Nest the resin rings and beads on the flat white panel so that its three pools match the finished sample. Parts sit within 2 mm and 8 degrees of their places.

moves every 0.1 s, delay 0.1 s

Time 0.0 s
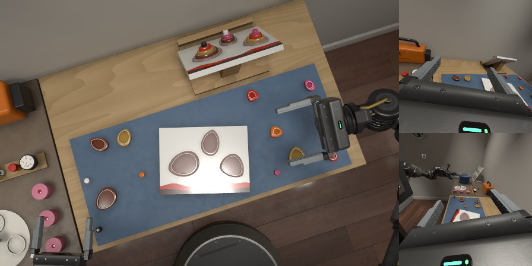C582 R545687272404507474474469591110e638717241 L418712228503507600600494497110e378734113

hold
R500498500 L500498500
R500492500e500492500 L500492500e500492500
R500484500e500484500 L500484500e500484500
R500477499e500478500 L500477499e499477500
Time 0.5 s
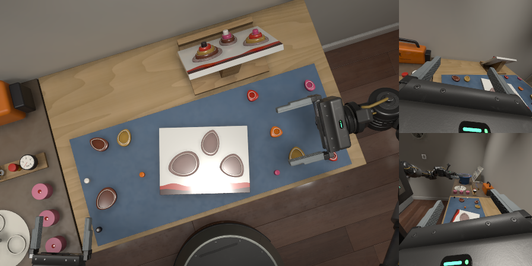C582 R545685272404507474474469591110e638716241 L418710228503507600600494497110e378733113

R500474499e499477501 L501474499e497473502
R500476500e499478501 L500476500e498475501
R500479500e500479500 L500479500e500479500
R500480500e500479500 L500479500e500479500
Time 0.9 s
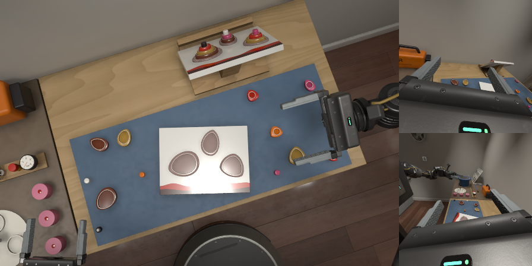C582 R545675272404507474474469591110e638706242 L418700228503507600600494497110e377722113

R500479500e500479500 L500479500e500479500
R500479500e500480500 L500480500e500480500
R500480500e500480500 L500481500e500481500
R500481500e500481500 L500480500e500481500
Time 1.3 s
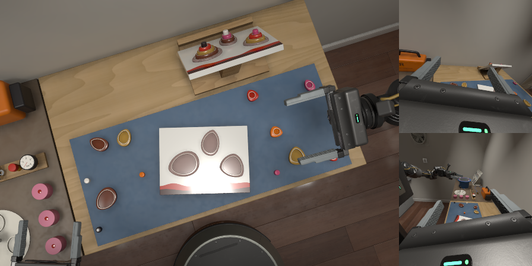C582 R545666272404507474474469591110e638697242 L418691228503507600600494497110e377714113

R501483500e501482499 L500482500e501483499
R500487499e501484498 L500487500e504489498
R500494499 L500494500
R500499500
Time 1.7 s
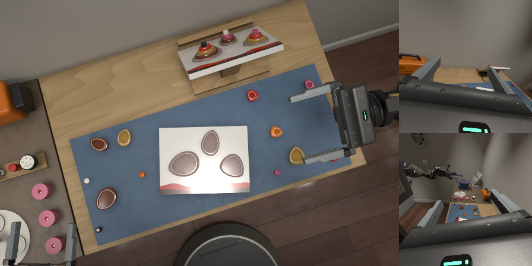C582 R545659271404507474474469591110e638690241 L418685228503507600600494497110e378707113

hold
L500499500
hold
B500500499
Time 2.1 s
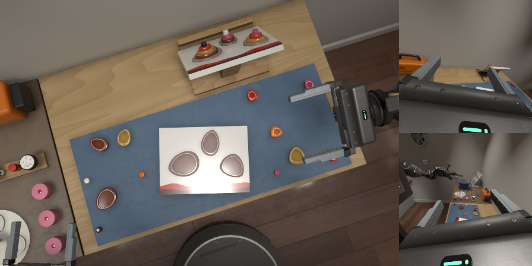C582 R545660272404507474474469591110e638689241 L418685228503507600600494497110e378707113

B504500490
B510500473
R501500502 L501501503 B517499454
R503502504 L502501505 B521499442
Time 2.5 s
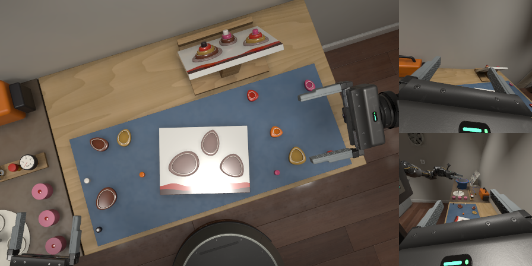C582 R551659272402507479478469593110e642689239 L422685235508507599600494492110e377707119

B523499439
B522499442
L500499498 B518499450
B512499465
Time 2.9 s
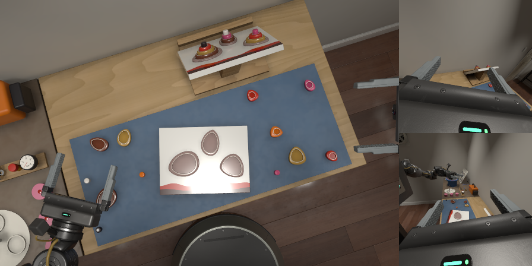C582 R576660277400507497495469595110e658689228 L442685263525507596597494475110e377707156

L499499498 B506500485
R498499498 L498499497
R497498498
hold
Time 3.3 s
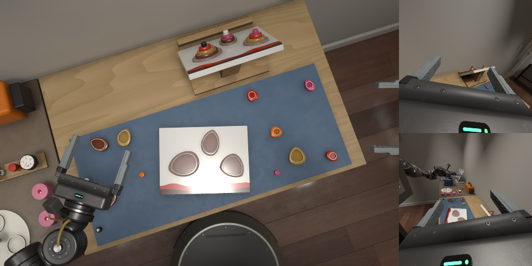C582 R581660277400507501499469595110e663689223 L447685269529507595596494471110e378707169

L500500500
R501501501
hold
hold
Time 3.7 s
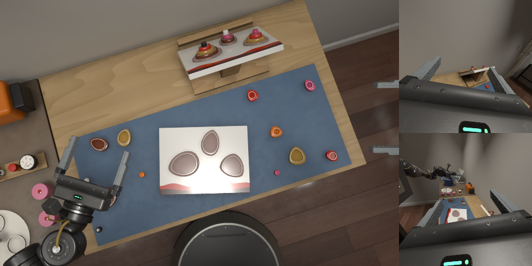C582 R581660277400507501499469595110e663689223 L447685269529507595596494471110e378707168

hold
R500504499499501499500 L502503498499501501500
R501511498498502498500 L504508497497501502500
R501520497497504496500 L507515493495502503500
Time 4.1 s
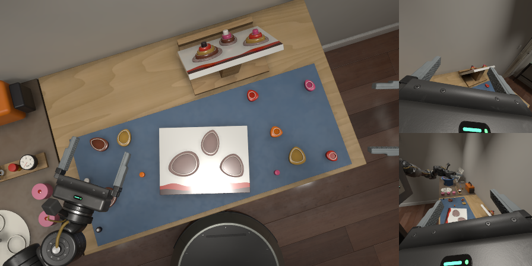C582 R581661277400508502499470595110e663690223 L447686268530508595595495470110e378706168

R501528495496505494500 L509521490493504504500e490475492
R501531494495506493500 L507525488492505504500e485455486
R501531494495506492500 L503525488492504505500e485445487
R501532494495506492500 L501525488492504505500e489450490
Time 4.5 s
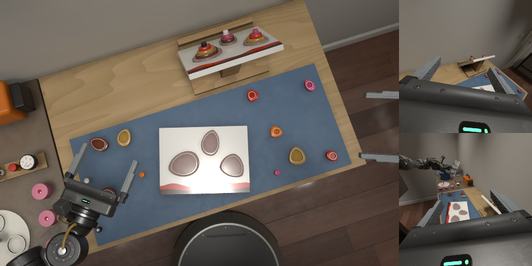C582 R581672275402517509504476597110e666694218 L450695264534520592594497466110e374696165

R501539493494507491500 L494530485490505505500e494456486
R502548492492509489500 L486539481487506507500
R502554490491510488500 L478543478486507508500
R502555489491510487500 L472541477486507508500
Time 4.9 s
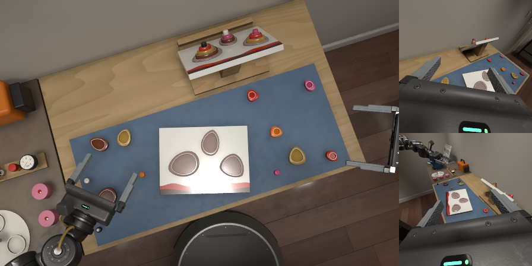C582 R582690272407532517513485598110e670698211 L446709258538537585591500459110e371677159

R502556489491510487500 L466538479487507507500
R503555490491511487500 L463535481488506506500
R503556489491511487500 L460533482489505506500
R503554489492510488500 L460529483490505506500
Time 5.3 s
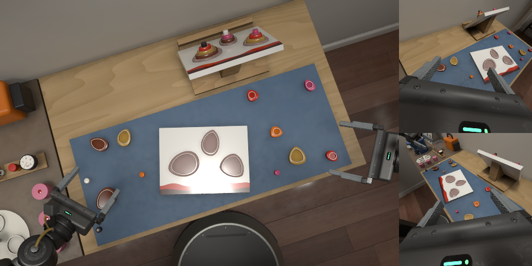C582 R582714268418551525526494596110e673701205 L432725249541555573587500451110e371662151

R503547490493509489500 L463524485491504505500
R503539492494507491500 L469519488493503504500
R502527495495505493500 L478513493495502503500
R501517497497503496500 L486508496
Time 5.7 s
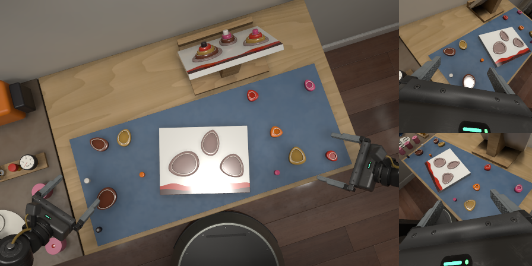C582 R584732264429564529537499593110e673705202 L417734243541565564584500446110e372655148

R501508498499502498500 L493504498
hold
hold
hold
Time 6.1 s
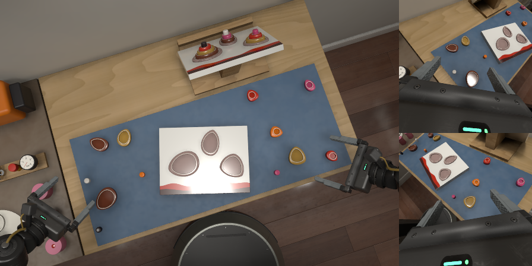C582 R584735263432567530539500592110e673706202 L415736243540566563584500446110e372654148

hold
R498502500499498499467 L502504499500500500467
R497504500499497497500 L504509497
R496508501498494496500 L508518494501500499500
R494513502498492494500 L511527491502501499500
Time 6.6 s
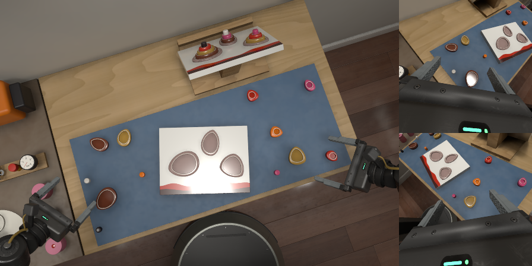C582 R583736263432568527537500593099e672706204 L416737242540566563584500446108e372655148

R491518502497489491500e485496525 L515536488503501498500
R490521502497487489500e483489530 L516541486503500498500
R490522503498486488500e482486531 L515539487503500498500
R490523502498485488500e480483532 L513533489502500498500
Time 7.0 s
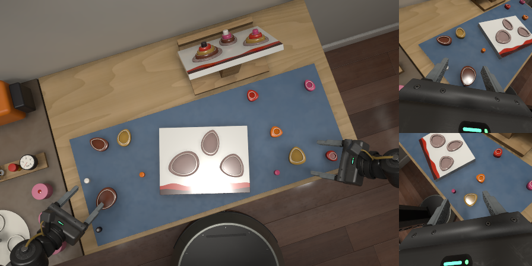C582 R580743264437576515523500597077e666705213 L421751238542563565584500445077e371664151

R490523501499485488500e478482531 L510522492502500499500
R490523502499485488500e476483530 L507513495
R491523502500485488500e474485529 L503506497
R491521502501486488500e474486526
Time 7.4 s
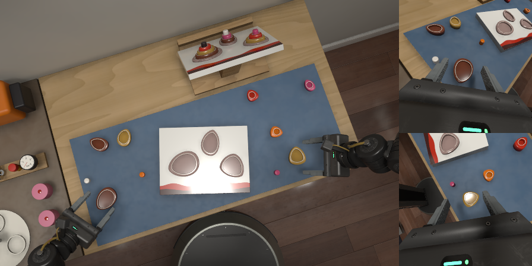C582 R576753265450586500500500600077e657698227 L426761234544561567584500445077e370673153

R492518501502488490500e477488521
R494515501501491492500e480489517
R496511501501494494500e486490512
R498506501501496497500e491492508
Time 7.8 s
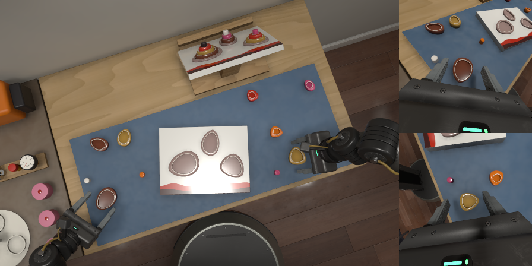C582 R572761265463593493483500598077e647693236 L426762234543561567584500445077e370674153

R499503500
hold
R500500499500500500500
L500500500
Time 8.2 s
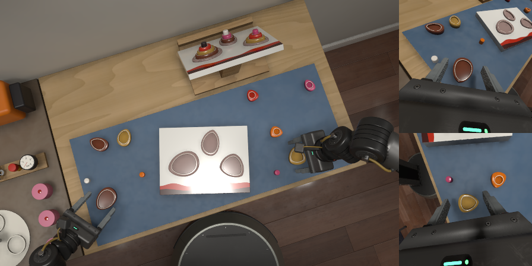C582 R572763266466594493479500598077e645691238 L426762234543561567584500445077e370673153

hold
hold
R502502501
R504505501e502495500
R508509502e503493500
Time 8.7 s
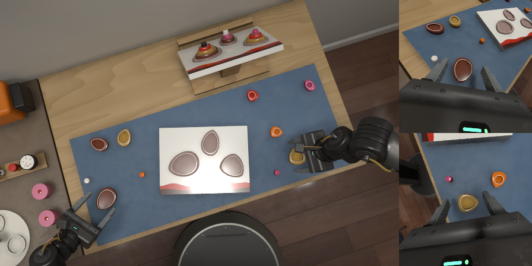C582 R572764266466594493479500598077e645691238 L426762234544561567584500445077e370674153

R510512502500499500500
R508514502
R504513501
R502510501
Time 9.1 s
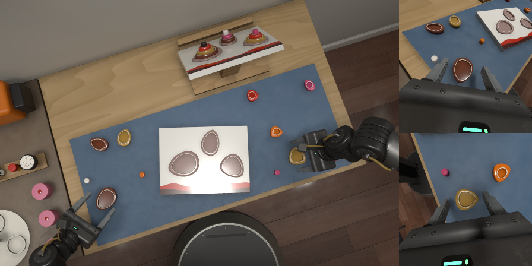C582 R575769267466594492478500598077e646690237 L426762234543561567584500445077e370674153

R501507500
R500504500
hold
hold
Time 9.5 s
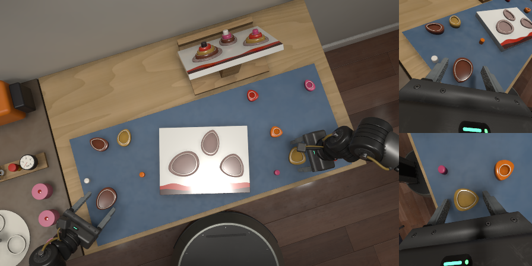C582 R575771267466594492478500598077e646692237 L426762234543561567584500445077e370674153

R500500500500500500460
R500500500500500500460
R500499500500500500460
hold
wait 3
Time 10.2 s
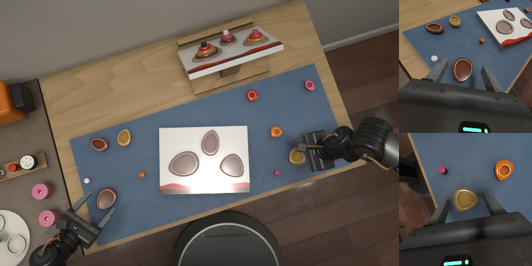C582 R575771267466594492478500598076e646692237 L426762234543561567584500445077e370674153

R500500500500500500460
R500500499500500500490
R500500500500500500490
R500500500500500500490
hold
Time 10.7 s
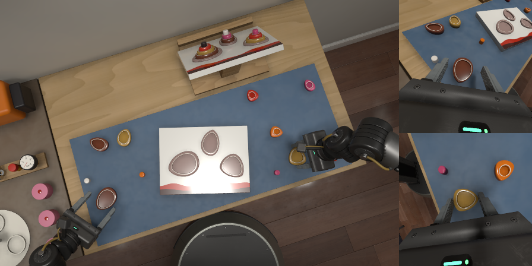C582 R575771267466594492478500598057e646692237 L426762234543561567584500445077e370674153

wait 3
R500496500
R499491500500501500500
R496485499500505500500
R492484498500509500500
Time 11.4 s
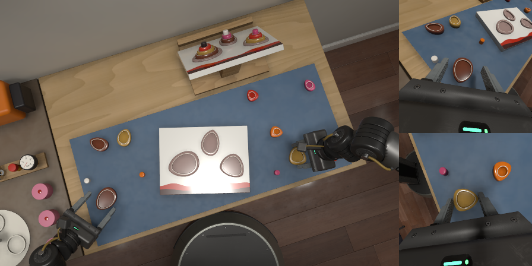C582 R575769267466594493479500598057e646691237 L426762234543561566584500445077e370674153

R489486497500514500500
R486489497500517500500
R484493497500518500500
R484496497500519500500
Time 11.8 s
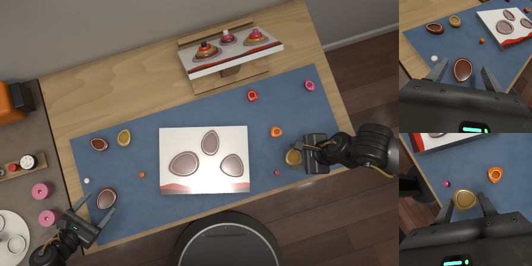C582 R570763266466594500501500600057e647690237 L426762234543561567584500445077e370674153

R484498497500519500500
R484498496500520500500
R484499496500520500500
R484499497500519500500
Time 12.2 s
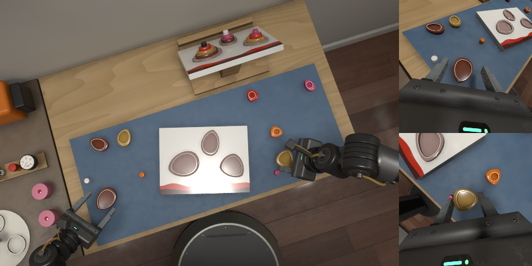C582 R563762264467594510529500596057e643692238 L426762234543561567584500445077e370674153

R485499497500519500500e485493510
R485499497500519500500e481488512
R485499497500520500500e480489512
R484499496500519500500e476488513
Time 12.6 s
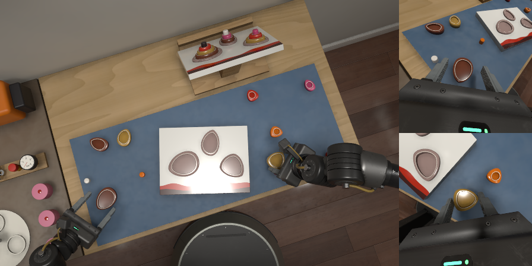C582 R557762263471594518554500584057e637690242 L426762234543561567584500445077e370674153

R484499496500520500500e473485514
R485500496500519500500e471485513
R485499496500520500500e468483513
R486499496500519500500e465478512
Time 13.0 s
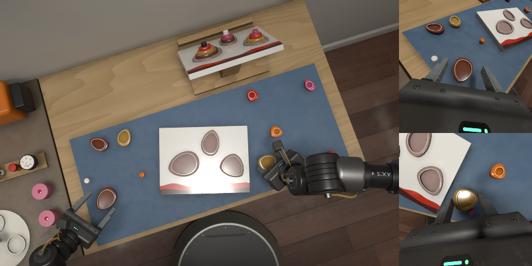C582 R550762262478594526576500565057e626685248 L426762234543561567584500445077e370673153

R486499496500519500500e461474511
R485499496500520500500e458477509
R485499496500520499500e455478508
R485498496500520500500e453475505
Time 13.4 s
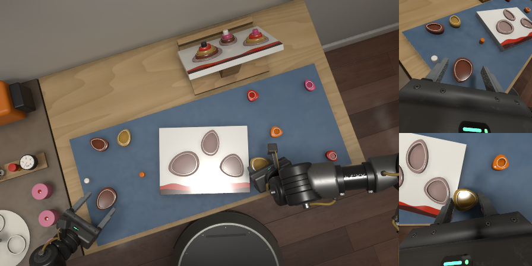C582 R544762260486594531591500541057e611676253 L426762234543561567584500445077e370674152

R486500495500519500500e454478502
R486499495500519500500e456481499
R486498496500520500500e457481496
R486500496500520500500e460488495
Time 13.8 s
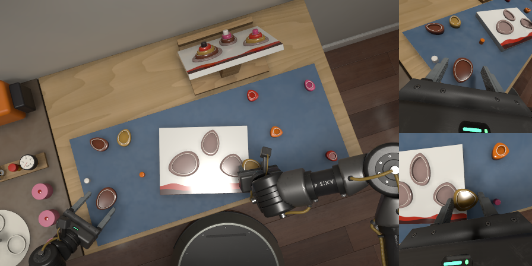C582 R538761259495594534599500514057e592666254 L426762234543561567584500445077e370673153

R486499495500519500500e461488493
R485498495500519500500e463489492
R486500494500520500500e467496492
R486499494500520500500e469495491
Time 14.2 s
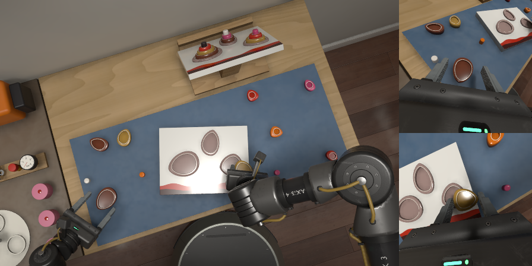C582 R532761257505594534599500485057e575661251 L426762234544561567584500445077e370674153

R486499495500520500500e468492489
R485499495500519500500
R485499495500519500500
R486499494500518500500
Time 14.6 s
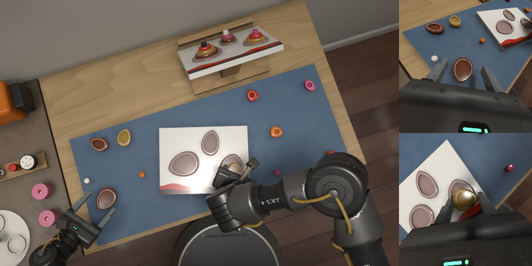C582 R525761254515594531591500458057e562659247 L426762234543561567584500445077e370673153

R489499496500516500500
R491500496500513500500
R494500497500508500500e490499495
R496500498500505500500e491495495
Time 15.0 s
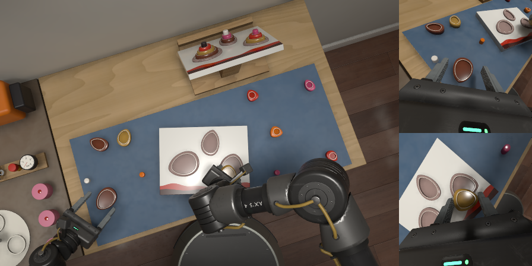C582 R521761253521594527579500439057e555662244 L426762234543561567584500445077e370674153

Re494493496
hold
hold
hold
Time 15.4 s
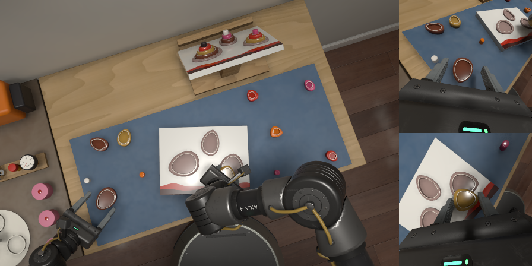C582 R520761253522594527577500437057e552660243 L426762234544561567584500445077e370674153

hold
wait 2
R502500503
R505501506
R509504511500501500500 L501502502
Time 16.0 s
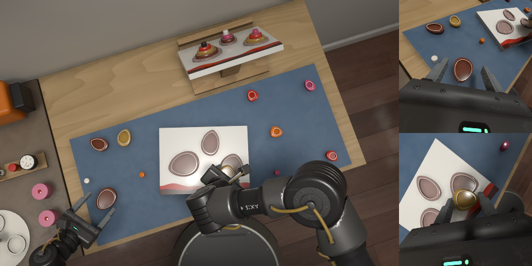C582 R521761253522594527577500437057e553660243 L426762234544561567584500445077e370674153

R512506514e510501505 L503504504500501500500
R511507514e508501504 L505509506
R508507511 L505512508500501500500
R504507505 L504514507500501500500
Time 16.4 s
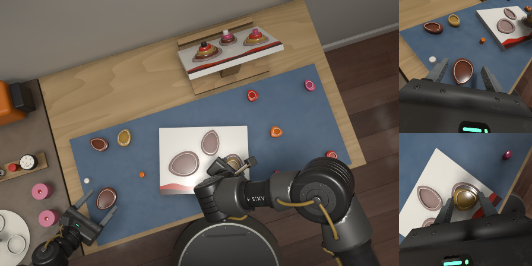C582 R525764259522594526577500436057e556660245 L427765236544561566583500444077e370677153

R501506502 L503513504
R500506500 L502510501
R500505499 L501507500
hold
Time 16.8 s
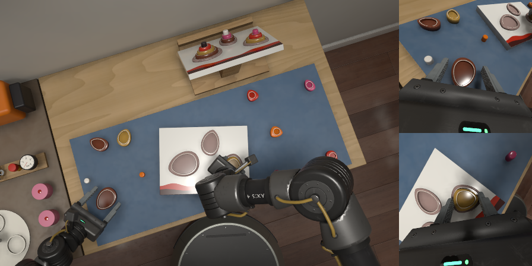C582 R525766259522594526577500436057e557663245 L428770237545561566583500444077e371683155

R500501500 L500501500
hold
R500500500500500500513 L500500499500500500460
L500500500500500500460
L500499500500500500460
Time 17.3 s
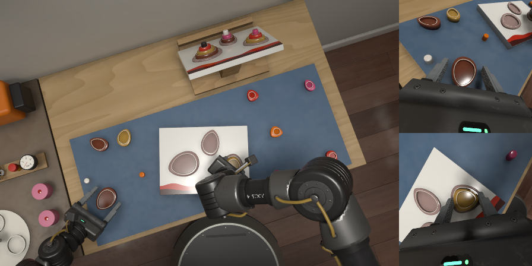C582 R525767259522594527577500436057e556663245 L428770237545561566583500444077e371683155

L500499500500500500460
L501500500500500500460
L501500500500500500490
L500499500500500500490
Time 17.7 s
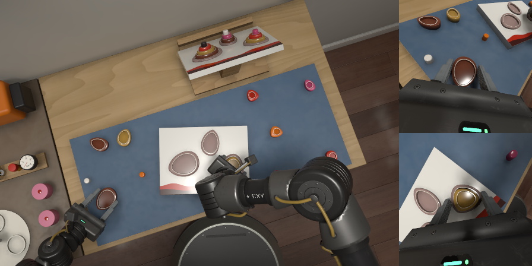C582 R525767259522594527577500436070e556663245 L428770237545561566583500444057e371683155

L500499500500500500490
hold
hold
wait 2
R500496500 L501496500
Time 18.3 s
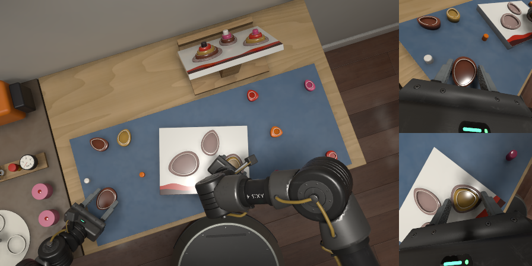C582 R525767259522594527577500436070e556663245 L428770237545561566583500444057e371683155

R501491501 L503491501500501500500
R503487508501500499500 L512487505500505500500
R506485518503500497488 L523486509500509500500
R509488533507500495500 L536487515500513500500
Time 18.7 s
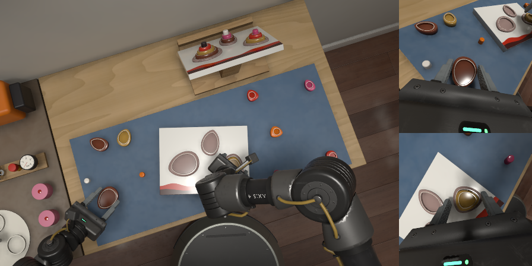C582 R526763261523593528577500436070e557661245 L431766238548561564580500440057e371682155

R512494544509500493500 L545490519500516500500
R514499551510500492500 L550492521500518500500
R515501553510500492500e493519499 L551493521500519500500
R515502554511500492500e495527500 L551494520500519500500
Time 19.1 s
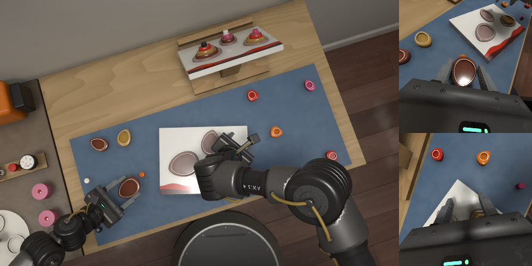C582 R531760280533586538577500436058e554661244 L450762246561560551564500423057e373693163

R516502553511499492500 L549494520500518500500
R515502552511499492500 L542495517499515500500
R513502549511500492500e493540495 L533496513499512500500
R511501542509500493500e495543495 L522497508500508500500
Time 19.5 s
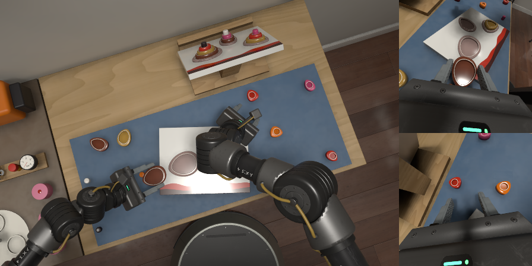C582 R538761302542576550577500436058e551672243 L469760254572560534544500410057e380706180

R512502533507500494500e494535493 L513498505500505500500
R506501523506499496500e495524493 L506499502
R504501513e495517496 L503499500
R502500505502500499500e497509498 L501499500
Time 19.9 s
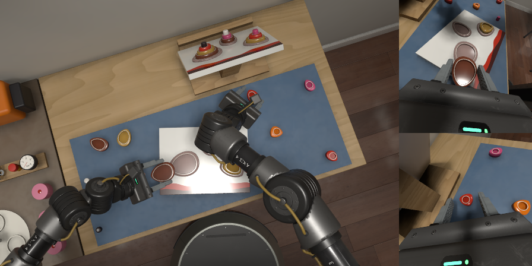C582 R541762315547568556577500436058e549686241 L474760256574561530538500407057e384709187

hold
R500500500
hold
hold
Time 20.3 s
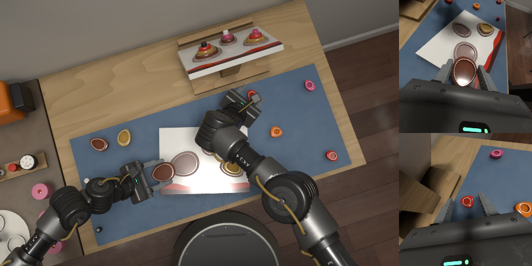C582 R542762315548567557577500436058e548688240 L475760256574561530538500407057e385709187

hold
L504500501
L509501503
L516502507
R501501500 L523503510
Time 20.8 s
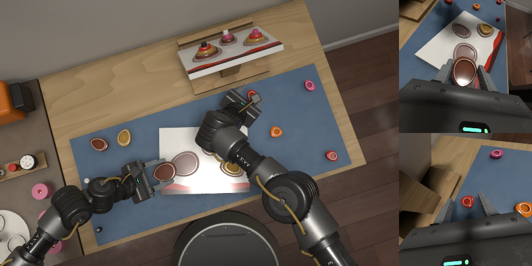C582 R542762315547567557577500436058e548688240 L476760256574561530538500407057e385710188

R501503502 L526504511e515511519
R502505504 L525505510e515510518
R503509506e499514496 L520505508e512508514
R504513507e501519496 L514507505
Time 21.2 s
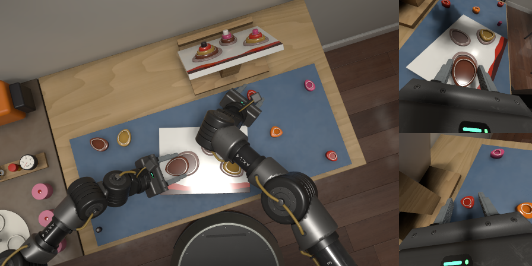C582 R542763316547567557577500436058e548690239 L486762261574561530538500407057e392714196

R505515506 L507507503
R504513504 L502507501
R501510501e502509498 L501506500
R500507500e504505501 L500504499
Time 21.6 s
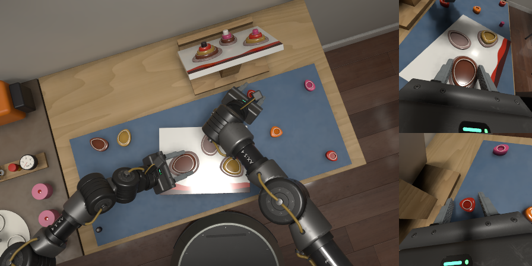C582 R544769319547567557577500436058e547697237 L490765262574561530538500407057e394717198

R500504501e502503500 L500502500
R500502500e501502499
hold
R500499500500499500460 L500500500501499500513
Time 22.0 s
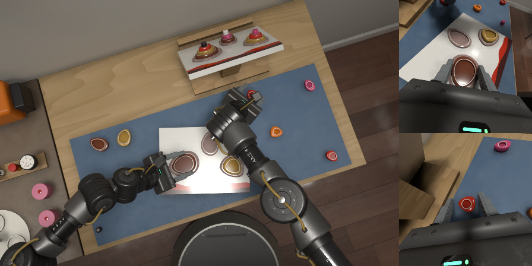C582 R544771319547567557577500436058e547698237 L490766262574561530538500407057e395717198

R500500500500499500460
R501500500500500500460 L501500500500500500500
hold
hold
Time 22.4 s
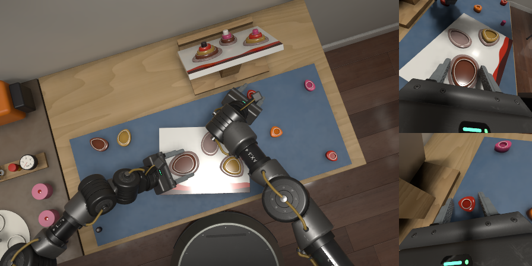C582 R544771319547567557577500437058e549698238 L490766262574560531538500408070e395718198

R500500500500500500460
R500500500500500500490
R500500500500500500490
R500500500500500500490
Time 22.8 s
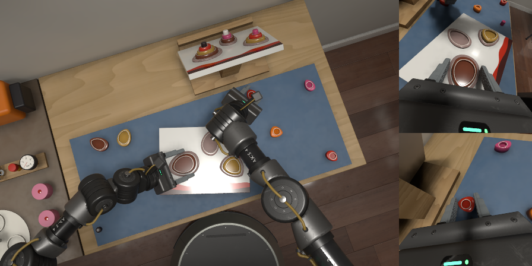C582 R544771319547567557577500437038e548698237 L490766262574560530538500408070e395718198

hold
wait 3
R500496499 L500496500
R500491499500499500500 L498492500
R500488498500495500500 L492487503499502502500
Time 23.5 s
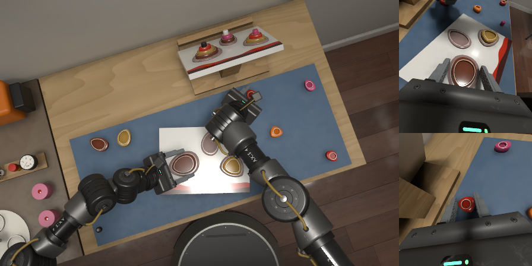C582 R543770319547567557577500437038e548698238 L490765262574560530538500408070e395718198

R499489496500490500500 L485485506499506503506
R499492493500486500500 L474489512498510506500
R498494491500483500500 L463496516497513508500
R497496490499481500500 L457500518497514509500
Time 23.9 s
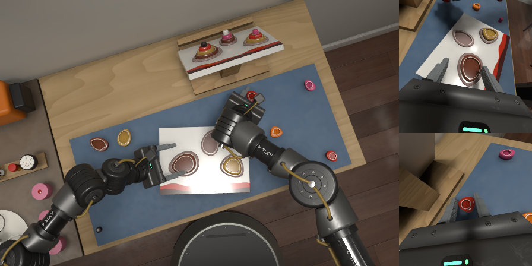C582 R543766316538566565586500450038e562691246 L482760266572565522529500404076e393711201

R496497490499480500500 L454502518498515510500
R496497490500480500500 L454503518499516510500
R497498490500480500500 L455503518499516510500e515470532
R497498490500481500500 L457504518499515510500e518462534
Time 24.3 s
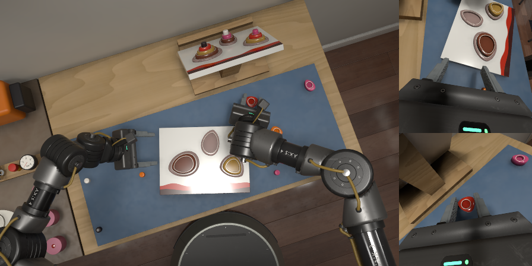C582 R541764312518566573597500476038e578684252 L462761273566575505507500400076e395701211

R497498490499481500500 L459504517500514510500e520458534
R497498490499480501500 L464502514501512509500e521467529
R496498489500480501500e534487502 L470501512501510508500e522476523
R496499489500480500500 L480502508500507506500e518483517
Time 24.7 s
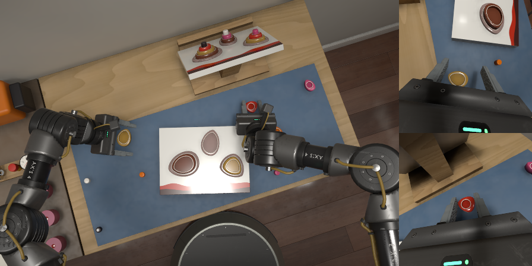C582 R540763308497567574600500504038e591678254 L446762280556582493488500401076e403686224

R496499489500480500500 L488502506500504504500e512489511
R496498490500480501500e533494498 L494501502e506496504
R496497490500480501500e539503496
R497498489500480500500e538508495
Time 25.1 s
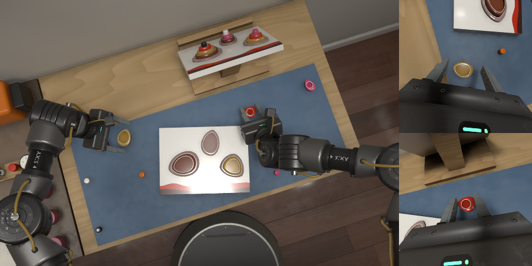C582 R538763303476567571595500532038e604674254 L442762282552585491483500401076e409681229

R497499489500480500500e534509494
R496499490500480501500e531509493
R496498490500480501500e525506493
R497498489500480500500e522503494
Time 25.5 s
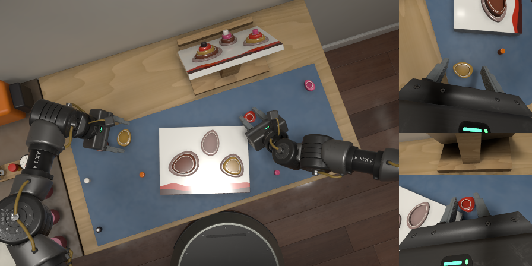C582 R536762299457567561582500557038e618677251 L442763282552585491483500401076e409681229

R497498489500480500500e522507493
R497500489499481500500
R496498490500481501500
R497499489500480500500
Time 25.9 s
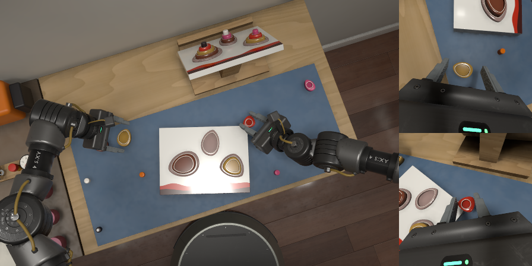C582 R535762294442567546562500578038e626679249 L442763282552585491483500401076e409681229

R497498489500480500500
R497498489500480500500
R497498488500481500500
R497498488499481500500
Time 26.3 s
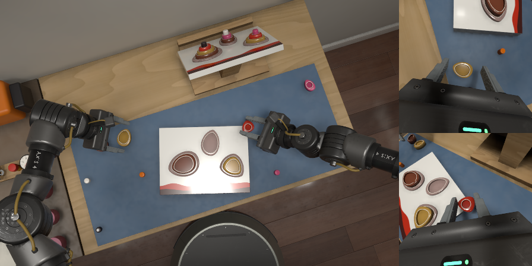C582 R534761289431567528537499593038e628678248 L442763282552585491483500401076e409681229

R497498489499481500500
R497499489500480500500e498503500
R497498489500480500500e494502502
R498499489500481500500
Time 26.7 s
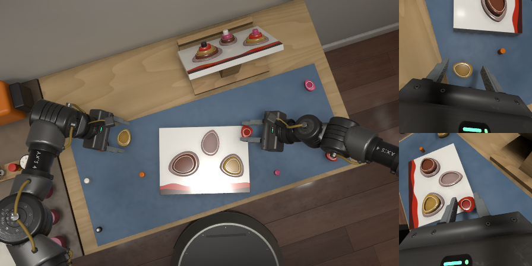C582 R532760285426567507510500600038e627677248 L442763282552585491483500401076e409681229

R498498489500481500500
R497498488500480500500
R497498488500480500500
R497499488500480500500
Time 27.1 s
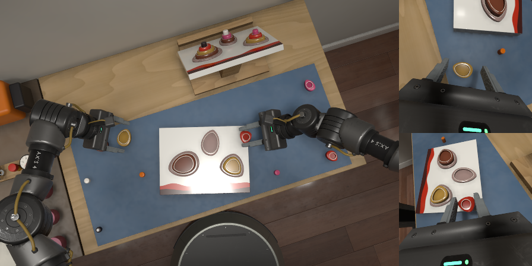C582 R531759280427567486481500598038e622676250 L442763282552585491483500401076e409681229

R498499489500481500500e480500506
R498498489500481500500e480501504
R498498488500481499500e476497505
R498498488500481499500
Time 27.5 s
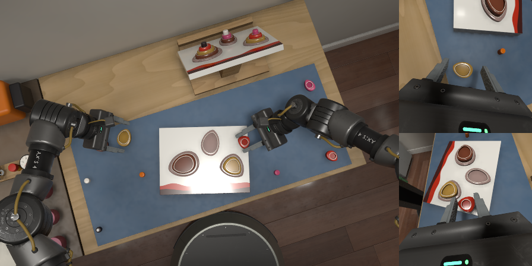C582 R530759275433567466455499589038e614675252 L442763282552585491483500401076e409681229

R498498489500480500500
R498499489499480500500
R498499488499481500500
R498498489500481500500
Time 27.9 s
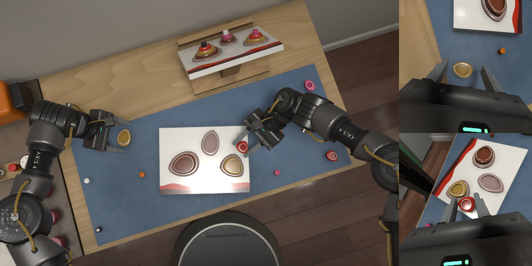C582 R530758270446567449431500573038e602674254 L442763282552585491483500401076e409681229

R498498490500482500500
R498498491500484500500
R499499492500487500500
R500500495500491500500
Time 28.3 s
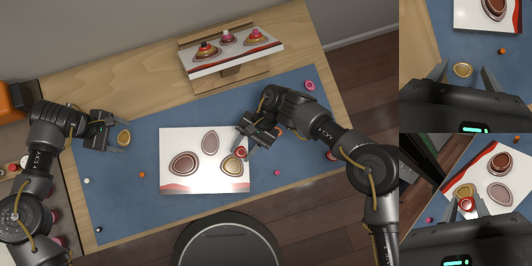C582 R529758266460567437415500553038e589673254 L442763282552585491483500401076e409681229

R500500497500495500500
hold
R500500499500499500500
hold
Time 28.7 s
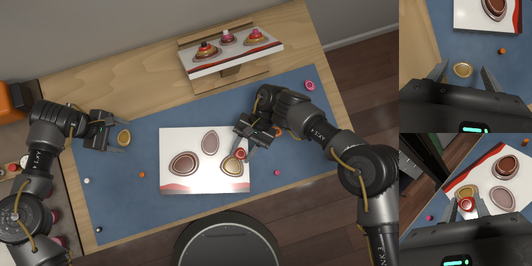C582 R529758265464567435412500548038e585672253 L442763282552585491483500401076e409681229

hold
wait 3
R499500496
R496501492
R493503486
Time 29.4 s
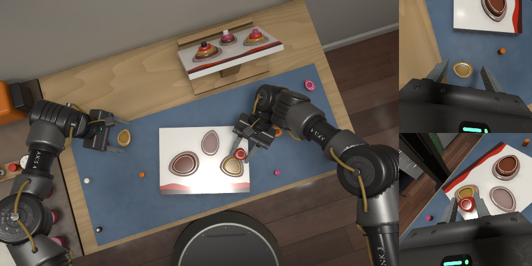C582 R528758265465567434412500547038e585672253 L442763282552585491483500401076e409681229

R491505482500501500500 L500500500
R492507483 L499504500
R494508487 L499508500501501500500
R496508493 L499514501
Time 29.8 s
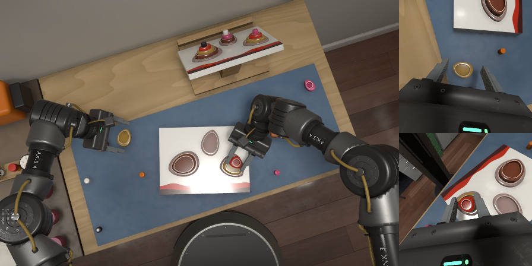C582 R525760258464567435412500548038e586671253 L442763282552585491483500401076e409681229

R498507497 L499516501500501500500
R500506500 L500514501
R501505501 L500510500
Le499498500
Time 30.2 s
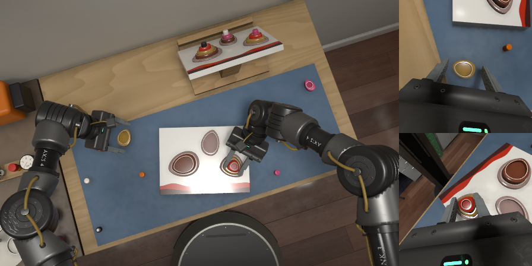C582 R524763256464566435412500548038e585674253 L441769282552585490482500402076e411684231

R500501499
hold
R500500500500500500513 L500500500500500500460
L500500500500500500460
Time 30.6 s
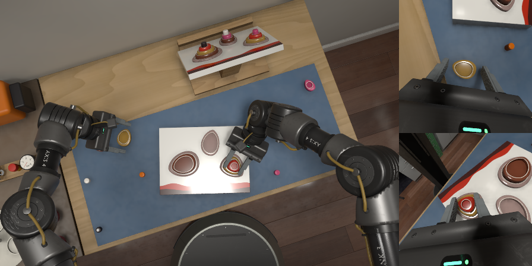C582 R524764256464567435412500548038e585674253 L441770282552585490482500402076e411684231

L500500500500500500460
hold
L500500500500500500460
L500500500500500500490
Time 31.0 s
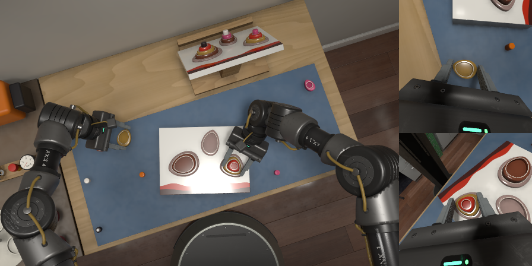C582 R524764257464567435412500548051e585674253 L441771282552585490482500402056e411684231

L501500500500500500490
L501500500500500500490
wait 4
R500495500 L500495500
R501490500500501500500 L501491499500499500500
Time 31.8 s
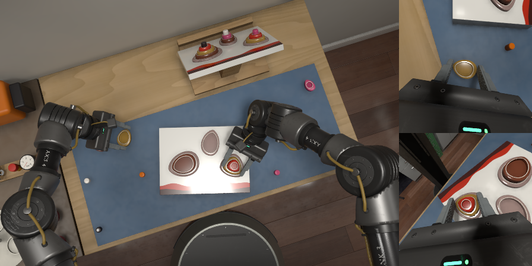C582 R524764256464567435412500548051e585674253 L441771282552585490482500402056e411684231

R507486501500504500500 L504488497500495500500e484491490
R514486501500509500497 L508489495500491500500
R521489501499514500500 L513490493500486500500
R528494503499517501500e557500499 L515492492500483500500
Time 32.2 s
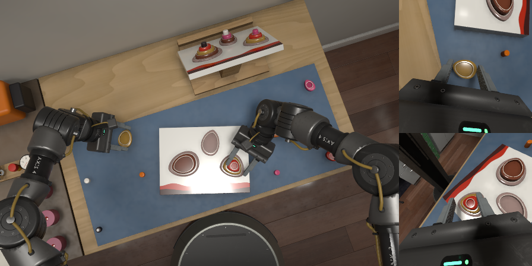C582 R528758257458567438417500556048e591670254 L443766281553585495491500400056e406681227

R531498503499519501500 L516493492500481500500
R531500503499520501500e563509491 L516493492500481499500
R530501504499520501500 L516494492501481499500
R530502504499519502500 L515496492501481499500
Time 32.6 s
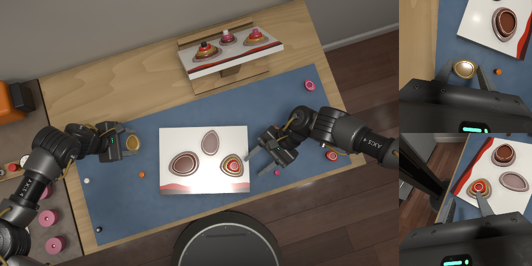C582 R540758258442565451436500577048e616671252 L450764278552585509518500402056e395684216

R531501503499519502500 L515496492500481500500
R531502503499519501500 L515497491500481500500
R531502504499520501500 L516497491500481500500
R531502504499520502500 L516497491500481499500
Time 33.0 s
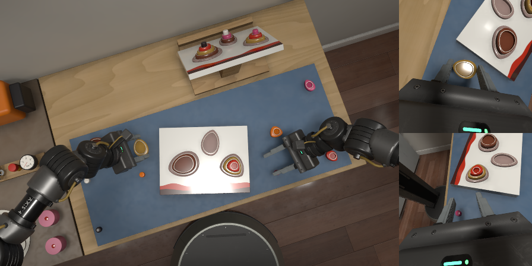C582 R553759260429564469460500592048e638674244 L456762274547585524545500411056e390686209

R531501503500520502500 L515497491500481499500
R531502503500520502500 L515497491500481500500
R531502503500519502500 L515496492500481500500
R532502504500519501500 L516497491500481500500
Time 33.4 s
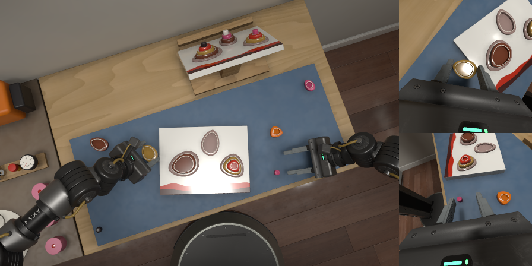C582 R566759261422561491488500599048e656677232 L463761271539585536568500427056e389689207

R531501504500520501500 L516498491500481500500e509500512
R531502503500520502500 L515497491500481500500
R531502504500519502500 L514497491499481500500
R532502504500519501500 L514498491499481500500
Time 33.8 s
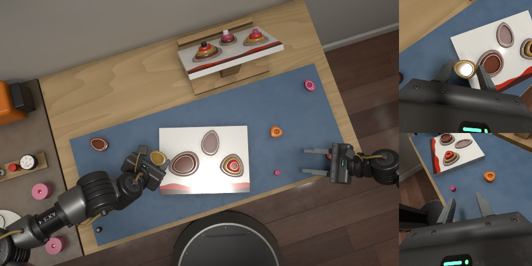C582 R580760263421560514517500599048e669680218 L469759267528585546586500448056e392689212

R531502503500520501500 L515497491500481501500
R531502503501520502500 L515497491500480501500
R531502503501519502500 L515497491499480500500e545478542
R530502503501518501500e512500475 L516497491499480500500e555465547
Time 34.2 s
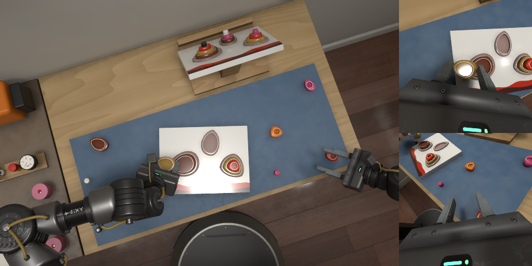C582 R593761264427558536544500590048e678682204 L476758263514585551597499474056e403688223

R526501504501516501500 L515497491499481501500e566458544
R521501503501513501500 L514497491499481501500e573458541
R515502501500510501500e504501489 L513498490499480501500e579458531
R509500500500506500500 L512497490500480501500e581461523
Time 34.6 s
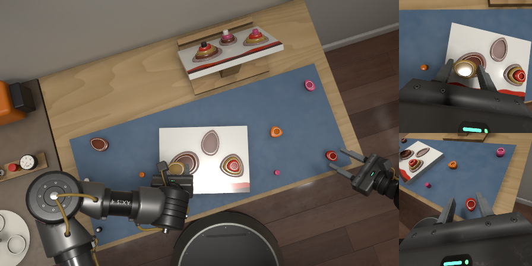C582 R603762265436557552563500578048e683683195 L482757259500585553600499502056e428673241

L513498490500480502500e578469515
R501501500 L512500490499481501500e570477506
L511500492499483501500e557481501
L508502493499487501500e544486498
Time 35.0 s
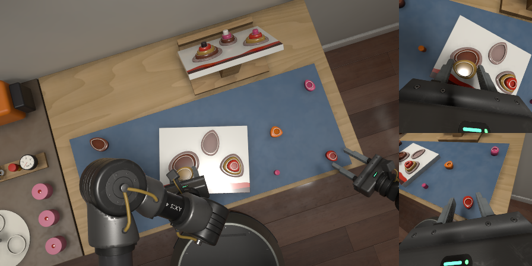C582 R605762265438557554565500576048e683682194 L488757255485585551596500528056e459660247

L506503495500491500500e530491498
L503504498500495500500e518495498
L501503499e511495498
R499499500 L500502499e506494499
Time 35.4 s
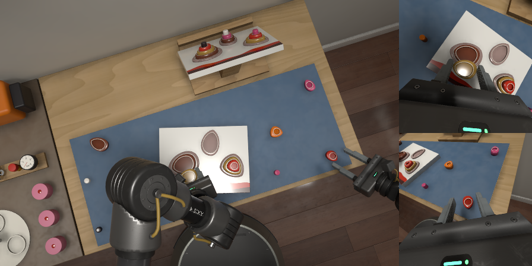C582 R605762265438557554565500576048e683682194 L490758253479585549592500539056e473656246

Le504496499
L500500500
hold
hold
hold
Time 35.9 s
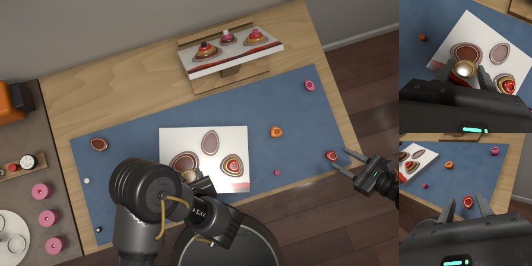C582 R605762265438557554565500576048e683682194 L490758253479585549592500539056e475654246

L498500503500499500500
R500500500 L496501508
R498502501500501500500 L493503515
R496505503 L491504519
R494510505500502500500 L492506519500499499500
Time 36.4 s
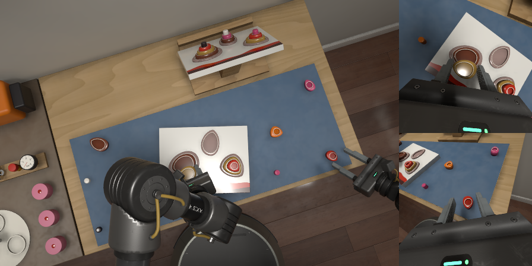C582 R605762265438557554565500576048e683682194 L489759256478585548592500540056e472655246

R493514507500502500500 L494507514
R495515505 L497507508
R497513503500501500500 L500507502
R499509501 L500506500
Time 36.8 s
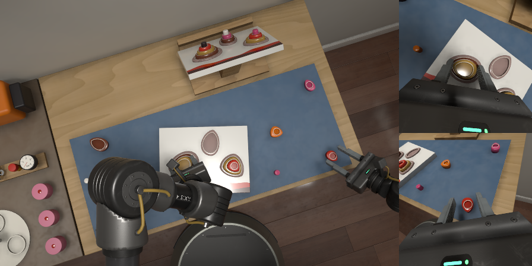C582 R602767268439557555567500574048e680686199 L486762263479585548591500541056e465657247

R499507500 L500504499
hold
R500501500 L500501500
hold
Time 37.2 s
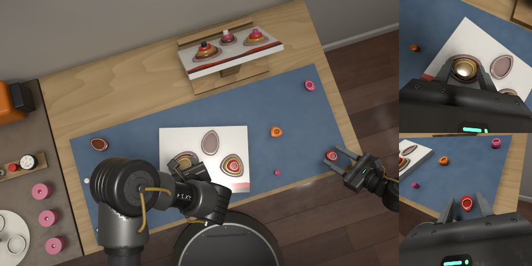C582 R602770268439557556568500574048e679687200 L486764262479585548591500541056e465659247

R500500500500500500460 L500500500500500500513
R500500500500500500460
R500500500500500500460
R500500500500500500463
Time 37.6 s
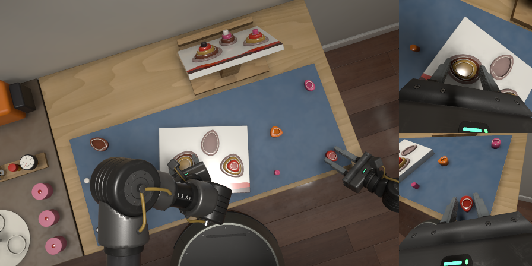C582 R602770268439557556568500574030e679687200 L486764263479585548591500541069e465659247

hold
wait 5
R499495500 L499496500
R498491501500502500500 L498491500
R495489504500506500500 L490487501501503501500
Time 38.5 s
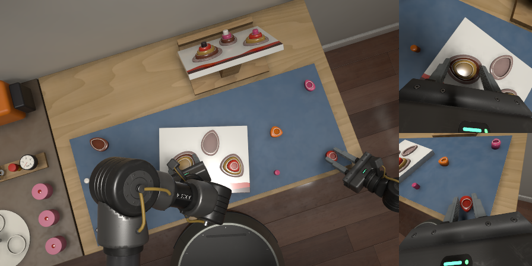C582 R602769268439557556568500574029e680687200 L486763263479585548591500541069e465659247

R491490507500510500500 L479486504503507501511
R486492511501514500500 L465490507504511501500
R483494513501517500500 L455497510505514501500e425508489
R482496513500518500500 L452502510505515501500e402525478
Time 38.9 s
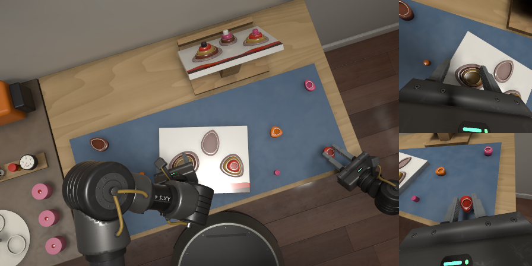C582 R598766272449556565579500562029e679688202 L476758265483582554595500530075e454655246

R483497512500518500500 L452504509505515501500e394532464
R484498511500517500500 L455504508506514501500e400529449
R486499511500516500500 L458502508506514500500e406525437
R487500511500516500500e477513525 L460502508506514500500
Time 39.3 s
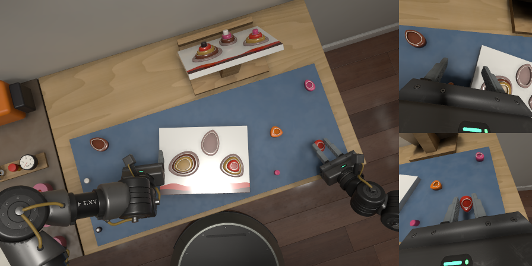C582 R591765277467557576592500540029e672693211 L456760269494578562600500509080e414665233

R486499511500516500500e474513526 L459502509506514499500
R485499512500517499500e471514527 L455502510506514499500e445526423
R484500513500518499500 L453502511507515499500e458523430
R483500514500520500500 L451502511507516499500e471514442
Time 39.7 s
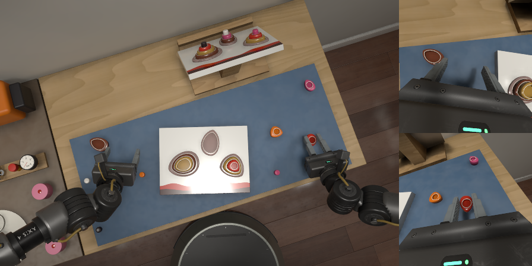C582 R585764282486557581599500517029e662699221 L439761272507574567599500490080e385675204

R483500514500520500500 L457501509506515498500e483503461
R483500514500520500500 L465502507505512498500e489503472
R484499514500520500500 L477500505504509499500e494503483
R483498515501520500500 L485501503503505499500e497502491
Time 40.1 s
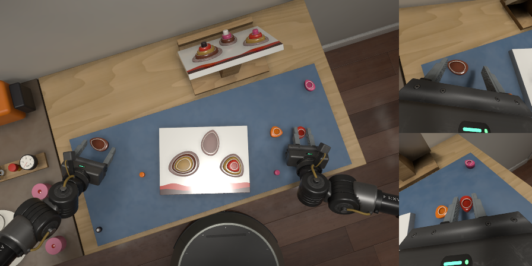C582 R578765288510557581599500488029e648714226 L422762276521568570596500471080e376678186

R482497515501520499500 L492500502
R482499514500519499500 L497501501500501500500
R483500513500519500500
R484499513501519500500
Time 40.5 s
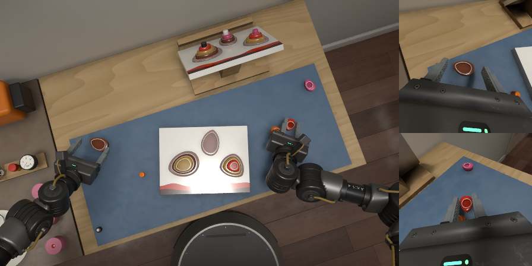C582 R570764294533557575592500460029e629724231 L419762277524567570595500468080e375679183

R485498511501517500500
R487498509500514500500
R491499506500509500500
R495500503500505500500
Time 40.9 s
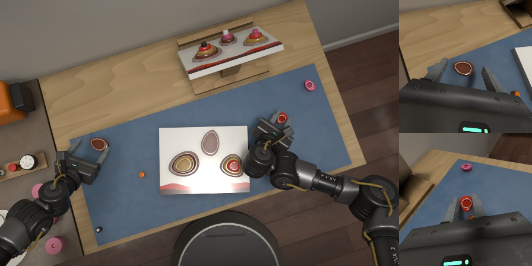C582 R565764298549557566580500440029e612726235 L419762277524567570595500468080e375679183

R498500501500503500500
hold
hold
R500500501
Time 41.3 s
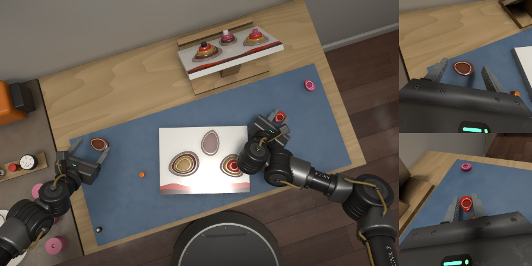C582 R564764299552557564578500437029e607727236 L419762277524567570595500468080e375679184

hold
hold
hold
R503500503
R506501507
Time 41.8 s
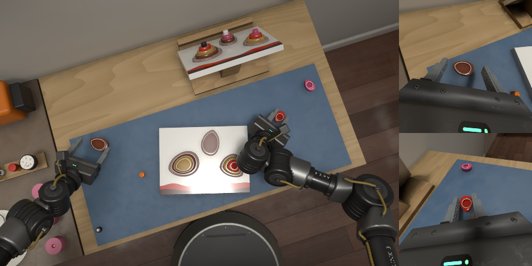C582 R564764299552557564578500437029e607727236 L419762277524567570595500468080e375679184

R511504513
R514506518
R513507518 L501503503
R510507513 L502508506
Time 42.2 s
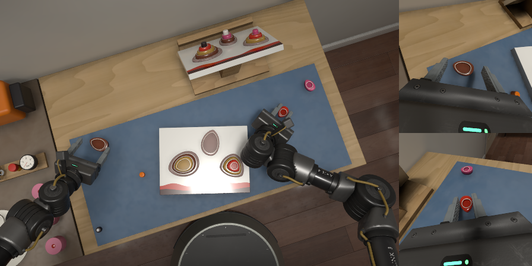C582 R568766304552557564578499437029e609727236 L419762276524567570595500468080e375679184

R506507507 L503514508500501500500
R503507503 L503517508
R500506501 L502516505
R500505500 L501511502
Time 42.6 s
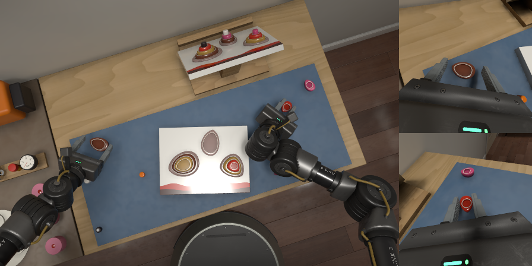C582 R571769308552557564578500437029e609727235 L420767279525567570594500467080e377681188

L500505500
hold
R500500500
R500500500500500500513 L500500499500500500460
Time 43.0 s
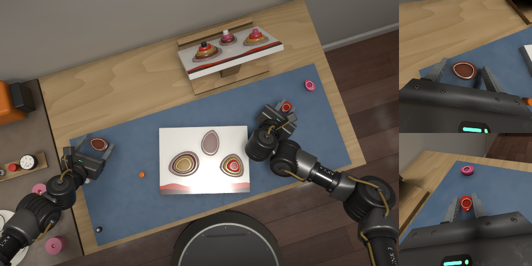C582 R571770308552557564578500437029e609728235 L420770280525567570594500467080e378683190

L500500500500500500460
L500500500500500500460
L500500500500500500460
L500500499500500500460
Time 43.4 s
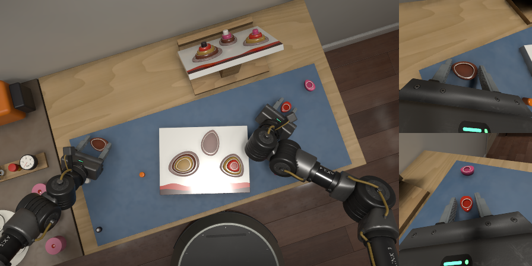C582 R570770308552557564578500437042e609728235 L420770280525567570594500467061e378683190

L500500500500500500490
L500500500500500500490
L500500500500500500490
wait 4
R500495500 L501495500
R501490500500499500500 L502490500500501500500
R503486502500495500500 L510484500500505500500
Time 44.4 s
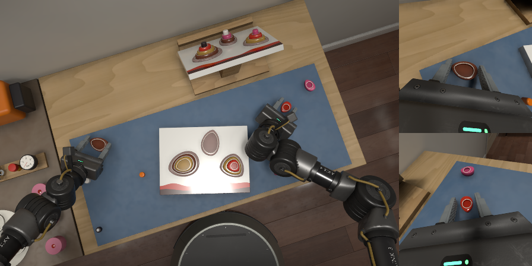C582 R570769308552557564578500437042e609728235 L420769280525567570594500467061e378683189

R505486503501491500506 L519481500500510500500
R508489505501486500500 L529483500500514500500
R510493506500482500500 L535488500500518500500e505493513
R511496507500480500500 L539494501500520500500e508495519
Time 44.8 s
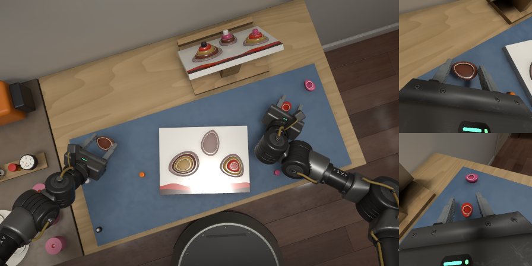C582 R573764310541556572587500450048e617726235 L429763280535567565588500452061e378680189

R511498508501480500500 L539496501500520500500e510497522
R511499507501480500500 L540499500500520500500e511497523
R510498507501480500500 L539498500500520500500
R510499506501480500500 L539498500500520500500
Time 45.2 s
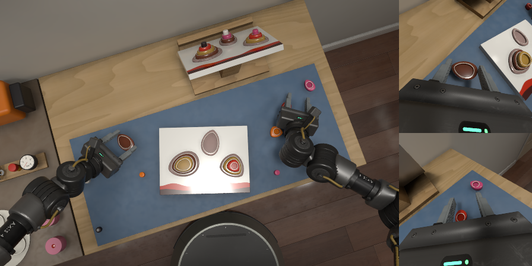C582 R577763313519555581597500477048e631726229 L446761280553567552570500429061e382678198

R511499507501479500500 L539498500500520500500
R511500507500479500500 L539499499500520500500
R511499507500480500500 L539499499500520500500
R510499506500480500500 L539499500500520500500
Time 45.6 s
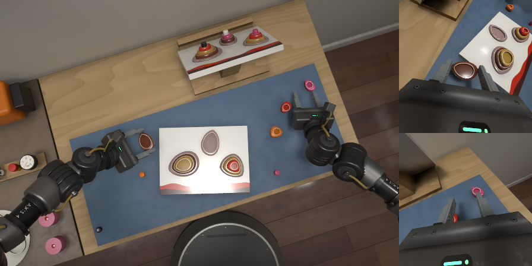C582 R581762316495555584600500507048e644724222 L462761280566567535547500412061e388677209

R510499506501480501500 L539499500500519500500
R511499507501480501500 L538498500500519500500
R511499506500479500500 L538498499500520500500e532494532
R511499506500480500500 L538499500500520500500e535496532
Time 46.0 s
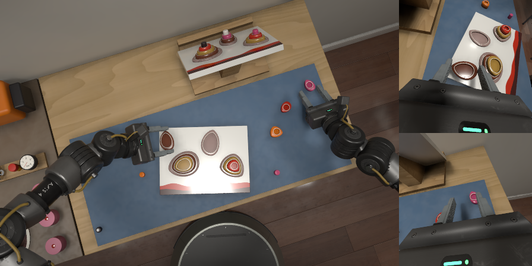C582 R586762318471554579594500535048e653719219 L478760279573567515520500402061e399677221

R511499506500481501500 L537500500500519500500e536497528
R508499505500483501500 L531500499500516500500e531499522
R507498504501486501500 L525499499500513500500
R504499502501490500500 L516499499500508500500
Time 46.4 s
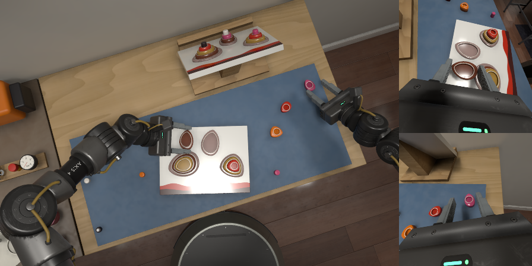C582 R590762321451553569581500558048e656713220 L493760279574567495494500400061e413675233

R503499502500494500500 L509498500500505500500
L504499500
hold
L501500500
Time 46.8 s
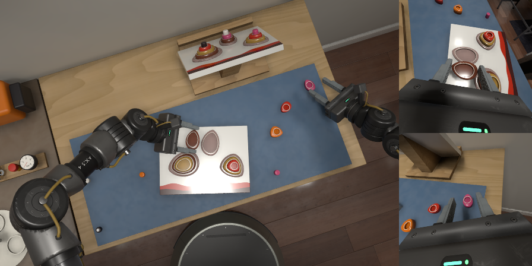C582 R591762321445553565577500564048e656711221 L496760279574567490487500401061e419675236

hold
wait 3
L505501499
L511501498
R499502501 L520503497
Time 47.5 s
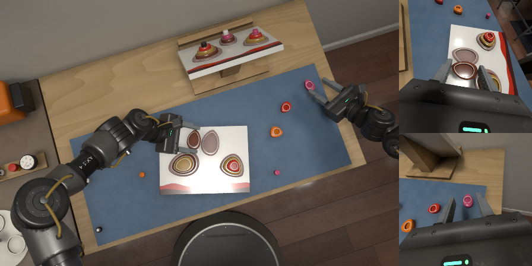C582 R591762321446553565577500564048e656711221 L498760279574567491487500401061e419676236

R497505504 L526505497
R494510507500501500500 L526506497
R493513508 L521507498
R494515506500501500500 L513507499
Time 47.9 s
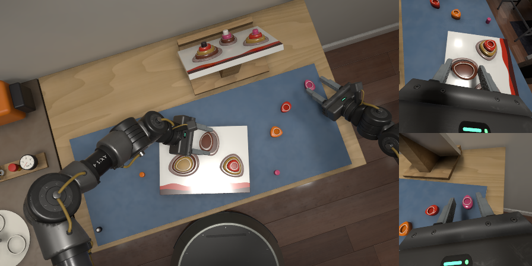C582 R589765323446553565577500564048e654712222 L508762278574567490487500401061e424678239

R496513505 L505508500
R498510502 L501507500
R500507501 L500506499
R500504500
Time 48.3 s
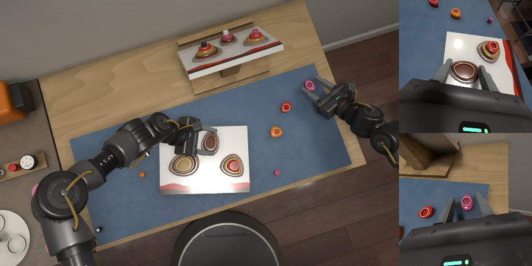C582 R588770325446553566577500563048e650715224 L510765278574567490487500401061e427680240

hold
hold
R500499500500500500460 L500500500500500500513
R500499500500500500460
R500500500500500500460
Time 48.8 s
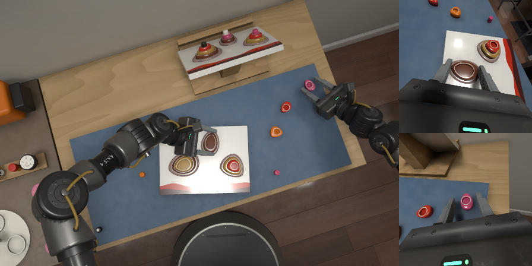C582 R588770325446553566577500563048e650716224 L510766278574567490487500401061e427681240

R500500500500500500462
hold
L500500500
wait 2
R500496499 L500495500
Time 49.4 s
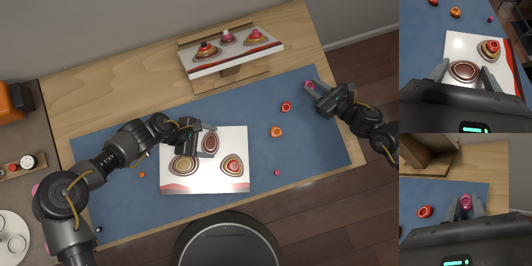C582 R588770325446553566577500563028e650716224 L510766278574567490487500401074e427681240

R499490499500501500500 L499489500500499500500
R493484495500502500500 L493482498500496500500
R484481489500504500500 L486479495500492499462
R474483480500507500500 L476483492500487499500
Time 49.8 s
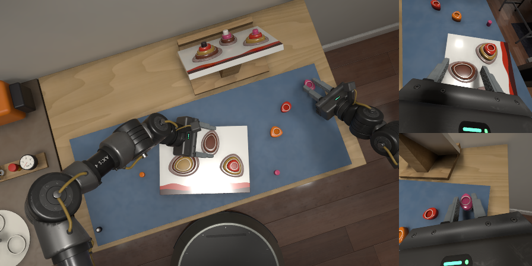C582 R586766324448553567579500562028e651714224 L509761277574567493491500400074e424678239

R464487474500510500500 L470490490500483499500
R459492471500511500500 L466496489500481499500
R457495470500512500500 L465499489500480498500
R458497470500512500500 L466501489500480498500
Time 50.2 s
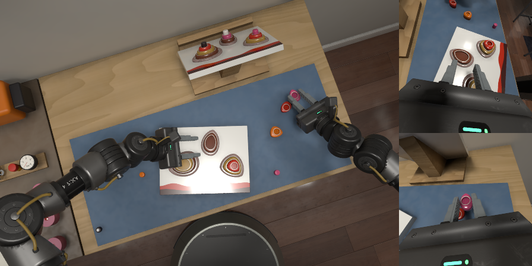C582 R571761313458553573587500550028e651718221 L496757273574566512516500401036e408676229

R458498470500512500500 L466502489500480499500e467503467
R458498470501512500500 L466502489501480499500e471504467
R458498470501512500500 L465503489501480499500e472506465
R457498470500512500500 L464503489501480499500e474505465
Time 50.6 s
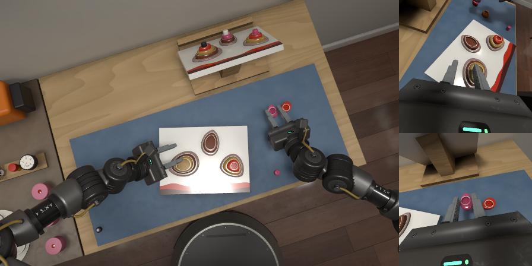C582 R553760300471553580594500534028e641726222 L481758269569564534545500411036e393678215

R457498470500512500500 L465502489501480499500
R457497470500512500500 L466501489501481499500
R459498470500513499500 L465503489500481499500
R459498470500513499500 L464503489501480499500
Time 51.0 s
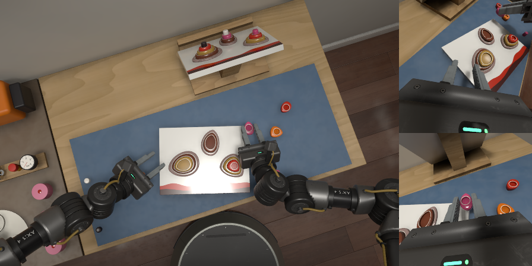C582 R535759287485553584599501517028e622726233 L466758264557563553568500427036e383680200

R459497470500512499500 L465502489501480499500
R459497470500512499500 L465502488501480499500
R460497472500512500500 L465501488501480499500
R466498476500510500500 L465502488501480500500
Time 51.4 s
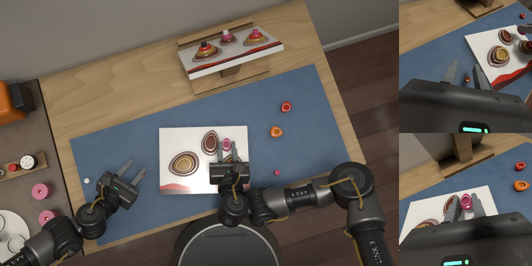C582 R517758275500553585600500499028e593715244 L451760259540561568587500450036e377683186

R473498480500508500500 L465502489501480500500
R482498487500505500500 L465503489501479500500
R490499493500503500500 L466502489502480500500
R496499497 L466502488502480500500
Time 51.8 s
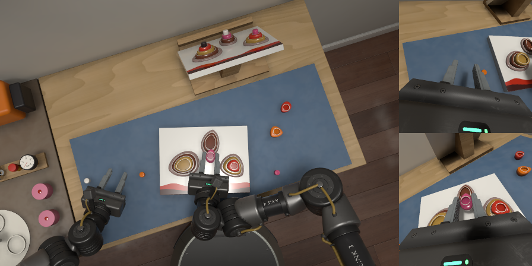C582 R507757268509553584599500489028e575717241 L436760255518560578597500478036e374685176

R498500499 L465502488501480500500
R499500500 L465502488501480500500
L466502489501480500500
L471502491501483501500
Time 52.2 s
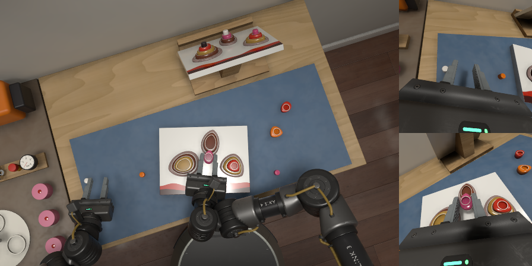C582 R506757267510553584599500488028e573717240 L421761250495559581600500506036e373686170

L477501492501486501500
L484501495501491501500
L490500497501494500500
hold
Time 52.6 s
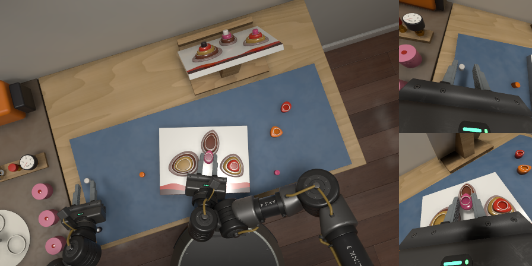C582 R506757267510553584599500489028e573717240 L412762247481558579597500524036e373689168

L499500500
hold
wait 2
R501500504500501500500
R502501510
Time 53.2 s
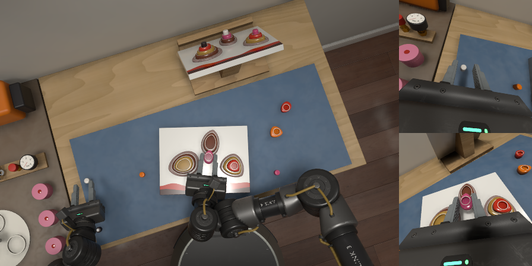C582 R506757267510553584599500489028e573717240 L412762247480558579597500525036e373689169

R503504518e504502499 L500501502
R504506524500501500500 L499504505
R503506523 L498509509
R502507518 L497512510
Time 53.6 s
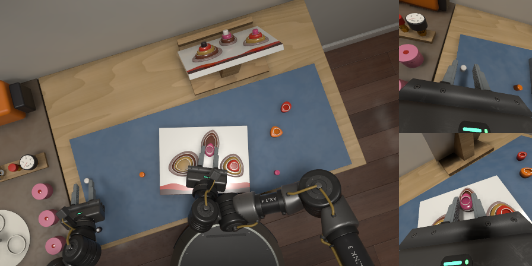C582 R507759274511553584599500487028e575718240 L411763247480558579597500525036e373689169

R501508510 L498513508
R501507504 L499512505
R500506501 L500510502
R500505500 L500507500
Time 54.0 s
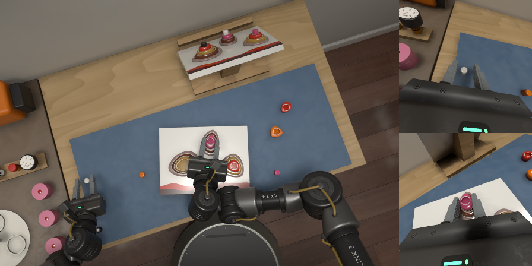C582 R508762279511553584599500487028e576721238 L410768251480558579597500525036e374691173

L500504499
R500501499
hold
R501500500500500500513 L500500500500500500464
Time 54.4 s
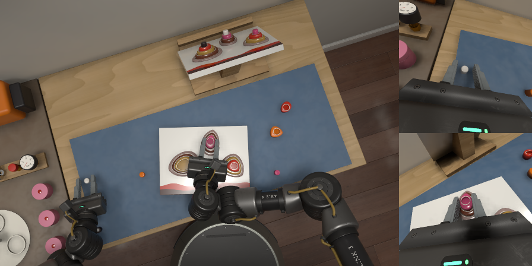C582 R508763279511553584599500487028e576721238 L410770251480558579597500525036e375692174

hold
hold
hold
hold
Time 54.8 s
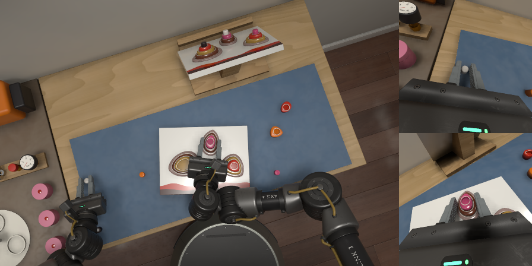C582 R508764279511553584599500487041e576721238 L410770251480558579597500525016e375692174

hold
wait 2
R500495500 L501495500
R501490500 L504489501500501500500
R509487504500496500500 L515486504500504500500
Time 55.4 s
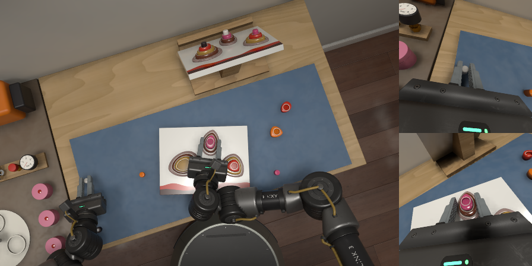C582 R508762279511553584599500487041e576721238 L411769251480558579597500525015e375692174

R519487508500491500517 L528485507500509500500
R530491513500486500500 L543486511500514500500e503499514
R537496515500483500500 L554487513500517500500e505501520
R540501517499481500500 L558489514500518500500e508503526
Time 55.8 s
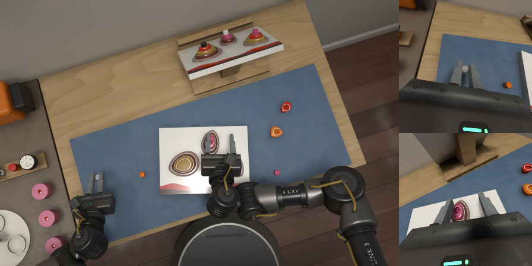C582 R517758283499553585600500502058e589719241 L424763254492558581599500510015e375691176

R539503517499480501500 L559491514500519500500e509502528
R540503517500480501500e571540454 L560492514500520500500e511501531
R541502517501480500500e561532452 L559492514500519500500e513499534
R543503518501480500500e553516460 L559492514500519500500e516496537
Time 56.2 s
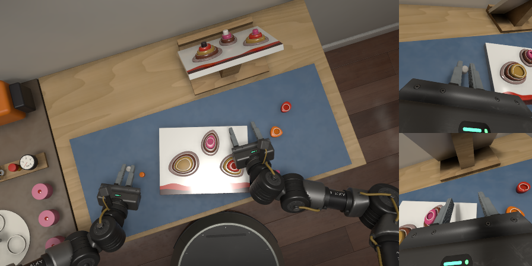C582 R533758290475554581596500529058e619731230 L449759260514557581599500483015e379692187

R543505517500480500500e550497475 L559492514500520500500e519493540
R542505517500480500500 L559492514500519499500
R542504517499479500500 L560492513499519499500
R541504516499480501500 L558492513499519500500
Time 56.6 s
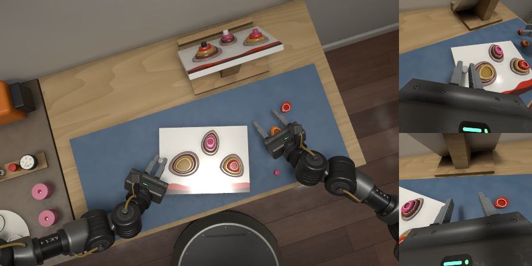C582 R551760297453553571583499556058e640731218 L474756266536557574590500457015e387690204

R539503515499481501500 L555493512500518501500e529486540
R534503513499483500500 L547496511500516500500
R528501512500486500500 L539499509500513500500
R519502507500491500500 L525502506500508500500
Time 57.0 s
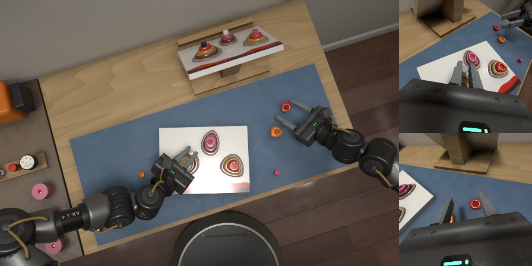C582 R567761303436554556566500575058e652721218 L496754271553558563577500436015e399686220

R511501504500495500500 L512503503500504500500
R505500502500497500500 L505503500500502499500
hold
L501501500
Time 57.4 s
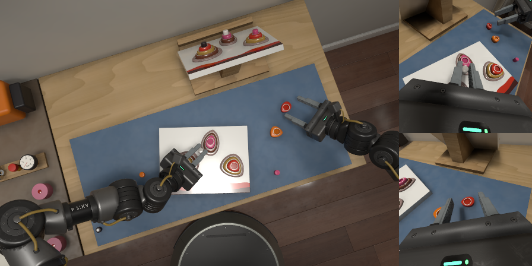C582 R571762305432553551560500580058e654717218 L502755272556557559572500431015e404686224

hold
hold
hold
hold
L502500503
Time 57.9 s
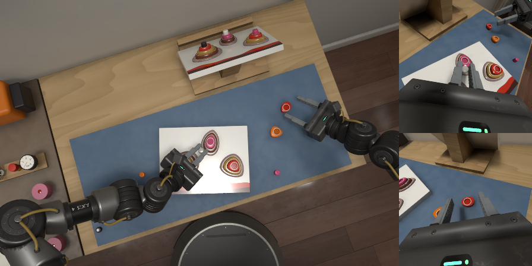C582 R571762305432553551560500580058e654717218 L502755272556557559573500431015e404687224

R499500500 L506501507
R498502501 L512503512500501500500
R496505503 L515505515
R494510505 L513507515
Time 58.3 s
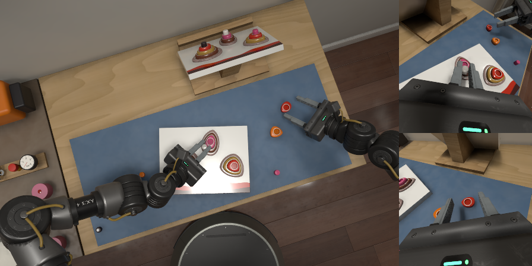C582 R570762305432553551560500580058e654718219 L505756276557557559572500431015e407687226

R492513506 L510508511
R492514505500501500500 L505508506e509502506
R495512503 L502507502e504501503
R497510501 L500505500e502502501
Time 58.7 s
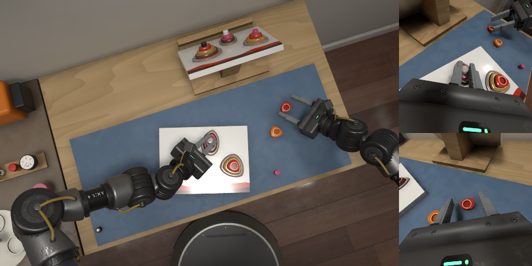C582 R567768307433553551560500580058e650720220 L509760280557557559572500431015e412689230

R500507501 L500505499e501504500
R500504500 Le501502500
hold
hold
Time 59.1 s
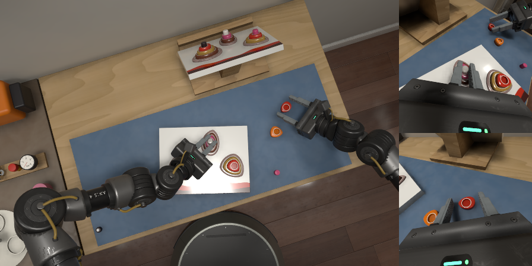C582 R567770307433553551561500580058e648722220 L509761280557557559572500431015e413690230

R500500500500500499460 L500500500500500500513
R500500500500500500460
R500499500500500500460
R500500499500500500460
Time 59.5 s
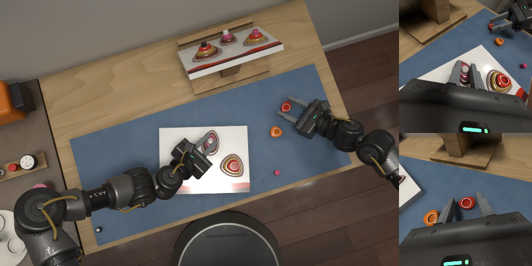C582 R567770307433553551561500580041e648722220 L509761280557557559572500431027e413690230

R500500500500500500462
R500500500
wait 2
R500495499 L500495500
R498490498 L498490499
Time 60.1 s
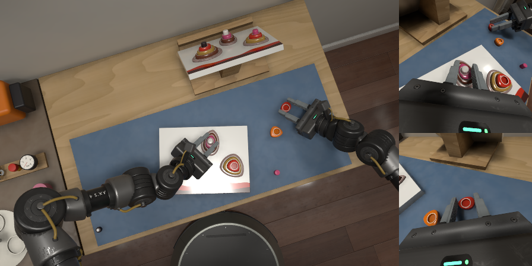C582 R567770307433553551561500580038e648722220 L509761280557557559572500431028e413690230

R490487492500502500500 L491486493499500501500
R480486485500504500500 L482487485499499501508
R469487477500506500500 L470491476498499502500
R461490472500507500500 L461497469498499502500
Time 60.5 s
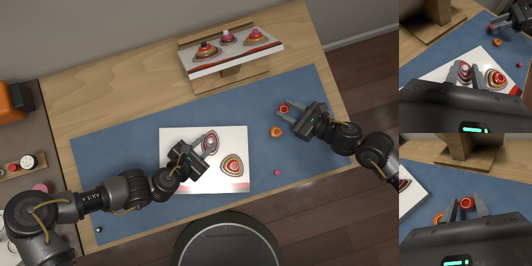C582 R563766304434554553563500578038e649722220 L505756277556558559572500431028e409686228

R457492468500507500500 L456501466498499502500
R455493467500508500500 L455504464497498502500
R456494468500508500500 L456504464497498502500
R456495468500508500500 L456504465497499503500
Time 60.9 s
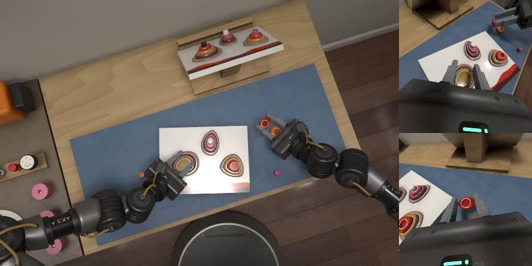C582 R546762292440554560571500571038e643728219 L487756263553562558574500433036e393684214

R457495468500508500500 L456504465497499503500
R457495468500509500500 L455504465497499502500
R456494468501509500500 L455505465497498502500
R458494470501508500500 L458504467498498502500
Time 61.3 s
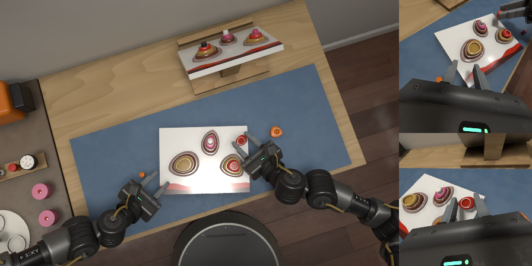C582 R527760278448554566579500562038e629738218 L468758249549566556575500434036e379683192

R461495471500507500500e460494522 L461504469498499502500e484496442
R465496474500507500500e457469544 L464504471497499502500
R466495475500507500500e445450556 L464504472497499502500
R465497474500507500500 L463504472498499502500
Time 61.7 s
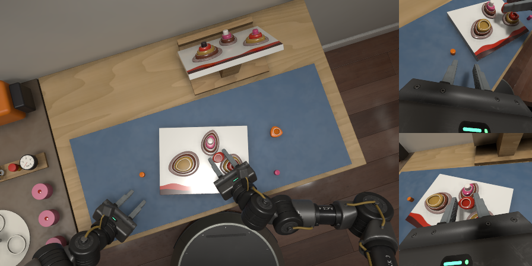C582 R510757266455553572585500553038e611737227 L451759235546570555577500436036e372680168

R465496474500507499500 L460504469498499502500
R468495476500507499500 L458504467497498502500
R473496478499506500500 L458504467497498502500
R483497486 L465503471497499502500
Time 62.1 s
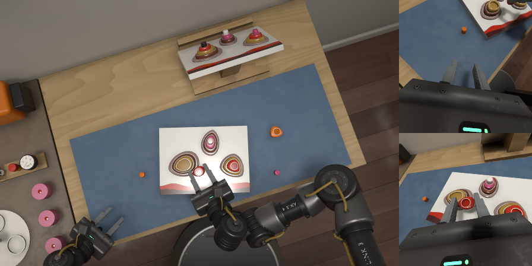C582 R496756256463553576589499545038e582715243 L435761223543573554578500437036e371676145

R491498493500502500500 L473502478498499502500
R496499497 L482502486
R498500499 L489502491
L495501496499500500500
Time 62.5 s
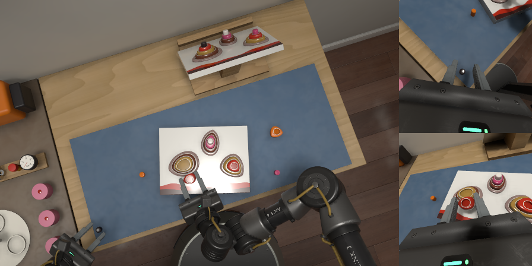C582 R491755252465553577591500541038e573712242 L422762213540575552579500439036e373672131

hold
hold
hold
hold
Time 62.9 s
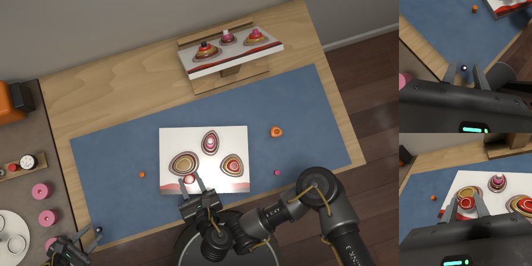C582 R490755252465553577591500541038e573713242 L421763212540575552579500439036e373671130

R499500500
R498500504
R496501509500501500500
R493503516 L502501501
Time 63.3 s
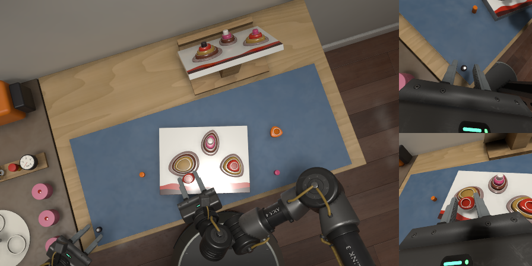C582 R490755253466553577591500541038e573714242 L421763212540575552579500439036e373671130

R491505521500501500500 L504504502
R492506521 L507509504
R493507517 L509513505
R496507510 L508513504
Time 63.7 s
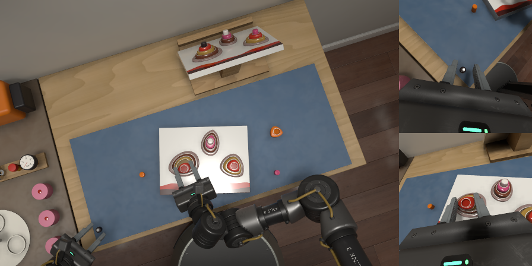C582 R486758261467554577592499540038e576724236 L423765213540575552579500439036e373672133

R499507504 L505512502
R500506500 L503510500
R500505499 L501507500
R500503500
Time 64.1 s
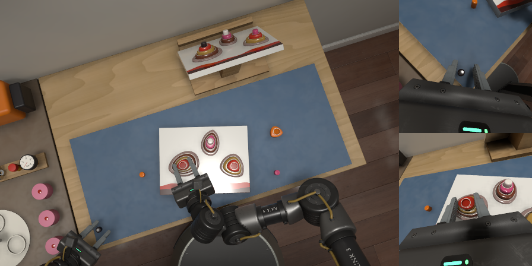C582 R486760262467553578592500540038e577728234 L425770214541575552579500439036e371674139

L500501500
hold
R501500500500501500513 L500500500500500500464
hold
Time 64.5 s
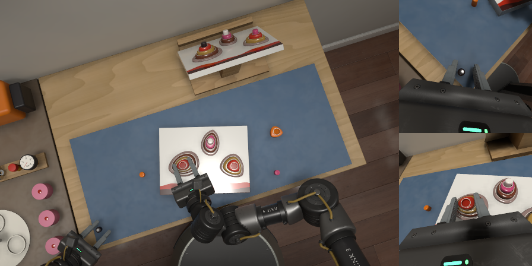C582 R486761262467554578592500540038e577728234 L425771214540575552579500439036e371674140

hold
hold
hold
hold
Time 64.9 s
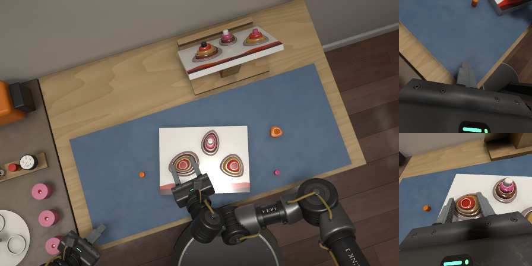C582 R486761262467554578592500539051e576728234 L425771214541575552579500439000e371674140

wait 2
L501495500500500500536
L500489499
L499481498
L498476497
L499479497
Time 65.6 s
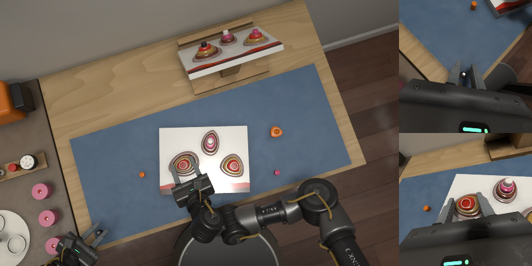C582 R486761262467554578592500539051e576728234 L425766214540575552579500439030e372673136

L499486498
R500500500 L499493499
hold
hold
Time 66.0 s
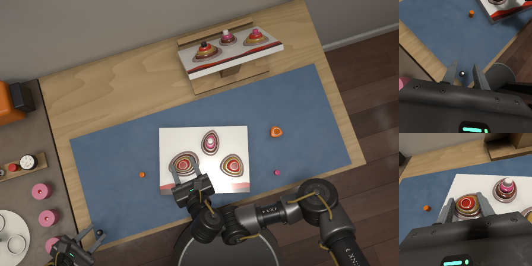C582 R486761262467554578592500539051e576728234 L424760213540575552579500439036e373671131

hold
hold
R500496500
R501490500
R507484499500498500500
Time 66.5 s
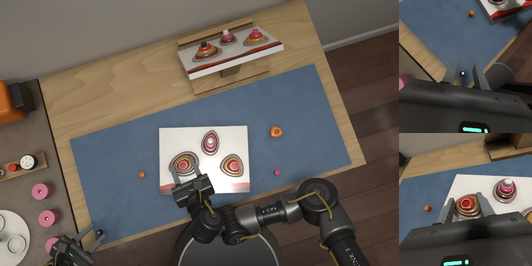C582 R486760262467553578592500539051e576728234 L424760213541575552579500439036e373671131

R515481498499495500485
R530486497499492500500
R541493496499489500500e557521491
R542499495499488500500e561536473
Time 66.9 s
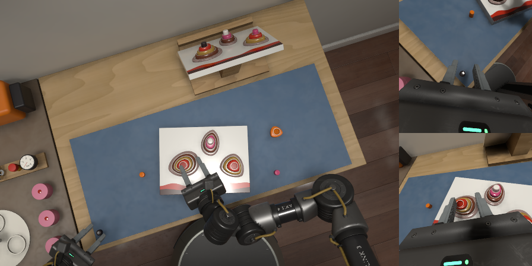C582 R494753261461554574588500547037e585727236 L424760213541575552579500439036e373671131

R536502495499490500500e555545456
R532503496500491500500e547548444
R529504497500491500500e535545439
R529505498500492500500e523536443
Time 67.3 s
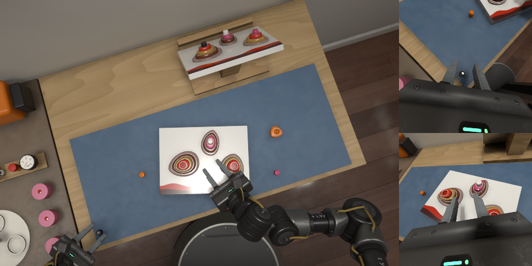C582 R509754259450556567580500560036e608744220 L424760212541575552579500439036e373670131

R529505499500493500500e519518464
R528506497500492499500e526499490
R536506496499490499500e544482506
R546508495499487499500e559473506
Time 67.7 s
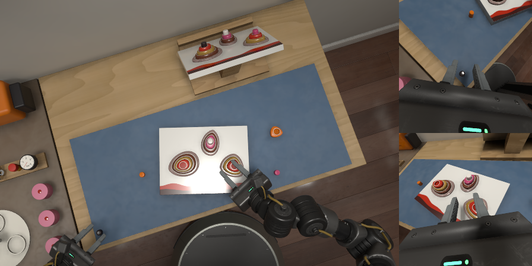C582 R521756258443555561573500568036e618753204 L424760212541575552579500439036e373671131

R552509494498485499500
R553509493498485499500
R552508493499485498500
R548507494499486499500
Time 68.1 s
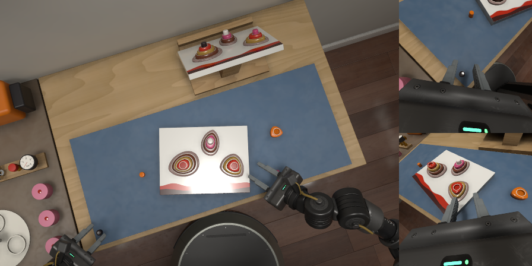C582 R543759255433557548558500581036e644741203 L424760213541575552579500439036e373671131

R542507495499488499500
R534505496499490499500
R524503497500493499500
R514502499500496500500
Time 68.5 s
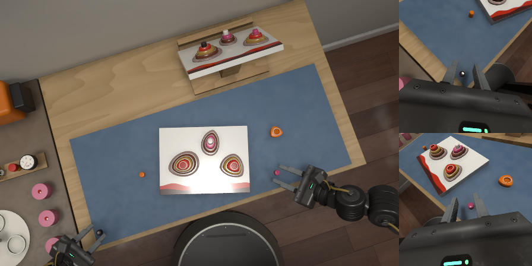C582 R559761253428559536544500590036e661730196 L424760213541575552579500439036e373671131

R507502500500498500500
hold
hold
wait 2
L499503499
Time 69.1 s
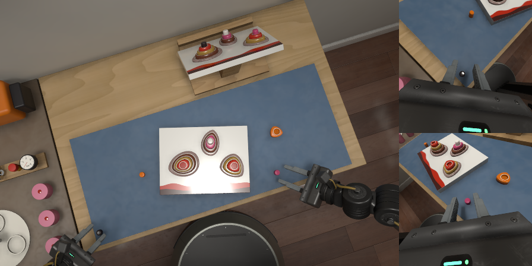C582 R562762253427559534542500591036e664727195 L424760213541575552579500439036e373671131

L499507498
L498513498
L497518498
L497518498
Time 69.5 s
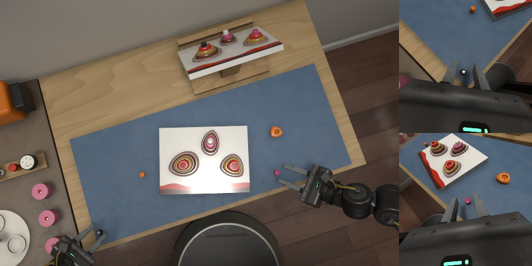C582 R562762253427559534542500591036e664727195 L423764212541575552579500439036e373671132

L498516498
L500512499
L500508499
hold
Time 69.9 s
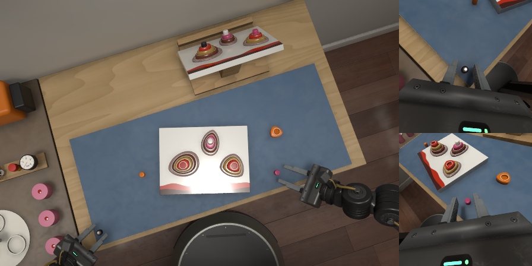C582 R562762253427559534542500591036e664727195 L423770211541575552579500439036e372673137

L500501500
hold
L500500500500499500464
hold
hold
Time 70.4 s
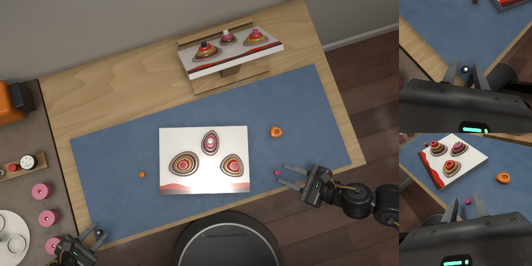C582 R562762253427559534542500591036e664727195 L423771211540575552579500439036e372673137

hold
hold
hold
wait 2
L501495500
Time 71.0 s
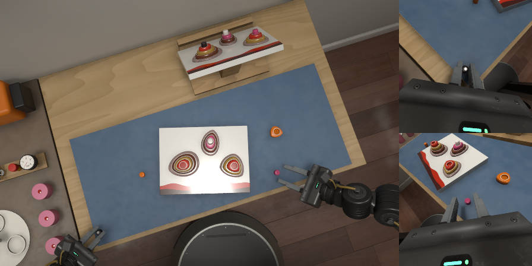C582 R562762253427559534542500591036e664727195 L423771211540575552579500439015e372673137

L502490502500501500500
L510487508500503500500
L520485516500505500500
R500500500 L531486525500507500500
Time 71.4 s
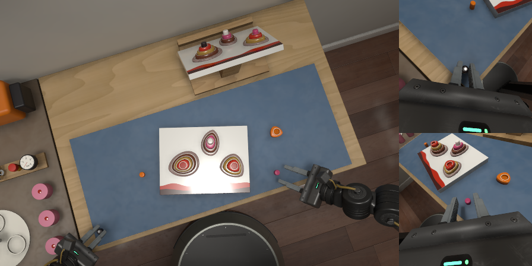C582 R562762253427559534542500591036e664727195 L426766213541575551578500437015e372672137

L538488531500509500500
L543489535500511500500
L543490535500511500500
L543491535500511500500
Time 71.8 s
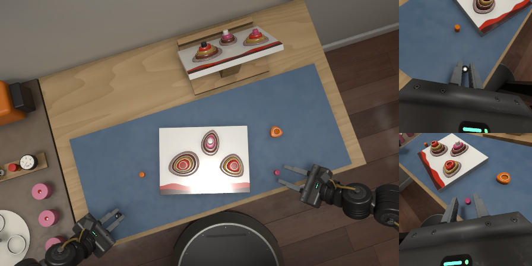C582 R562762253427559534542500591036e664727195 L442761226548575545568500427015e370677153

L543491535500511500500e509505564
L544491536500511500500e514504565
L544491535500511501500e518503563
L543492534500511500500e522500560
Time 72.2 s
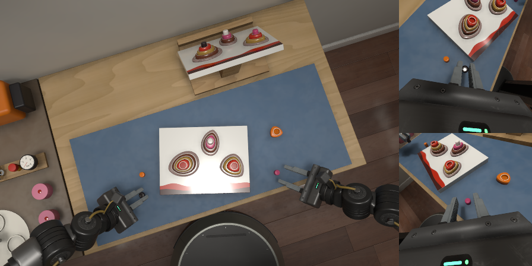C582 R562762253427559534542500591036e664727195 L460758241555575536556500417015e374680179

L541491533500510500500
L535492528500508500500
L528493522500507500500
L519495515501505500500
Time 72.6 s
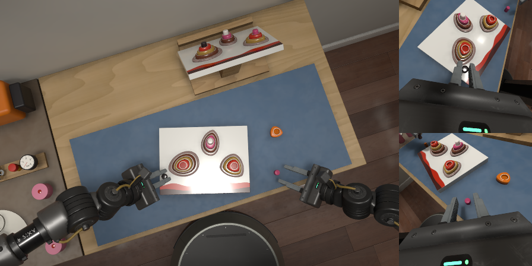C582 R562762253427559534542500591036e664727195 L476755254559576528544500410015e384680202

L510498508
L505499504500501500500
hold
hold
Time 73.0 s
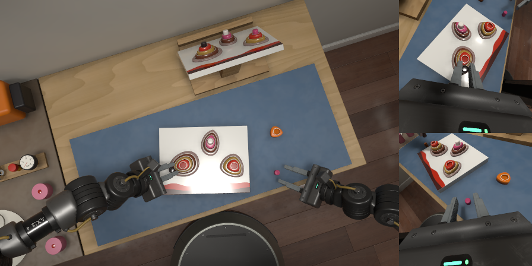C582 R562762253427559534542500591036e664727195 L481754257560576526540500409015e389679209

hold
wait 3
L504500502
L507501504
R499502501 L512504506
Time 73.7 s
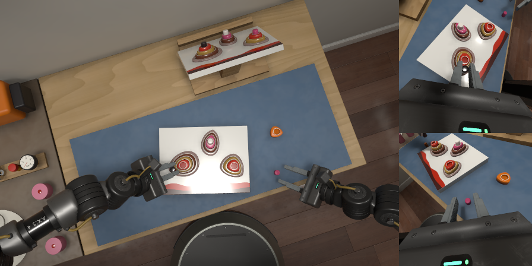C582 R562762253427559534542500591036e664727195 L482754258560576526540500409015e389679209

R496505502 L515506507
R493510503 L515507506
R492513504 L510507505
R493514503 L505507503
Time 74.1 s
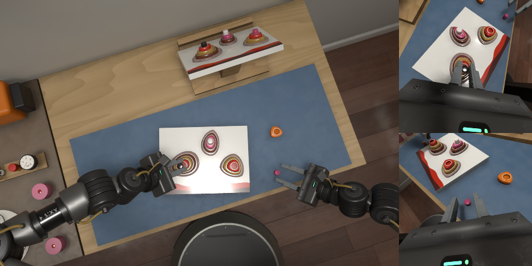C582 R560765254427559534542500591036e662729195 L487756260560576526540500408015e393681215

R496513502 L501507500
R498510500 L500506499
R500507500 L500504500
L500502500
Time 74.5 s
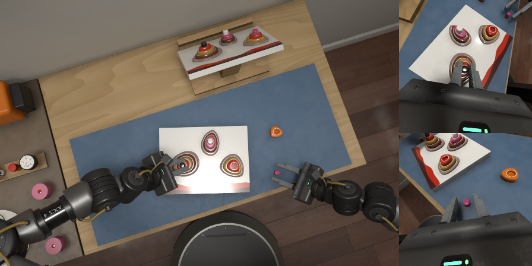C582 R558770255427559534542500591036e660732195 L488759261560576526540500409015e395683216

R500501500 L500501500
hold
R500500500500500500464 L500500500500500500513
hold
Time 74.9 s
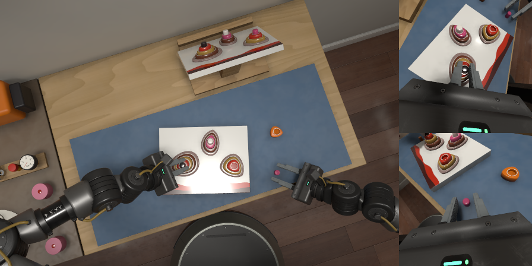C582 R558770255427559534542500591036e659733194 L488759261560576526540500409015e395684216

hold
hold
hold
hold
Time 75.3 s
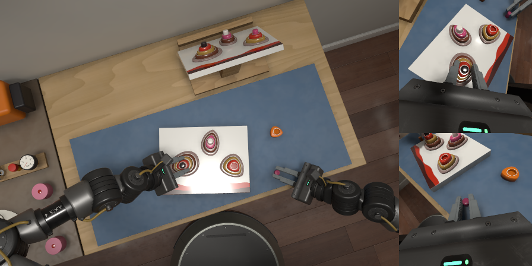C582 R558770255427559534542500591015e659733194 L488759261560576526540500409028e395684216

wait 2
R499495500 L500496500
R497490500 L499491500
R488484500500501500500 L494485499
R477480500500503500500 L487481496500501500540
R464478499500504500500 L475479493500501500540
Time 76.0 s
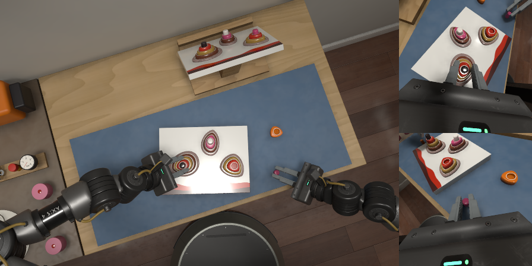C582 R556767255427559534542500591015e659732197 L487756261560576527540500409028e394682215

R456479499500505500500 L465479491500500500540e477482471
R457481500500504500500 L459481490500500500540e475484464
R465485500500504500500 L459484490500500500540
R477490500 L466487491500500500540
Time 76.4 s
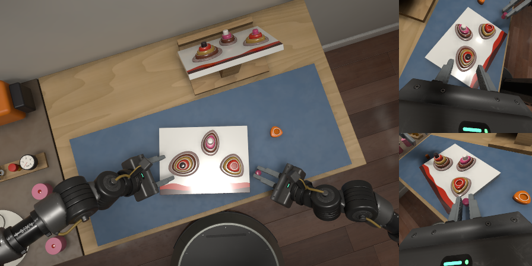C582 R540758255429559539548500588016e646736208 L474747257560576526540500408061e385675203

R487495499 L474490492500500500534
R494498500500501500500 L482493495
R498499500 L489496498
R499499500 L495498500
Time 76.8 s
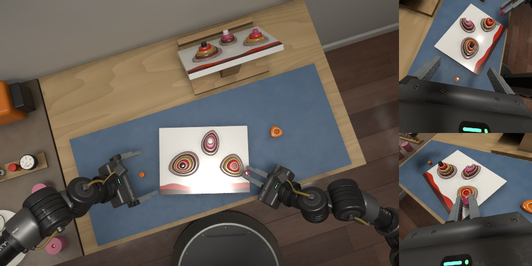C582 R533755255430559541550500586015e639737213 L462743254560575527540500408109e379673192

hold
L500500500
hold
R500500500
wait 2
R497501502
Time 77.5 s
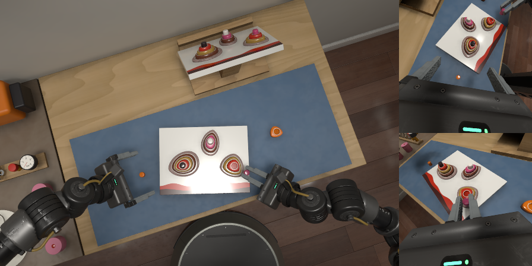C582 R532755255430559541550500586016e639737213 L460742254560575527540500408109e378673191

R493502505
R487504508
R483505511
R483507510
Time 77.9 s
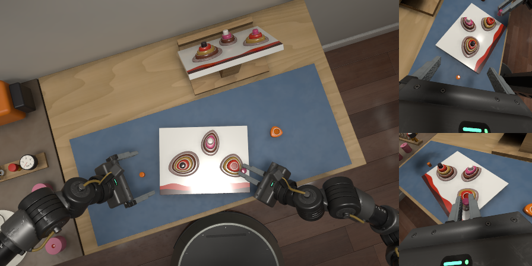C582 R530756257430559541550500586016e636738214 L461742254560575527540500408109e378673191

R488508508
R494508504
R498507501
R500506499
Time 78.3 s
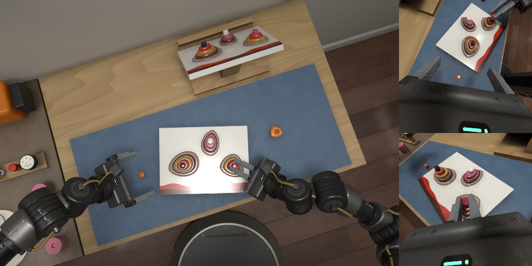C582 R524759260430559541550500586016e630741215 L460742254560575527540500408109e378673191

R500505499500500500513
R500503500
hold
hold
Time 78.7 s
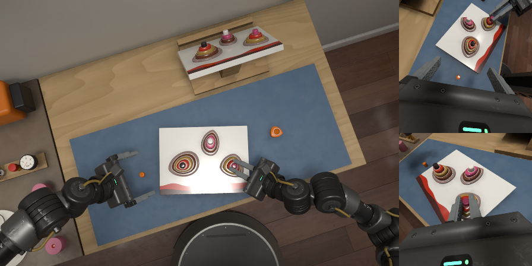C582 R524761260430559541550500586024e630742213 L460742254560575527540500408109e378673191

hold
hold
R500496500
R501492500
R505485501
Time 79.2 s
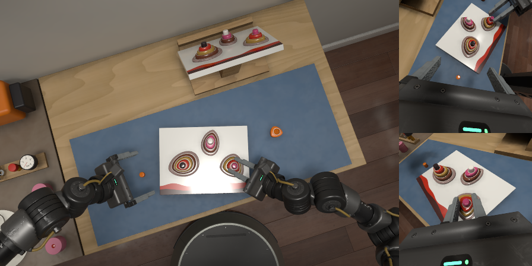C582 R524760260430559541550500586029e630742214 L460742254560575527540500408109e378673191

R510481503500500500540
R520477506500500500540
R530476508500500500540
R535476509500499500540
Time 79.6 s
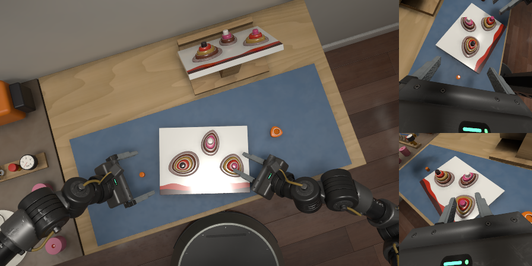C582 R530752262430559541551500586051e634736218 L460742254560575527540500408109e378673191

R536479509500499500540
R531483508500500500537
R525486506
R516491504
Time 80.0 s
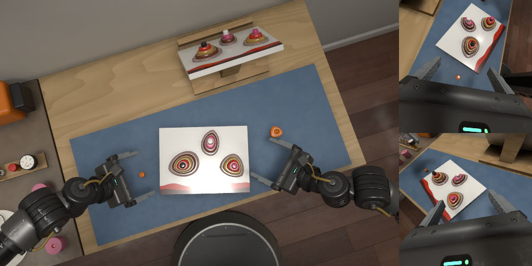C582 R544744265430559541550500586109e646726218 L461742254560575527540500408109e378673191

R510495503
hold
hold
R500500500
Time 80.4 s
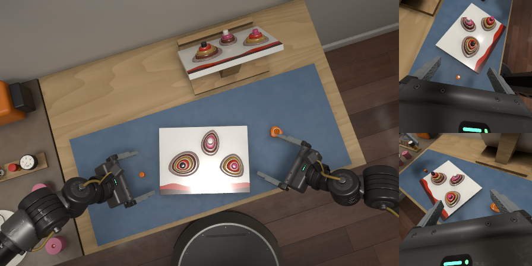C582 R548742266430559541550500586110e651723217 L460742254560575527540500408109e378673191

hold
hold
hold
hold
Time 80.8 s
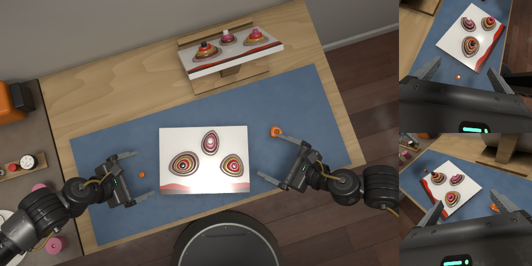C582 R548742266430559541550500586110e651723217 L460742254560575527540500408109e378673191

hold
hold
hold
hold
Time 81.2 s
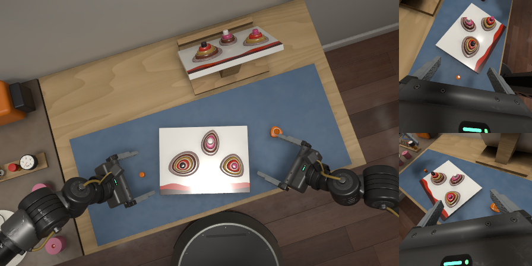C582 R548742266430559541550500586110e651723217 L460742254560575527540500408109e378673191

done
